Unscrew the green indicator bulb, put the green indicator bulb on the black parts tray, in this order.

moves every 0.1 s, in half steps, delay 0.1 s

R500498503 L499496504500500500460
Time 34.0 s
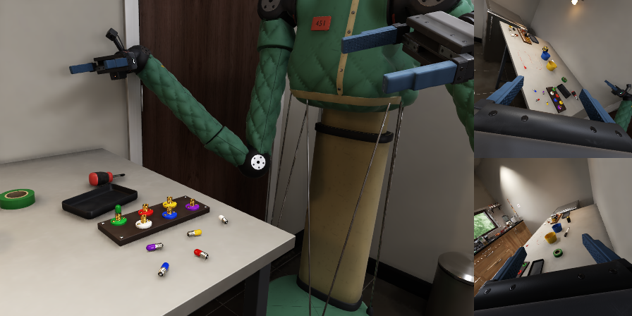C516 R403506482463510408409517538110e520579533 L537494360403525494485465592110e664562425

L488502508497502497460
L470512517490506494460
L446526527482510487500
L424538538476512482500
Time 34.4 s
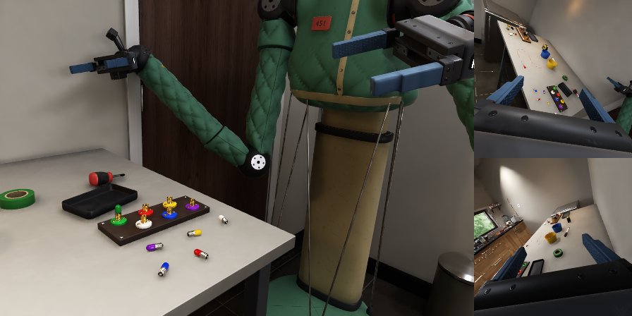C516 R403506482463511408409517538110e520579533 L533496362404528495486470594110e663561424

L410546542473514480500e455488467
L409550543471516478500e447490466
L411550543471516478460e446488468
L414550543473516480469e445488469
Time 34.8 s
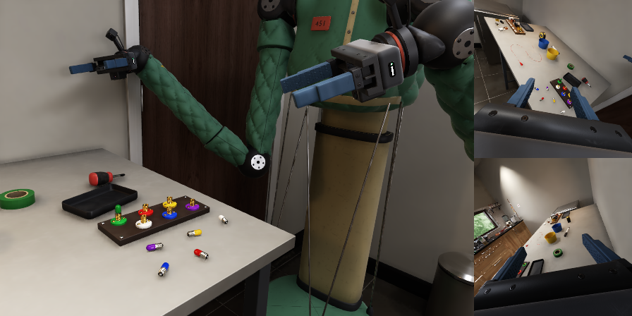C516 R403506482463511408409517538110e520580533 L514507370409541498494490599070e656559418

L413552541473516480500e439486470
L415554541471516478500e435488471
L413556541471516478500
L414556540471516478500
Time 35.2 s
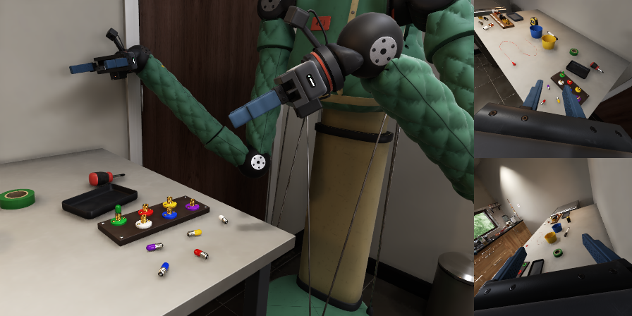C516 R403506482463511408409517538110e520579533 L496519378416554499506511599040e645557412

L418556538471516478500
L419556537473516480500
L418560538473516480500e420490490
L419558537473516480500e419490494
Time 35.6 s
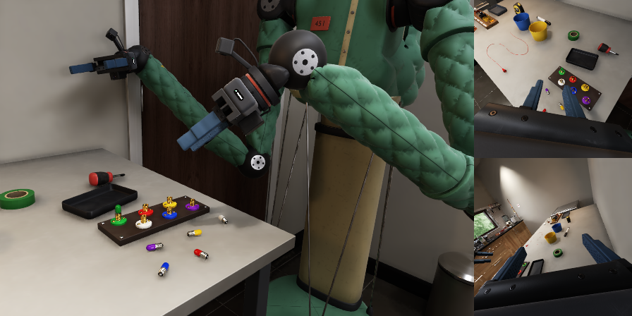C516 R403506482463511408409517538110e520580533 L478532385425566496520528594040e631554407

L426554535473514480500
L440546528477512483500
L454536524482510487500
L469524515488506492500
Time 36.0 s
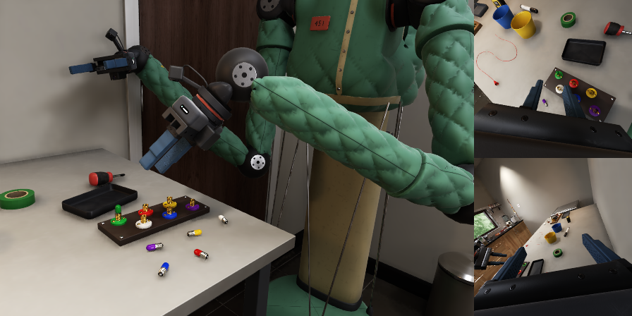C516 R402506483463511408409517538110e520579533 L463543391434574491534541585040e617551406

L484510507493502496500
L493502505
hold
hold
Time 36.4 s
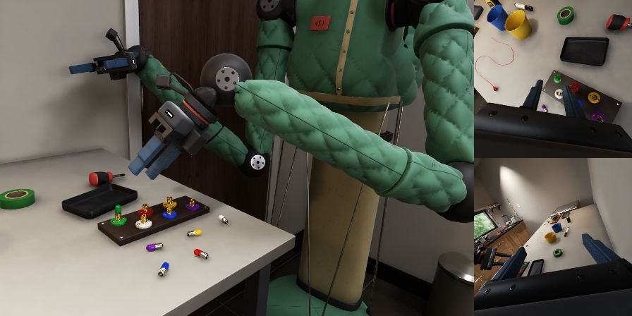C516 R403506483463511408409517538110e520579534 L460546393436576488536544582040e612550406

hold
hold
hold
L504494501
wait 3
L490500502499510486489
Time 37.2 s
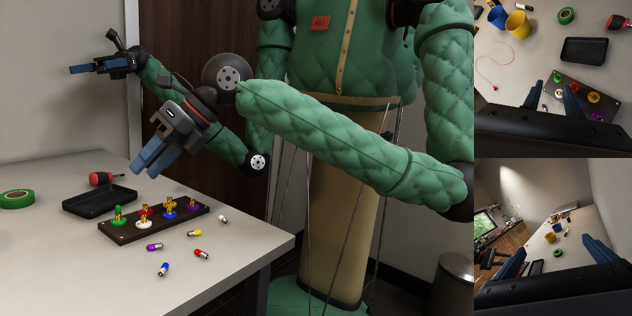C516 R403506483463511408409517538110e520579534 L460545393436576488536544582040e612550406

L479504500499520470500
L467508498498528456500e405434461
L463516497496534446500e386424464
R500498503 L464518499495538444500e380420472
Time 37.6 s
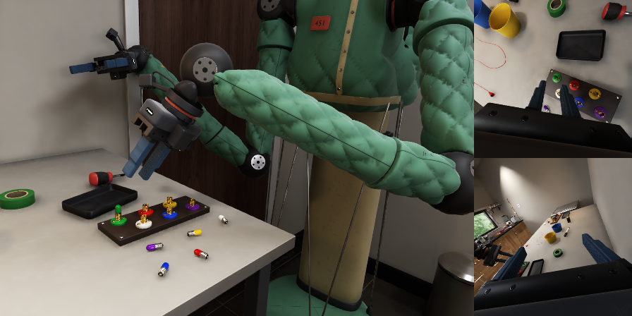C516 R403506483463511408409517538110e520579534 L456547392449586494553536576029e602543400

L473524498497536442500
L486536498497534445500
L496544499496530452500
R504496501 L503544500498518472500
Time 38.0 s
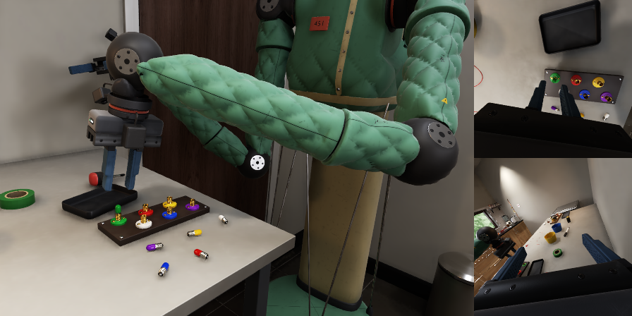C516 R402506483463511408409517538110e520580534 L449554392487599500581510557029e580527396

L504536501499508489500
L506528500
L504516498
L503506500
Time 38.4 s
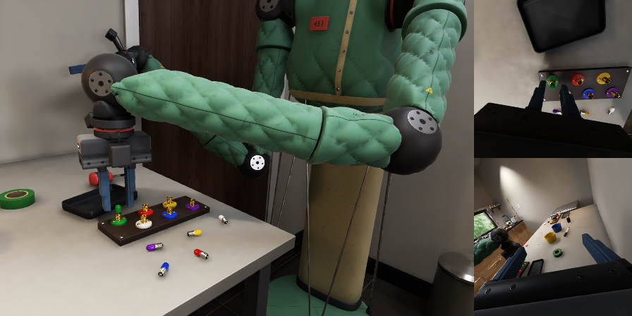C516 R402506483463511408409517538110e520580534 L450562392501600500587499550029e575524396

hold
L502498501
hold
L503496503500500500479
hold
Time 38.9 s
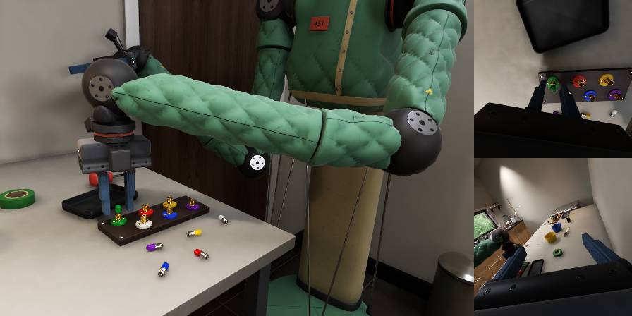C516 R402506483463511408409517538110e520580534 L449564392500600500586500550029e575525397

hold
L503498500
L503498500502492501500e491506511
L503498500500456500497e488518521
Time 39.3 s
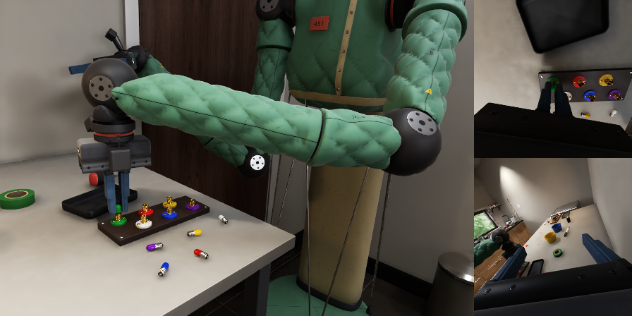C516 R402506483463511408409517538110e520580534 L449563392500600500586500550009e575525397

L503496500500418500500
L503496500500398500500e482534540
L503496500500392500500
R504496501 L503496500499390502500e478534544
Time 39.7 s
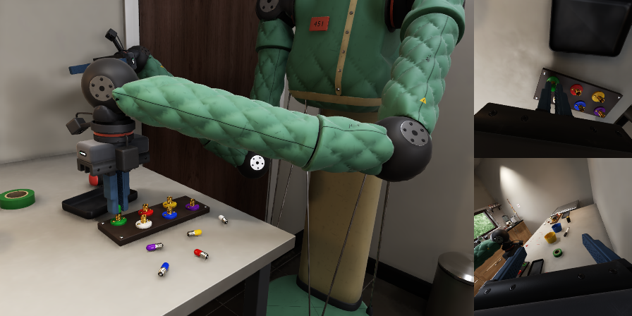C516 R402506483463511408409517538110e520580534 L449563392500600500553499585009e573530402

L503496500499392502500
L503496500500394500500e476532547
L503496500500392500500
L503496500500394500500e472530552
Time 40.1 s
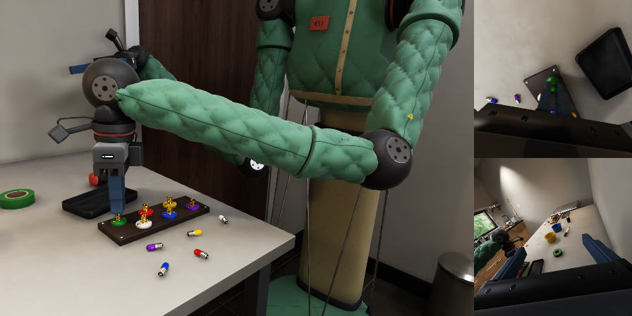C516 R402506483463511408409517538110e520580534 L449563392500600500477500597009e571538411

L503496500499392502500
L503498500500396500500
L503498500500400500500e478506529
L503498500500402500500e488496508
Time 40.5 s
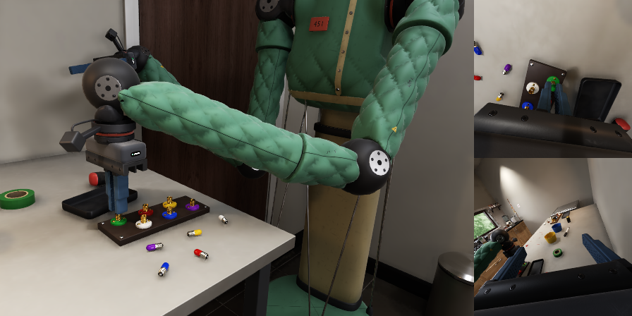C516 R402506483463511408409517538110e520580534 L449563392500600500416500554009e567545421

L503498500500404500500e492494501
L503498500500404500500e490494499
L503498500498400499500e493492496
L503498500498400499500e493494499
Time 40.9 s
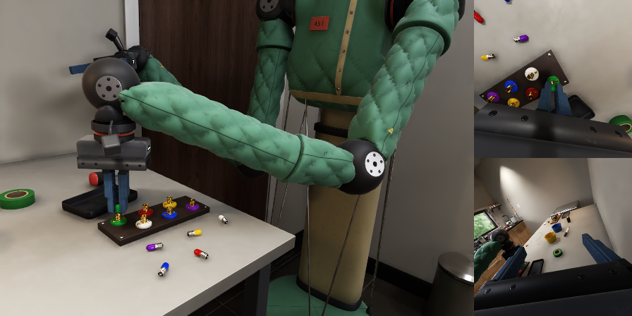C516 R402506483463511408409517538110e520580534 L449563392500600501401500487009e566546423

L503498500500402500500e492496501
L503496500500402500500e494494498
L503496500500404500500e488498508
L503494500500404500500
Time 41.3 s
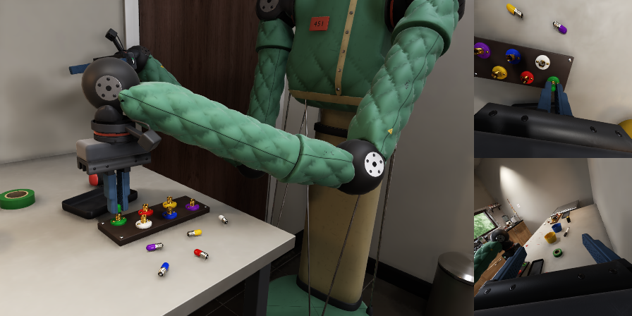C516 R402506483463511408409517538110e520580534 L449563392500600500435500424009e566546423

L503492500499400502500
L503492500499402502500
L503492500500438500500
L503492500500478500500
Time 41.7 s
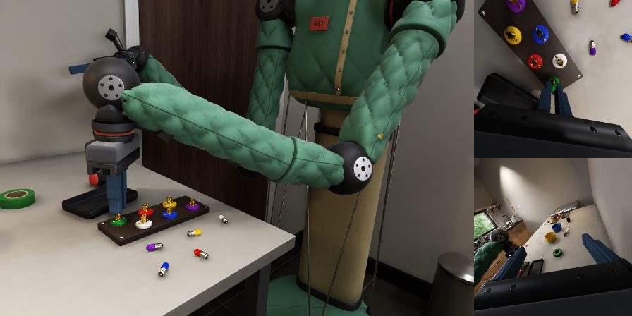C516 R402507483463511408409517538110e520580534 L449563392500600500501500400009e563549431

hold
hold
L503496500500500500508
L503498500500508500500e502484476
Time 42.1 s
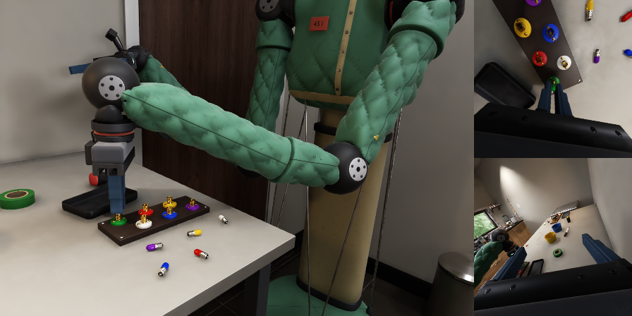C516 R402506483463511408409517538110e520580534 L449563392500600500511500401009e562550433

L502498501499548502500e530460415
L502498501499590502500e551424360
L503498497500612500500e551392341
R503496500 L505498497501616498500e536386365
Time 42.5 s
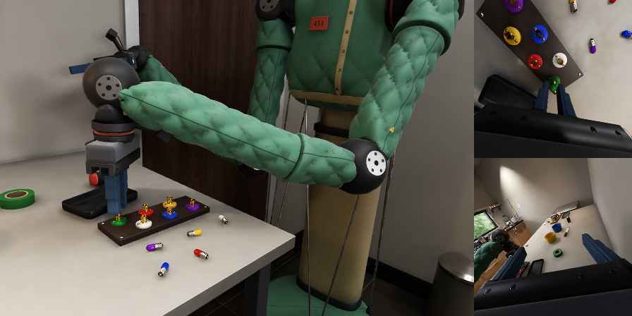C516 R402506483463511408409517538110e521580534 L449563392500600499479499402017e568543418

L506498500503618500500
L505496504503618500500
R502496504 L503496505503618500500
L503494500502618501500
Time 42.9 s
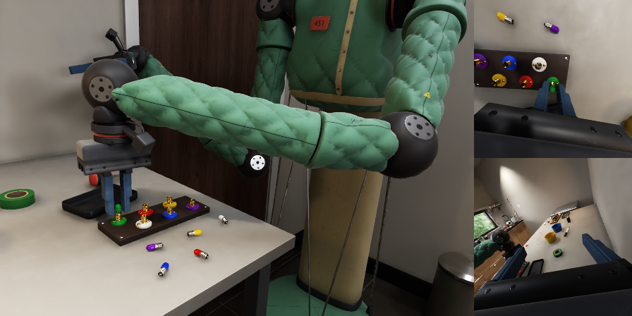C516 R402506483463511408409517538110e520580534 L449564392500600499414500449017e574525397

L503498500502616501500
R504498498 L503498500502614501500
L503496500500614500500
L503494500500616500500
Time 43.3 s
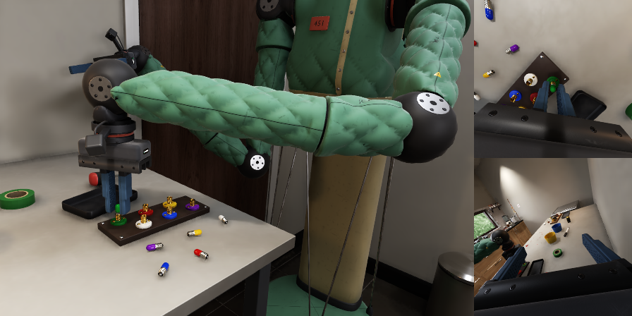C516 R402506483463511408409517538110e520580534 L449564392500600500405500531017e576516390

L503496503500614500500e490470487
L503496500502616501500
L503498503503616500500
L503494500500614500500
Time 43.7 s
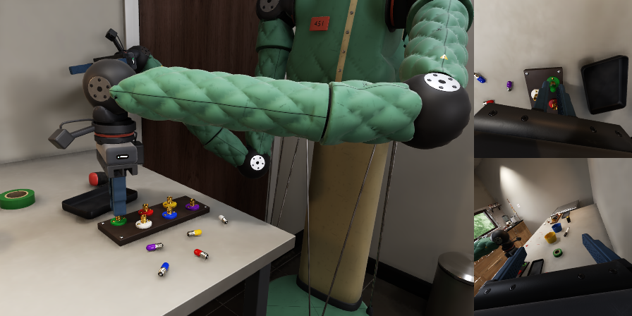C516 R402507483463511408409517538110e520580534 L449564392500600500460500592017e576509386

L503496503500614500500
L503496500500614500500
L503496500500616500500e487478497
L502496501502616501500
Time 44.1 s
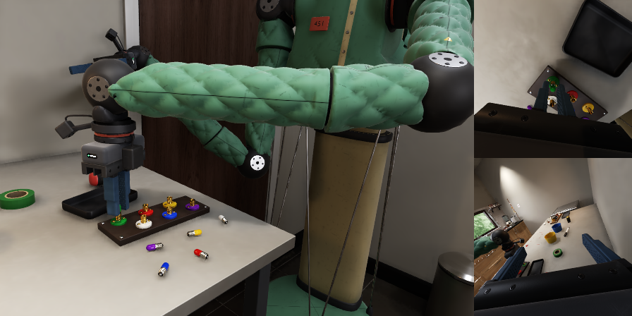C516 R402506483463511408409517538110e520580534 L449564392500600500541500591017e576501383

L502498501502614501500
L503496500500616500500
L503496500500616500500
L504496501500616500500
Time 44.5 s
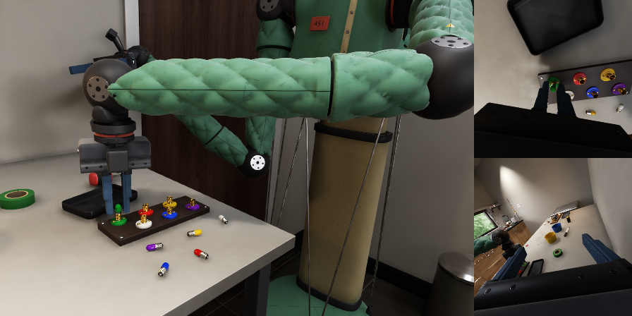C516 R402506483463511408409517538110e520580534 L449564391500600500595500531017e575496381

L503496500500616500500
L503496503500616500500e485488503
L502494501500616500500
L502498501500606500500
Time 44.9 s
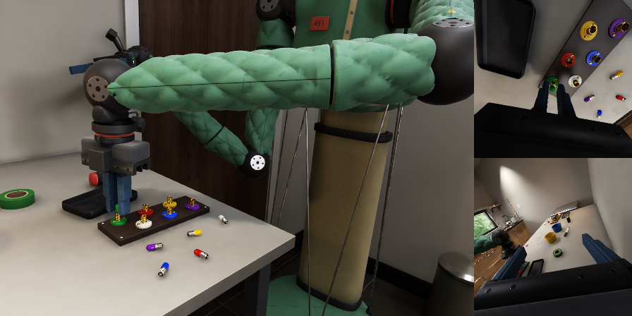C516 R402506483463511408409517538110e520580534 L449563392500600500586500449017e575491379

L503498500500570500500
hold
hold
hold
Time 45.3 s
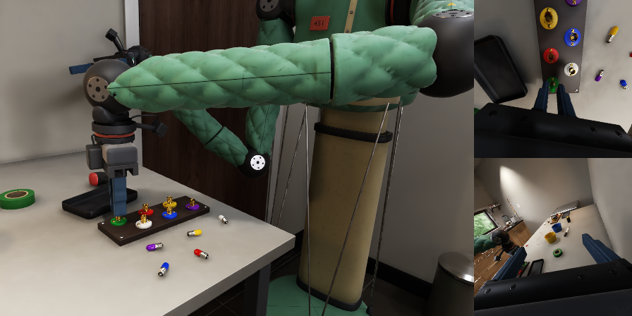C516 R402506483463511408409517538110e521580534 L449564392500600500550500413017e574488378

L502496501500500500490
hold
hold
L503496500
L503496500500474500500
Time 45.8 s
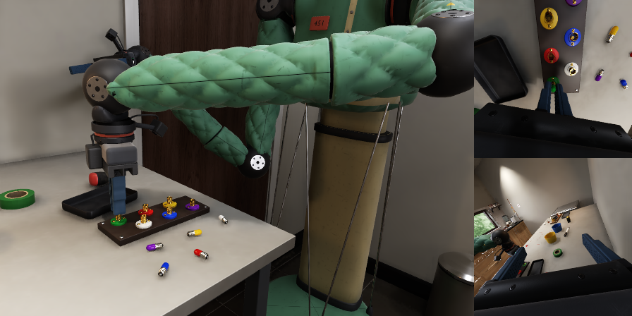C516 R402506483463511408409517538110e521580534 L449564392500600500550500413009e574488379

L503496500500430500500
L503496500500396500500
L503496500500386500500
L503496500499386502500
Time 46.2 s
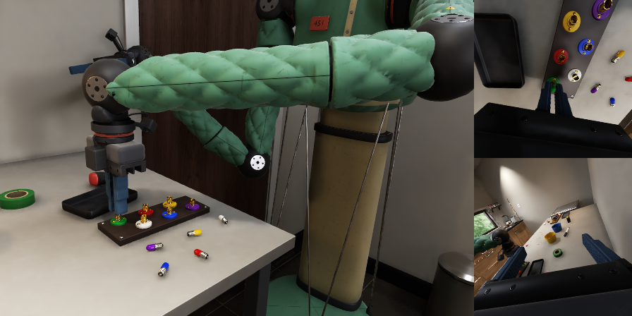C516 R402507483463511408409517538110e521580534 L449564392501600500582500442009e574490379

L503496500499386502500e496534515
R503496503 L503496500500384500500
L503496500500382500500
L503496500499386502500
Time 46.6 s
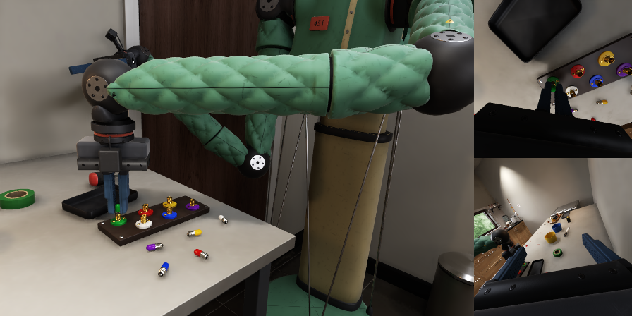C516 R402506483463511408409517538110e520580534 L449564392501600500597499522009e575496381

L503496500499386502500
L503496500500384500500
R503496500 L503496500500384500500
L503496500499386502500e493538520
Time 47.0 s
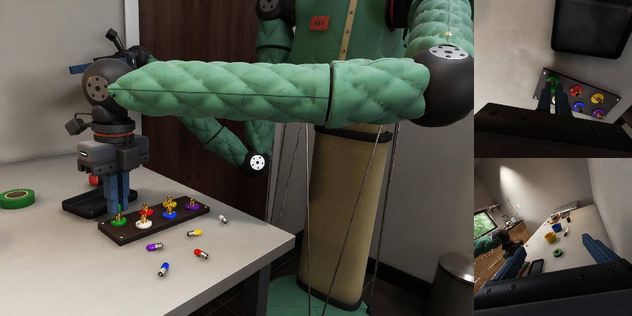C516 R402506483463511408409517538110e520580534 L449563392501600500549499587009e575501382

L503496500499384502500
L503496500500382500500
L503496500500382500500
L503496500500386500500
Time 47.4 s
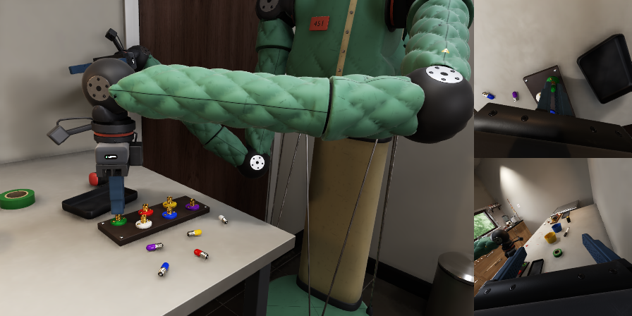C516 R402506483463511408409517538110e520580534 L449563392500600500468500595009e576508386

L503496500499388502500
L503496500500384500500e490538528
L503496500500384500500
L503496500500382500500
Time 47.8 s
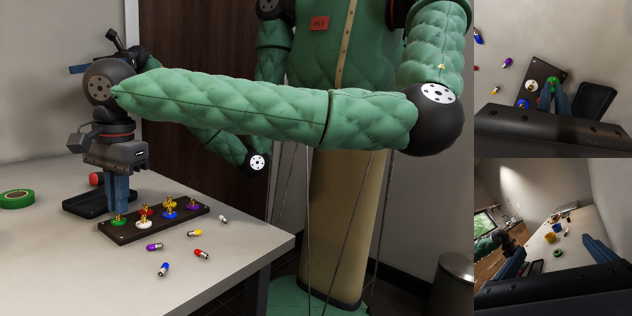C516 R402506483463511408409517538110e520580534 L449563392500600500409500541009e576515389

L503496500500384500500
L503496500500384500500e485540537
L503496500500386500500
L502496501500382500500
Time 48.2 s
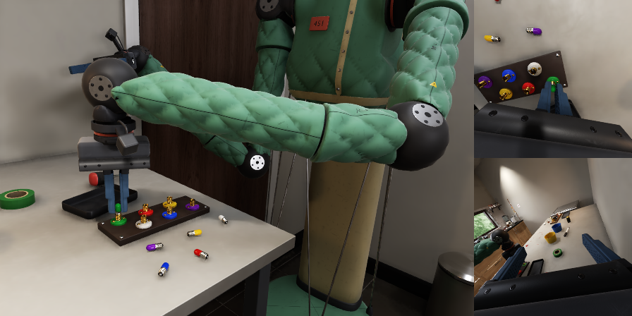C516 R402506483463511408409517538110e520580534 L449563391500600500409500459009e575523395

L502494501500382500500
L502494501500400500500
L502494501500424500500
L502492501500444500500e480526536
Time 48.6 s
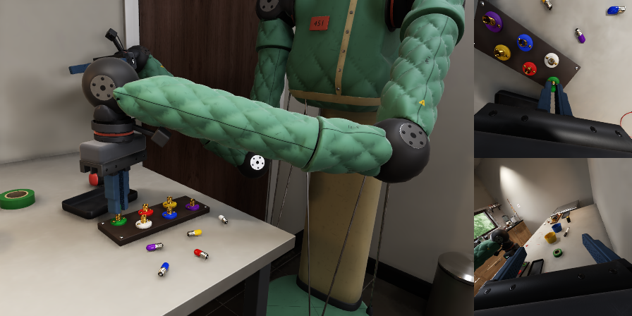C516 R402506483463511408409517538110e520580534 L449563392500600500467500406009e574531402

L500490500499450502500e463558581
L500490500499454502500e443580627
L502492501500468500500e449558606
L502496501500486500500e470518548
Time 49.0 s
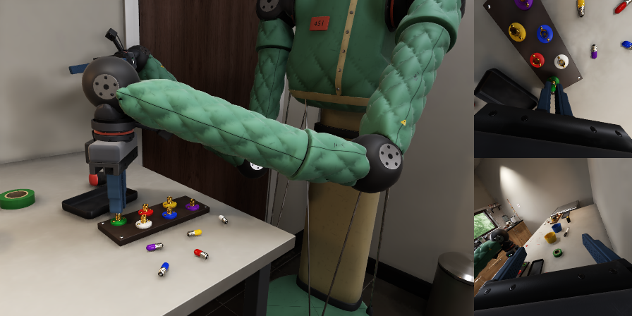C516 R402506483463511408409517538110e520580534 L449563392500600500505500400010e568543418

R504496498
L503496500
hold
L503494500
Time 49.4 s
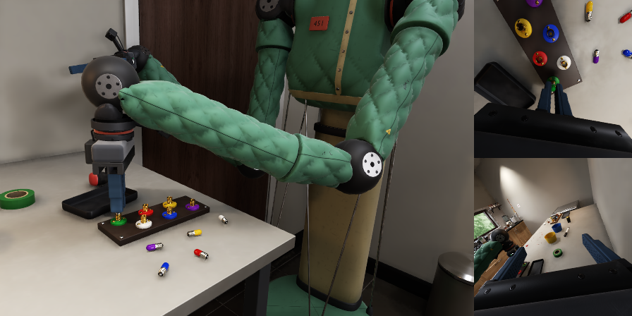C516 R402506483463511408409517538110e520580534 L449563392500600500511500401009e565546424

L503492500
hold
hold
L503496500499502502508
L502500501499510502500
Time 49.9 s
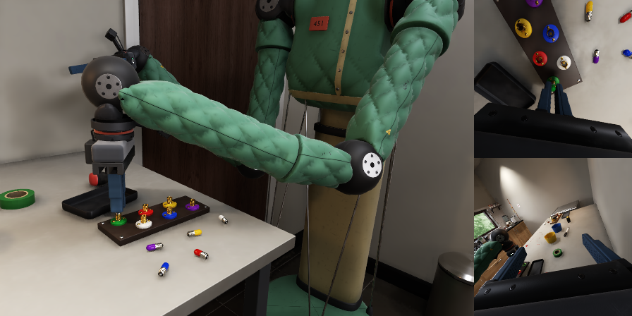C516 R402506483463511408409517538110e520580534 L449563392500600500511500401009e566546424

L502500501499548502500e517458433
L502500501500590500500e537418379
L503502500500612500500e533408381
R502498501 L503500500500618500500e520412405
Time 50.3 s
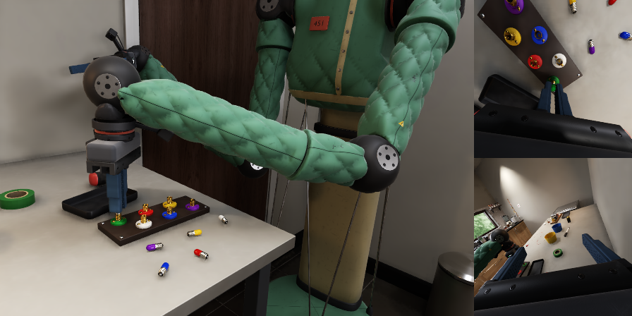C516 R403506483463511408409517538110e520580534 L449563392500600500480500402009e570539412

L503498503500616500500
L504494501500616500500
L503496503500618500500
L503494500502618501500
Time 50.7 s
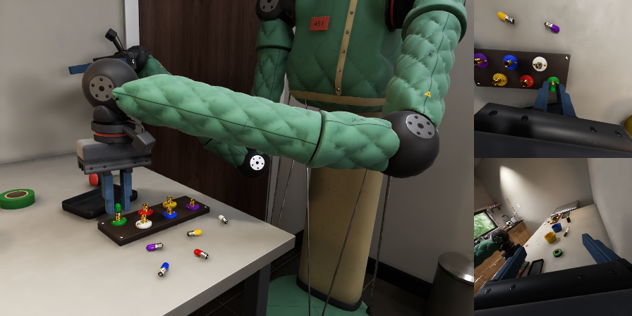C516 R402507483463511408409517538110e520580534 L449563392500600500414500449017e575525397

L502496501502616501500
L504498501500616500500
L504496501500618500500
L502494501500614500500
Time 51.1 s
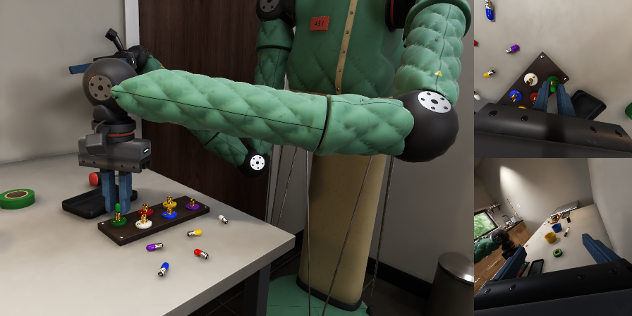C516 R402506483463511408409517538110e520580534 L449563392500600500405500532017e576516390

L503496500500614500500e491470489
L503496500502616501500
L503496500503618500500
L503496500500616500500
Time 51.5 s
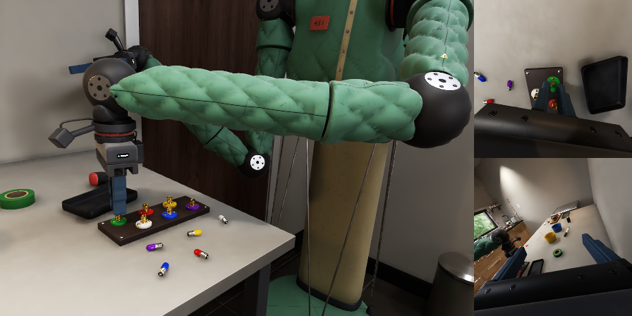C516 R402506483463511408409517538110e520579534 L449563392500600500459500591017e576508386

L503498503500614500500
L502496501500616500500
L502496501500614500500e487480497
L502496501502614501500
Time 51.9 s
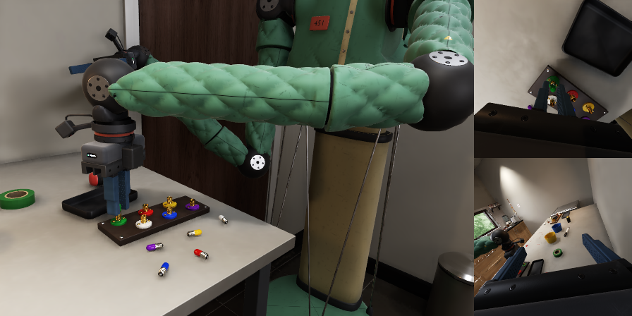C516 R402506483463511408409517538110e520579534 L449563392500600500542500591017e575501383

L504496501502614501500
L503494500500614500500
L503498500500616500500
L503496500500614500500
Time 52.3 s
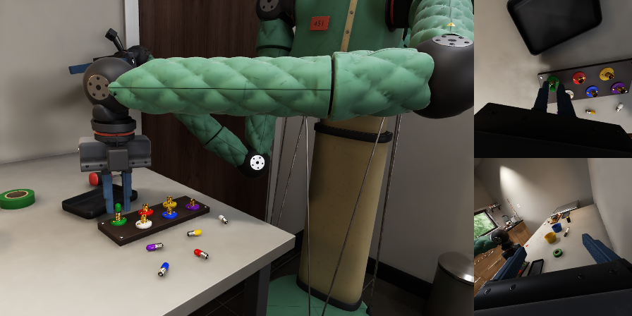C516 R402506483463511408409517538110e520580534 L449563392500600500595500530017e575496380

L503496500500614500500
L503496503500616500500
L502496501500616500500
L502496501500606500500e486492504
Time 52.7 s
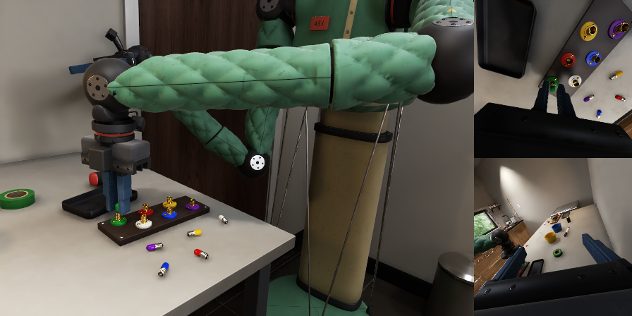C516 R402506483463511408409517538110e520580534 L449563392500600500586500449017e574490379

L503496500500568500500
hold
hold
hold
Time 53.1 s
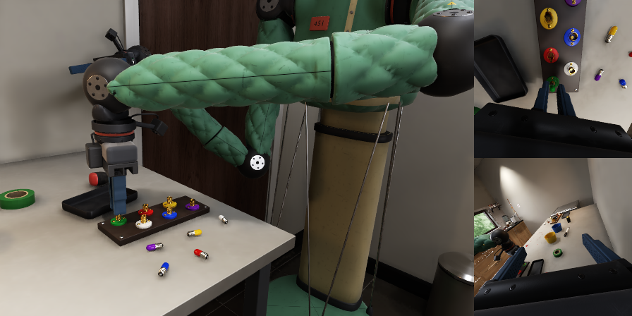C516 R402506483463511408409517538110e520580534 L449563391500600500550500413017e574488378

L503498503500500500490
hold
hold
L503496500
L503496500500476500500
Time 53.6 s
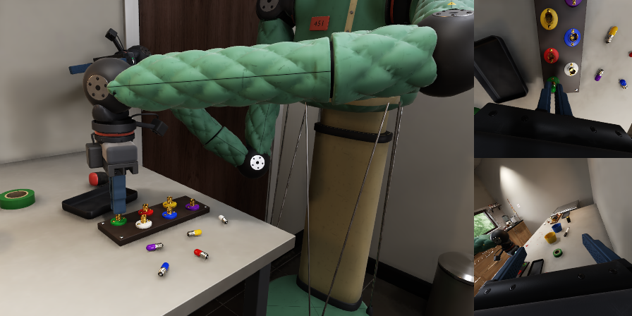C516 R402506483463511408409517538110e520580534 L449563392500600500550500413009e574488378

L503496500500432500500
L503496500500400500500
L503496500500390500500
L503496500500388500500
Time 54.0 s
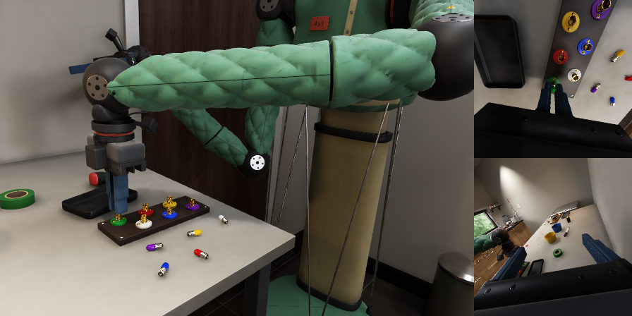C516 R402506483463511408409517538110e520580534 L449563392500600500581500441009e574490379

L503496500500390500500
L503496500499388502500e496532515
L503496500499390502500
L503496500500388500500
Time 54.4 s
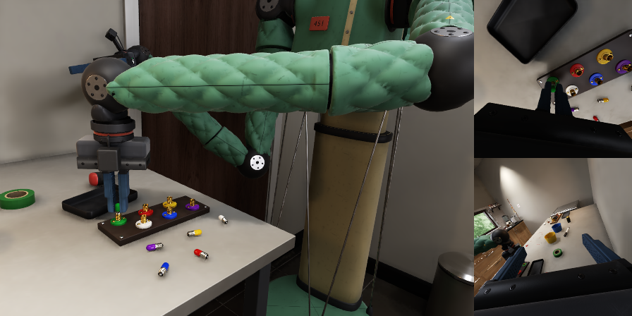C516 R402506483463511408409517538110e520580534 L449563392500600500599500517009e575495380

L503496500500390500500
L503496500500388500500
L504496501500390500500
L504496501500388500500e494536519
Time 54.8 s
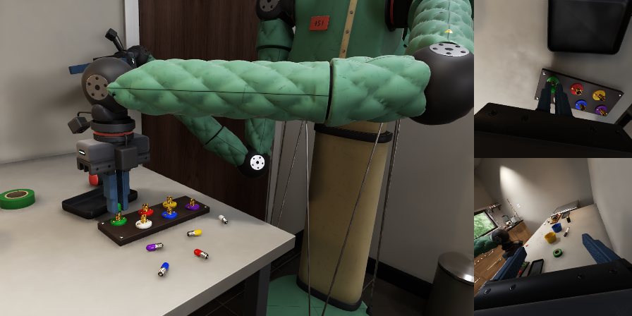C516 R402506483463511408409517538110e520580534 L449563392500600500556500583009e575500382

L504496501499388502500
L504496501500390500500
L504496501500388500500
L504496501500390500500
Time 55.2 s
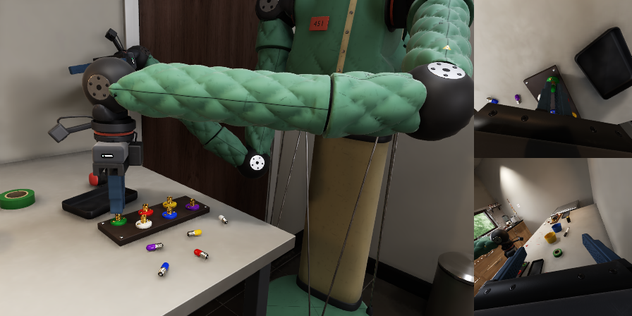C516 R402506483463511408409517538110e520580534 L449563392500600500478500597009e576506385

L504496501500388500500
L504496501500390500500e487538528
L504496501501388498500
L504496501501390498500
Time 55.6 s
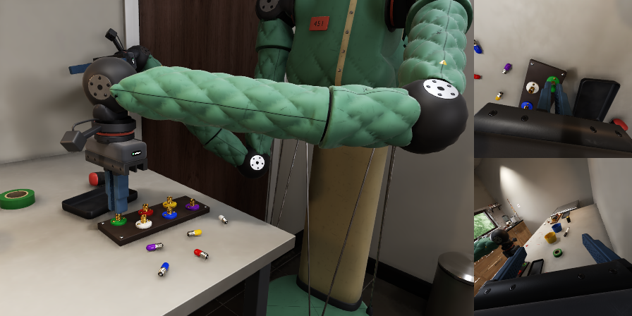C516 R402506483463511408409517538110e520580534 L449563392500600500414500551009e576513388

L504496501500390500500
L503496503500390500500
L503496503500388500500
L503496503500390500500e481540539
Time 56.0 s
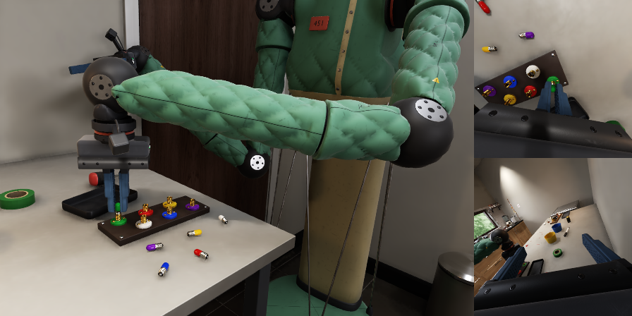C516 R402506483463511408409517538110e520580534 L449563392500600500403500474009e576521393

L502494501500390500500
L502492501501386498500
L502492501500390500500
L502492501500412500500
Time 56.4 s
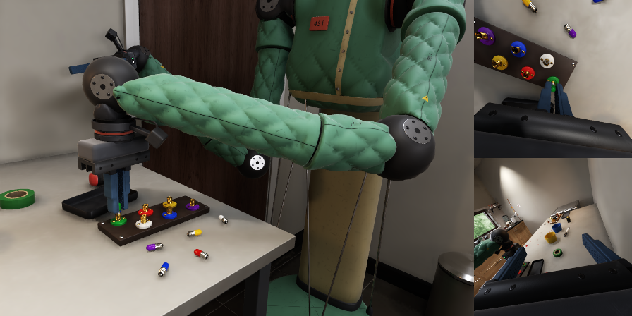C516 R402506483463511408409517538110e520580534 L449563392500600500452500412009e574529400

L503492500502456501500
hold
hold
L503494500499502502508
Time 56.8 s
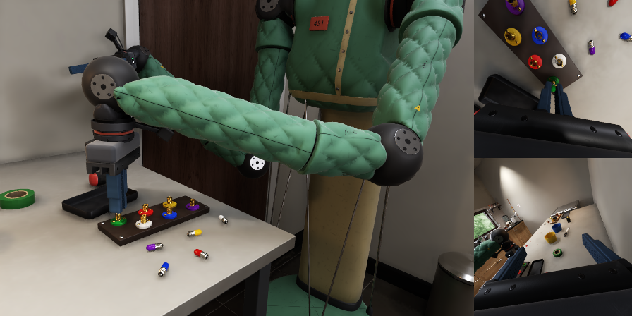C516 R402506483463511408409517538110e520580534 L449563392500600501490501400009e573533404

L502498501499508502500
L502498501500546500500
L502498501500588500500
L504496498500608500500
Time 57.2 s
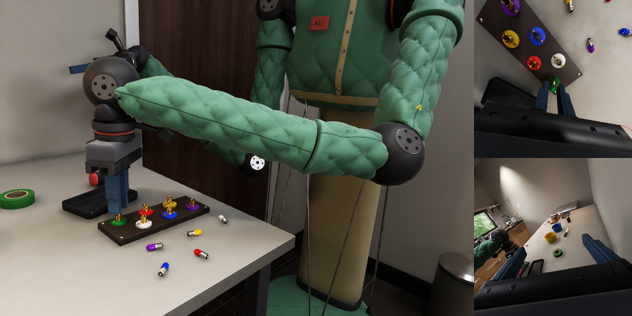C516 R402506483463511408409517538110e520580534 L449563392500600500478500403017e573532403

L504496498500610500500e499462470
L503496500500612500500
L503496503502612501500
L504496501502612501500
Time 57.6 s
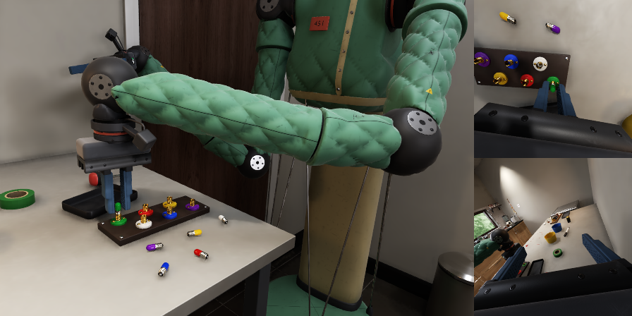C516 R402506483463511408409517538110e520580534 L449563392500600500415500447017e575524396

L502496501502610501500
L503496500500610500500
L504496501500610500500
L502496501502610501500e493470486
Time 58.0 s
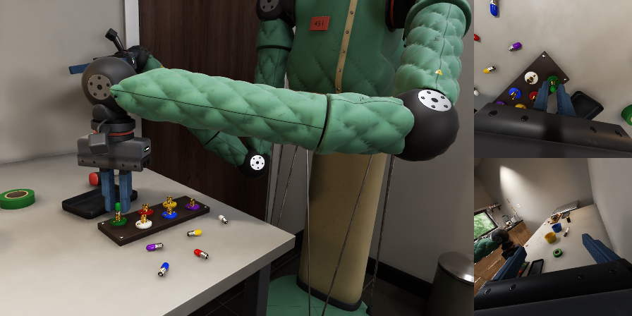C516 R402506483463511408409517538110e520580534 L449563391501600500403501525017e576515390

L502496501502612501500
L503496500500612500500
L503496500500614500500
L503496500502612501500
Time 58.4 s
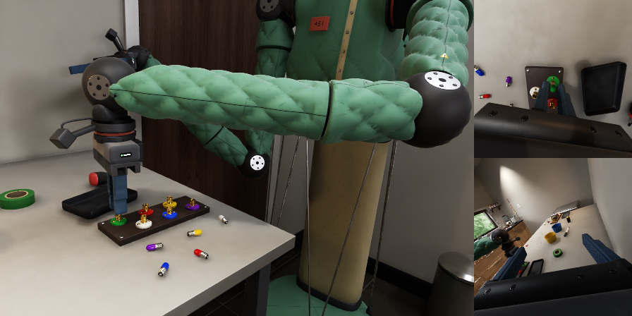C516 R402506483463511408409517538110e520580534 L449563392501600500451500587017e576508386

L503496503502612501500
L503496503500612500500e490478497
L502496501500612500500
L503496500502612501500
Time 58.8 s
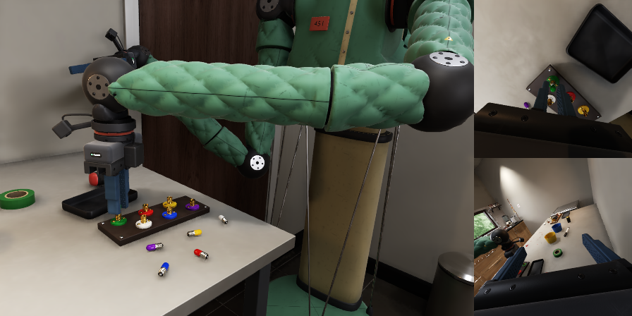C516 R402506483463511408409517538110e520580534 L449563392500600500529500596017e576502383

L503496500502612501500
L503496500500612500500
L502496501500612500500
L503496500500612500500
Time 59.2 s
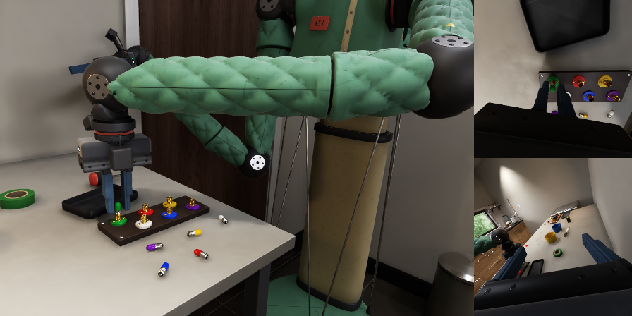C516 R402506483463511408409517538110e520580534 L449563392500600500589500545017e575496381

L503496500500610500500
L504498501500612500500e489490501
L503496503500612500500
L503498503500610500500
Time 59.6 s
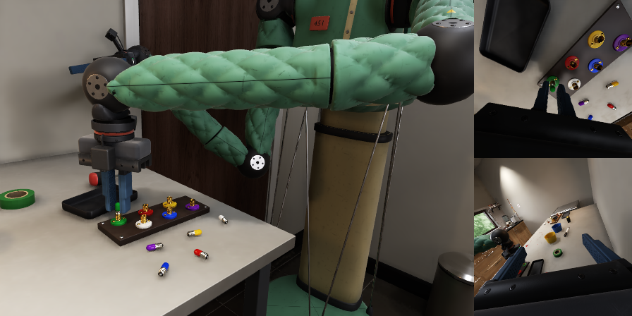C516 R402506483463511408409517538110e520580534 L449563391500600500594500466017e575491379

L502494501500602500500
L503496500500566500500
hold
hold
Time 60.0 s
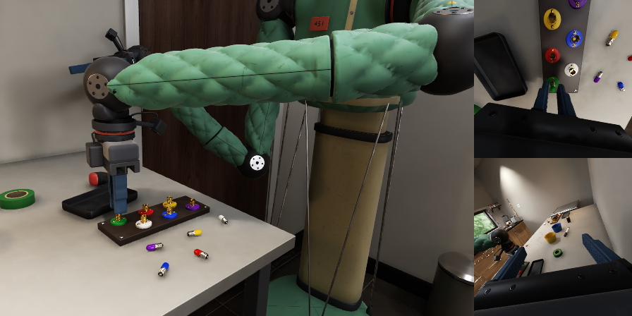C516 R402506483463511408409517538110e520580534 L449563392500600499552500414017e574487378

hold
L502496501500500500490
hold
hold
hold
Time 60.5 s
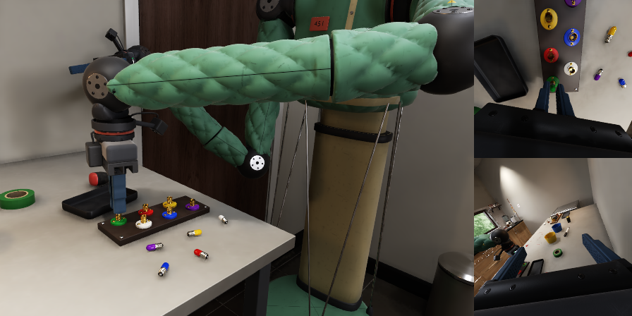C516 R402506483463511408409517538110e520580534 L449563392500600500550500413010e574487378

L504498501500476500500
L504498501500432500497
L503498500500402500500
L503498500500392500500
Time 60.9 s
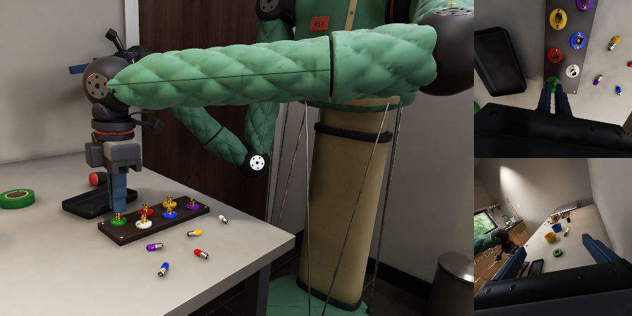C516 R402506483463511408409517538110e520580534 L449563392500600500568500426009e574488378

L503498500502386501500
L503498500502386501500e496534515
L503498500500388500500
L503498500500390500500
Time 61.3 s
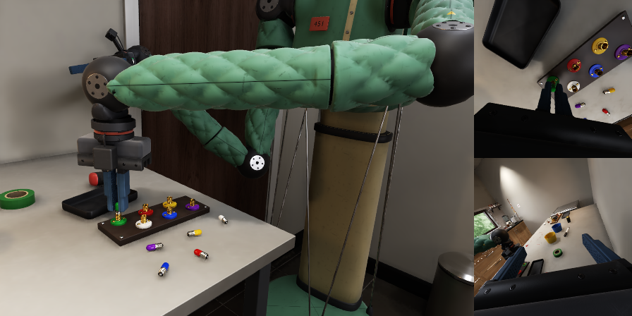C516 R402506483463511408409517538110e520580534 L449563392500600500600500498009e575493380

L504498501499386502500
L504498501499386502500
L504498501500388500500
L504498501500390500500e492536519
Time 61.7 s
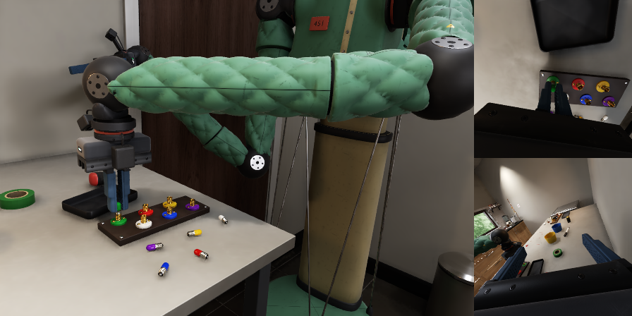C516 R402506483463511408409517538110e520580534 L449563392500600500571500570009e576498381

L504498501500388500500
L504498501500388500500
L504498501500388500500
L504498501500388500500
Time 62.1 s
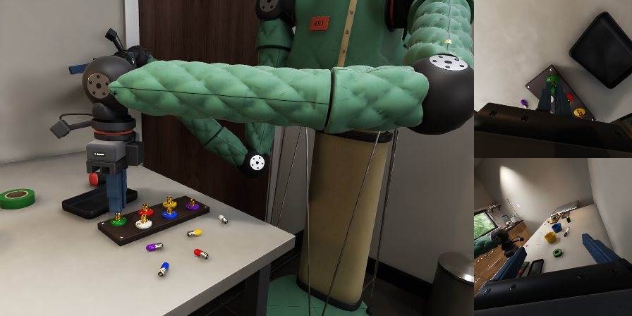C516 R402506483463511408409517538110e520580534 L449563392500600500499500600009e576504383

L504498501500386500500
L504498501500386500500e488538527
L504498501500388500500
L503498500501390498500
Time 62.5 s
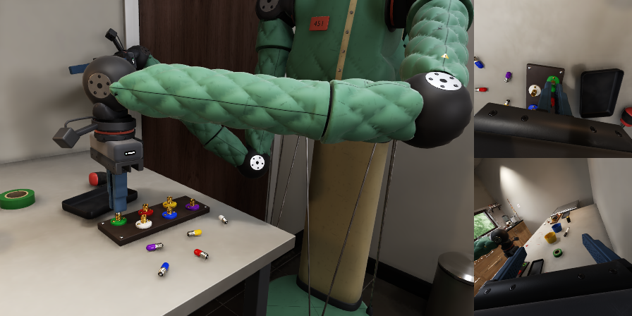C516 R402506483463511408409517538110e520580534 L449562392500600500426500568009e576510387

L503498500501388498500
L503498500500388500500
L503498500500390500500e487540531
L504498501500388500500
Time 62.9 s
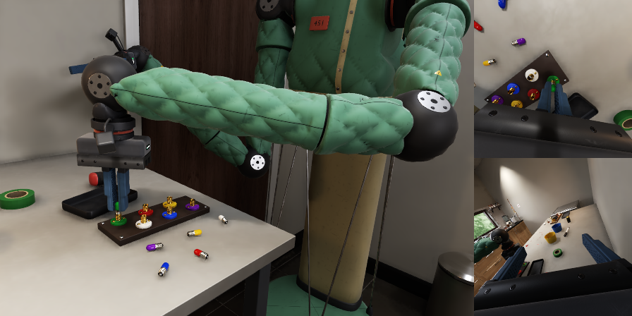C516 R402506483463511408409517538110e520580534 L449562392500600500400500494009e576517391

L504498501500386500500
L503496500500388500500
R504496501 L503494500500388500500
L503492500500390500500e479536543
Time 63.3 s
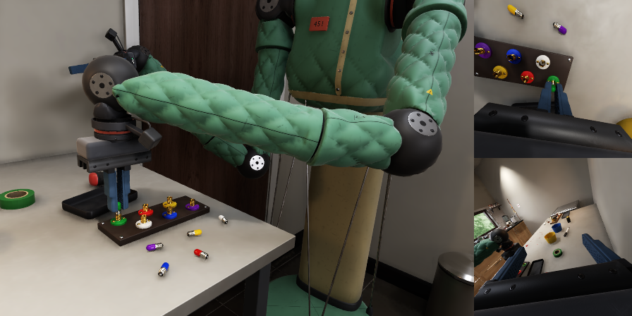C516 R402506483463511408409517538110e520580534 L449562392500600500436500423009e575526397

L503492500500414500500
L503492500500456500500
hold
hold
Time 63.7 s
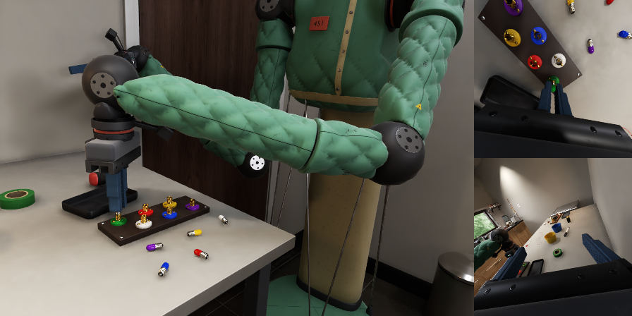C516 R402506483463511408409517538110e520580534 L449562392500600500490500401009e573532404

hold
L503496500500502500508
L503498500500508500500
L503498500499546502500
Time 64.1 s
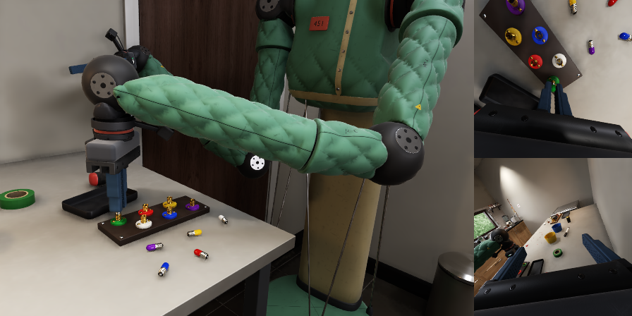C516 R402506483463511408409517538110e520580534 L449562391500600500490500401016e573532404

L503498503499588502500
L503498500500608500500
L502496501500612500500
L502496501500614500500
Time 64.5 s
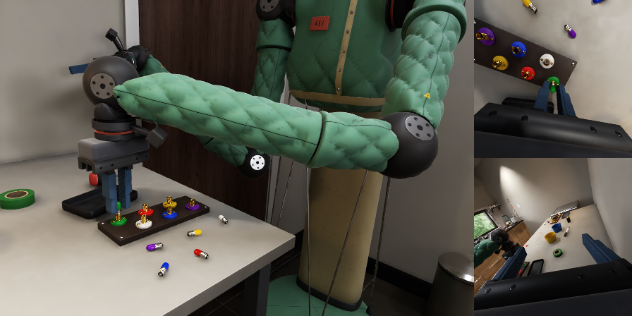C516 R402506483463511408409517538110e520580534 L449563391500600500434500424017e575527398

L504496501500610500500
L503496500500610500500e494466479
L504496501502612501500
L503496500502612501500
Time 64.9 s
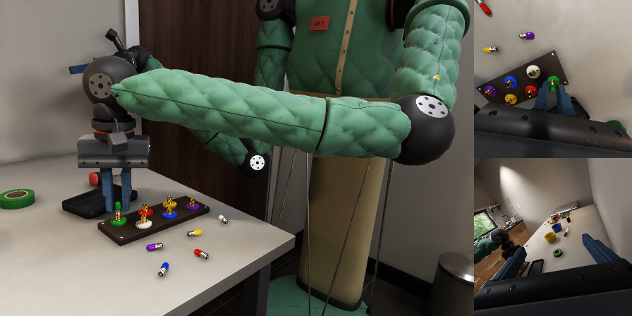C516 R402506483463511408409517538110e520580534 L449563392500600499400500495017e576518392

L503496500500612500500
L502496501500612500500
L502496501500612500500
L503496500500610500500
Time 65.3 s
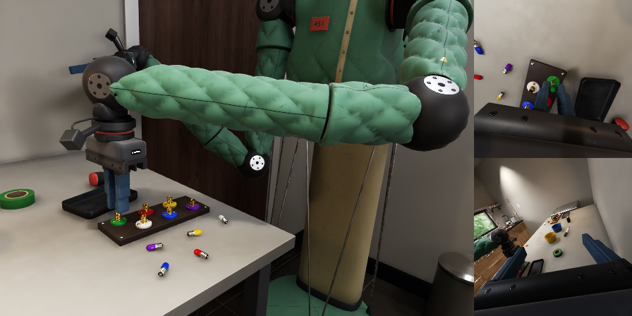C516 R402506483463511408409517538110e520580534 L449563392500600500427500568017e576511387

L504496501500612500500e491474492
L503496503502612501500
L502496501502612501500
L503496500500610500500
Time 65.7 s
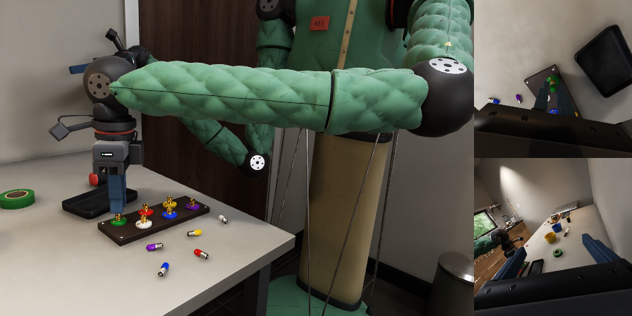C516 R402506483463511408409517538110e520580534 L449563392500600500500500600017e576504384

L503496500500610500500
L502496501500612500500
L503496500500612500500
L504496501500612500500e487484500
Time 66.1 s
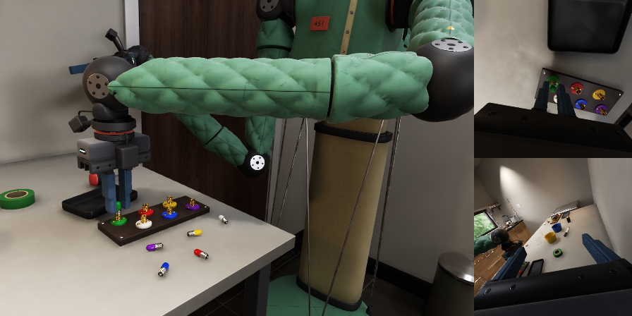C516 R402506483463511408409517538110e520580534 L449563392500600500572500569017e575498381

L504496501500610500500
L502496501500610500500
L500496500500610500500
L502498501501610498500
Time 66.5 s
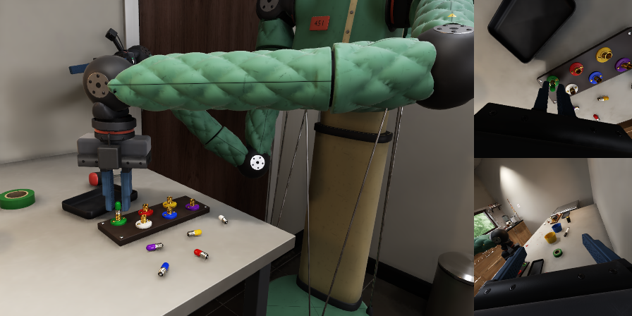C516 R402506483463511408409517538110e520580534 L449562392500600499600500496017e575493379

L503496500500612500500
L504496501500612500500
L504496501500606500500
L502494501500568500500
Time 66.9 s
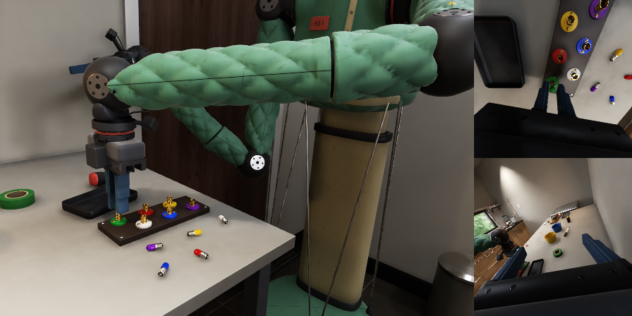C516 R402506483463511408409517538110e520580534 L450563392500600500566500425017e574488378

hold
hold
hold
L504498501500500500491
hold
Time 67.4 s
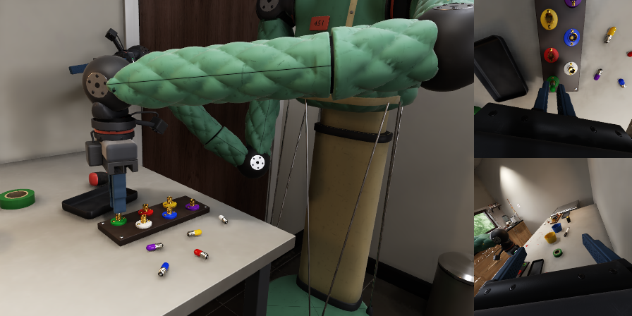C516 R402506483463511408409517538110e520580534 L449562392500600500550500414017e574486378

hold
hold
L503498500500474500500
L503498500500432500497e492526512
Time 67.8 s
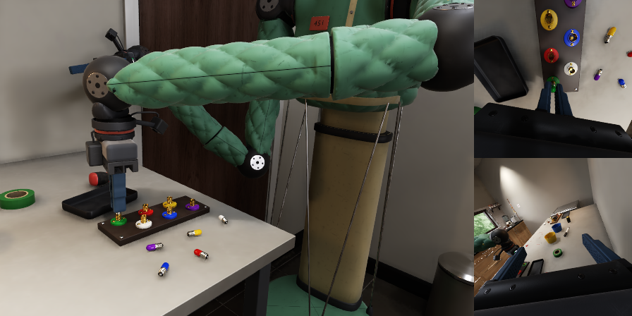C516 R402506483463511408409517538110e520580534 L449562392500600500550500413009e574486378

L503498500500400500500
L503496500500388500500
L503498500500386500500
L503498500500384500500
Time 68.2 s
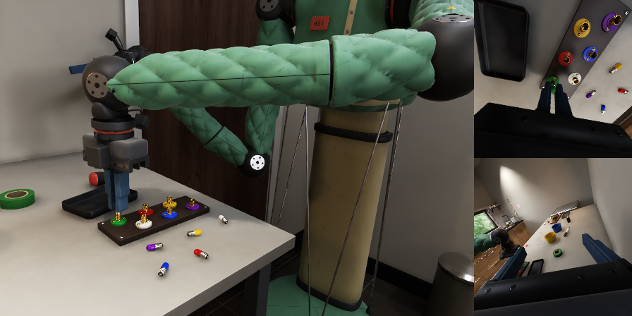C516 R402506483463511408409517538110e520580534 L449562392501600500591500458009e574490379

L503498500499384502500
L503498500499386502500
L504498498500386500500
L504498498500388500500e494534516
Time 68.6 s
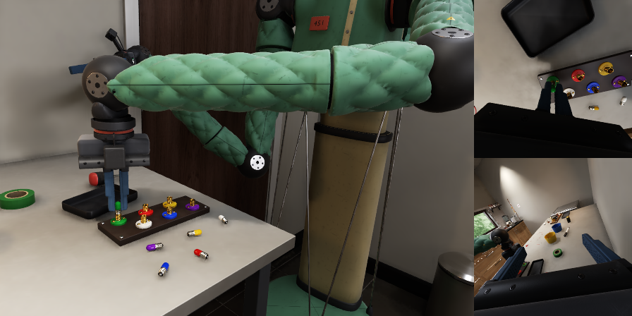C516 R402506483463511408409517538110e520580534 L449562392500600500592500540009e575495380

L506498500500386500500
L504498501500384500500
L504498501500386500500
L504498501498384499500
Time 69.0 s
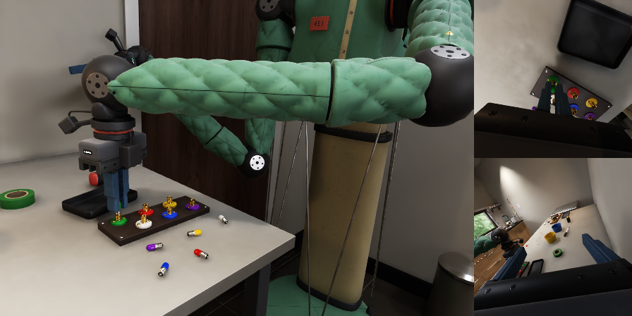C516 R402506483463511408409517538110e520580534 L449562392500600501534499594009e576501382

L504498501498388499500
L504498501500388500500e491538523
L504498501500386500500
L504498501500388500500
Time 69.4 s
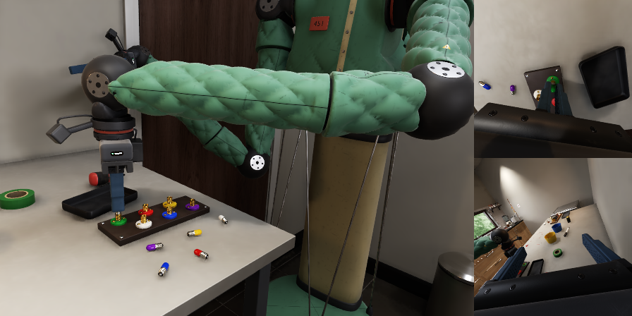C516 R402506483463511408409517538110e520580534 L449562392500600500453500588009e576507385

L504496501500386500500
L504496501500384500500
L504494501500384500500
L504492501500386500500e484540531
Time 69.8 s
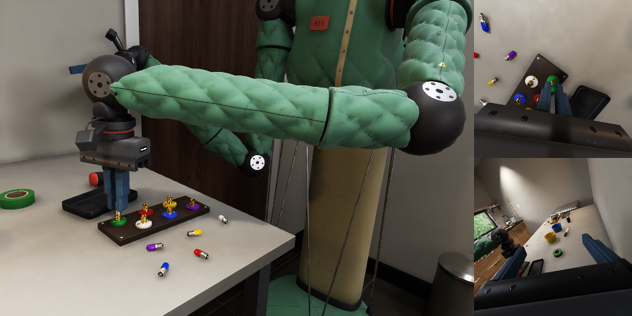C516 R402506483463511408409517538110e520580534 L449562392500600500403500525009e576514389

L504492501500410500500
L503492503500456500500
hold
hold
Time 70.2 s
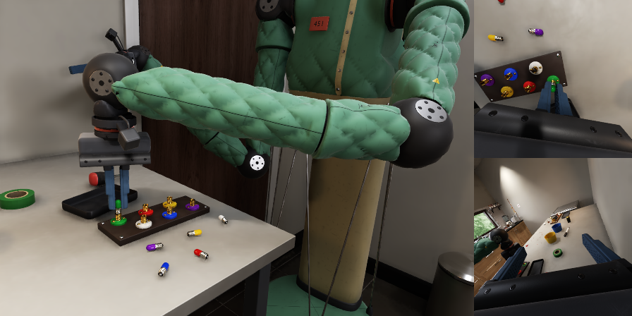C516 R402506483463511408409517538110e520580534 L450561392500600500406500466009e576520393

hold
hold
L503496500
L502496501
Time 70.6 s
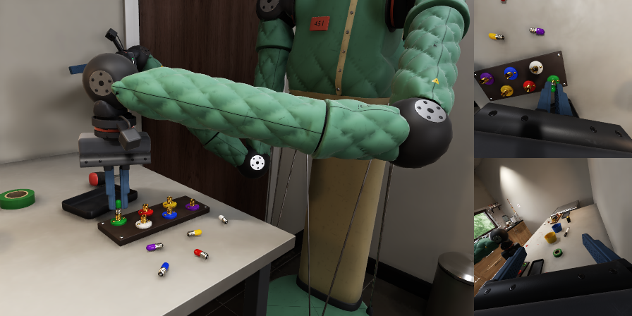C516 R402506483463511408409517538110e520580534 L449562392500600500406500465009e575520393

hold
hold
hold
L502484501500512500500
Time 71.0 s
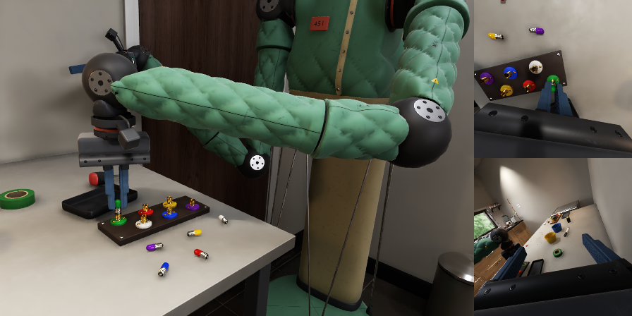C516 R402506483463511408409517538110e520580534 L449561392500600500406500466009e575520393

L503470503499526504500
L502454504494540510500
L499450510489550519500
L488452527485558524500
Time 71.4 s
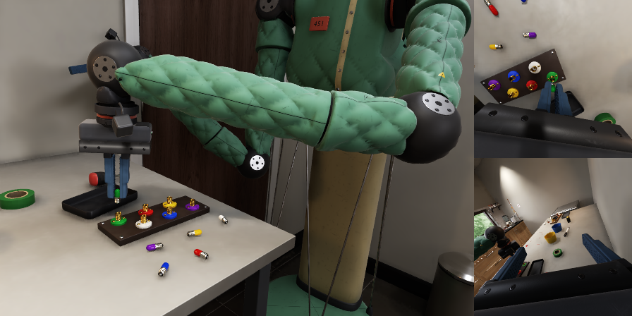C516 R402506483463511408409517538110e520580534 L449555392495600497401494487009e577517390

L476460540479562524500
L466476553475566526500
L463492556471566525500
L465508554468562523500
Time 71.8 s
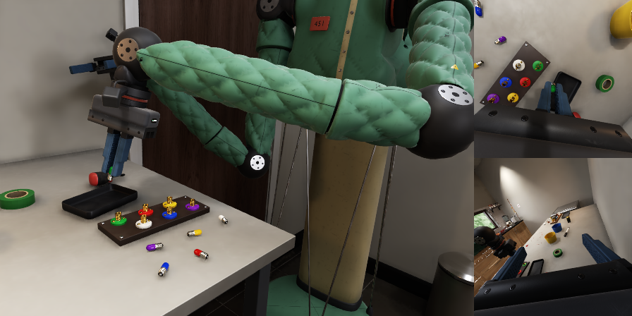C516 R403506483463511408409517538110e520580534 L443549401474596489408479534009e581514386

L465514554463562522500
L467528551462560520500
L473536545459558518500
L482544534460550516500
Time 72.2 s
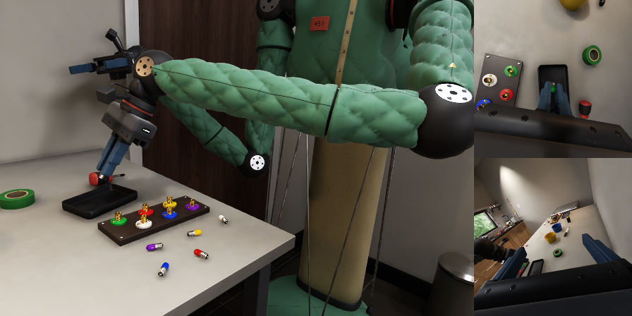C516 R402506483463511408409517538110e520580534 L436554412454586481436482575009e582513386

L489542522464542514500
L498534512474530509500
L500522506482520506500
L503510503490510505500
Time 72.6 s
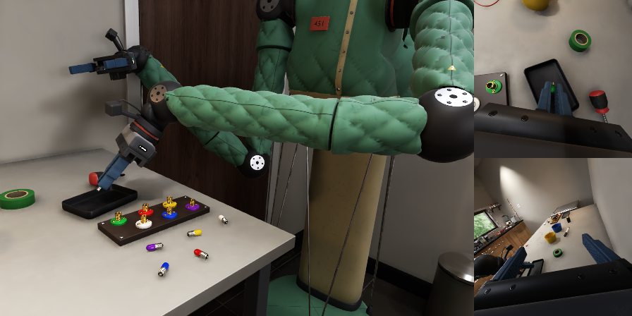C516 R402506483463511408409517538110e520580534 L433562416441577476460498592009e584515386

hold
L503498500500500500500
L503498500
hold
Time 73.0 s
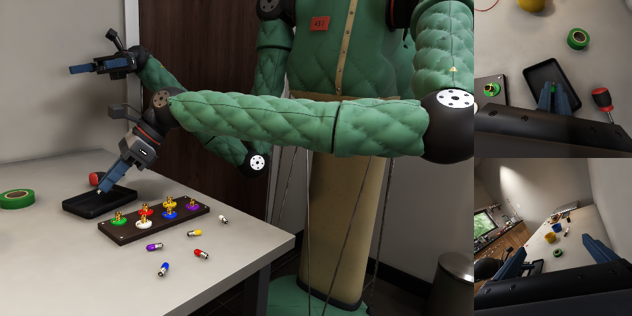C516 R402506483463511408409517538110e520580534 L433563416439576475463500593009e585515386

L504502501
L503504500
L503508500
L502508501
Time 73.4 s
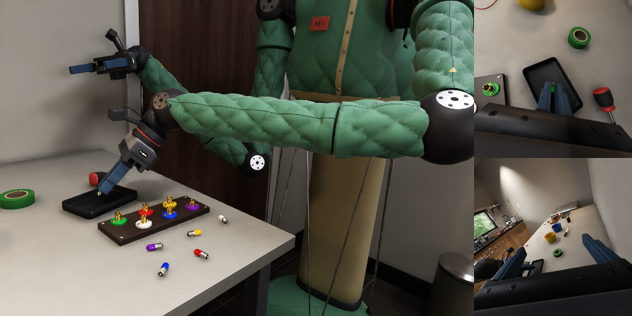C516 R402506483463511408409517538110e520580534 L433564416439576475463500593009e585516386

L503508503
L503506500
L503506500
L503506500
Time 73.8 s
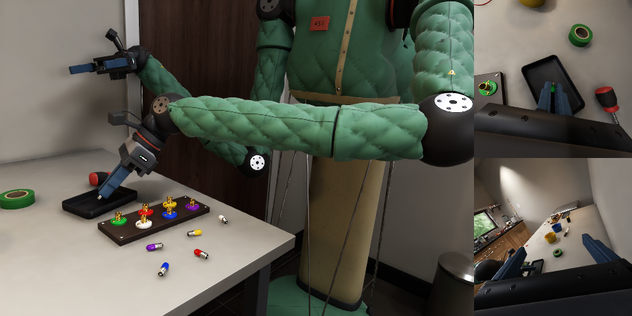C516 R402506483463511408409517538110e520580534 L433566416439576475462500593009e585517386

L502506501
hold
L502502501
hold
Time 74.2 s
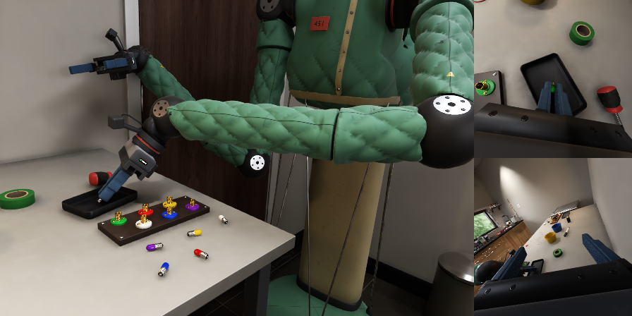C516 R402506483463511408409517538110e520580534 L433568416439576475462500593009e585518387

L503496500
hold
hold
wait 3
L503496503500500500521
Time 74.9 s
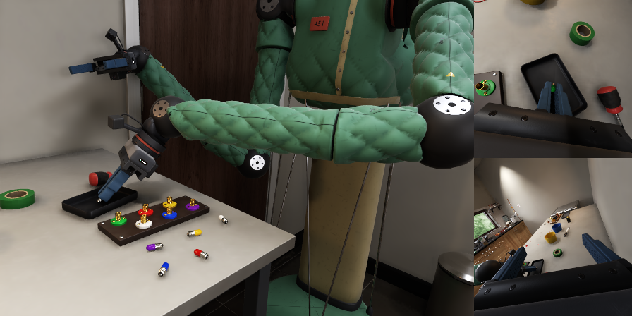C516 R402506483463511408409517538110e520580534 L433568416439576475462500593009e585518387

hold
hold
L503498500
hold
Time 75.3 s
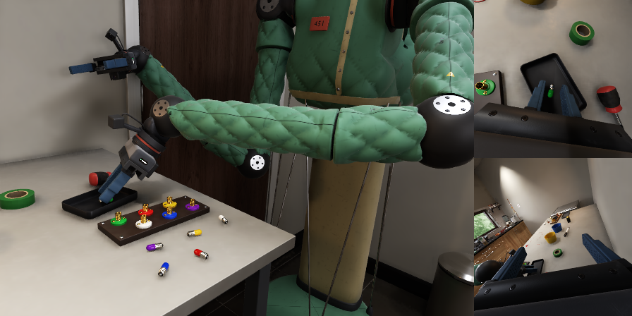C516 R402506483463511408409517538110e520580534 L433568416439576476462500593030e585518387

L504490501
L509478502
L515462504
L518450507
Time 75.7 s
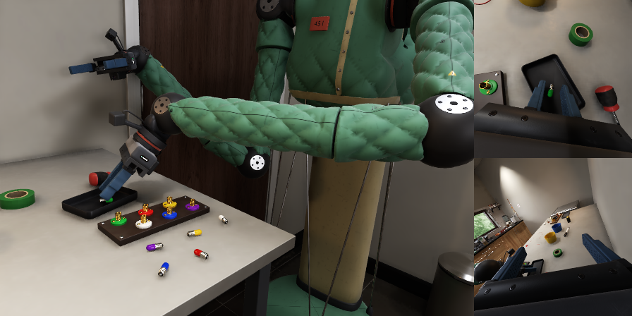C516 R402506483463511408409517538110e520580534 L434565416439576475462500593030e585517386

L523436509
L527424512
L531420513e510468479
L532422511e508464478
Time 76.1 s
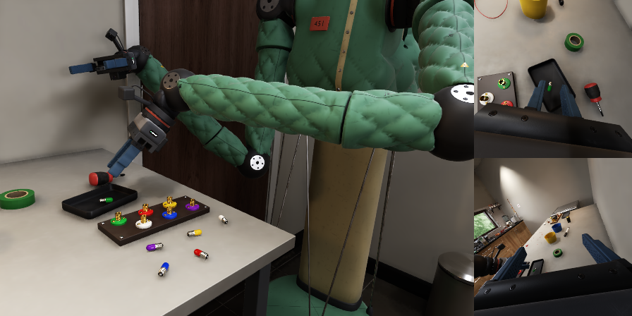C516 R402506483463511408409517538110e520580534 L438552418439576475462500593030e588513383

L529436509
L521450510
L513472506
L507488504
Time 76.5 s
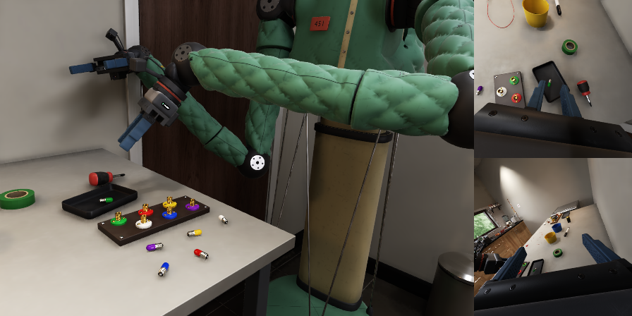C516 R402506483463511408409517538110e520580534 L443540420439576475462500593030e590507379

hold
hold
hold
hold
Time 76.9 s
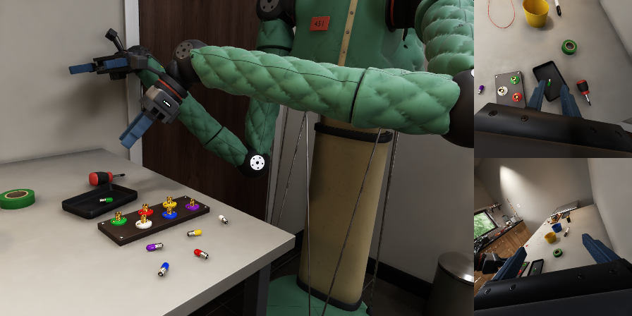C516 R402506483463511408409517538110e520580534 L444540420439576476462500593030e590507379

hold
hold
hold
hold
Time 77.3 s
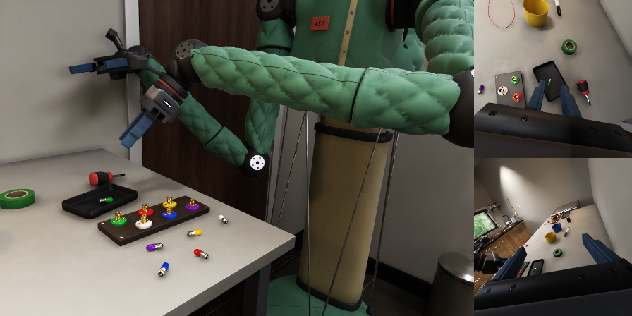C516 R402506483463511408409517538110e520580534 L444540420439576476462500593030e590507379

done
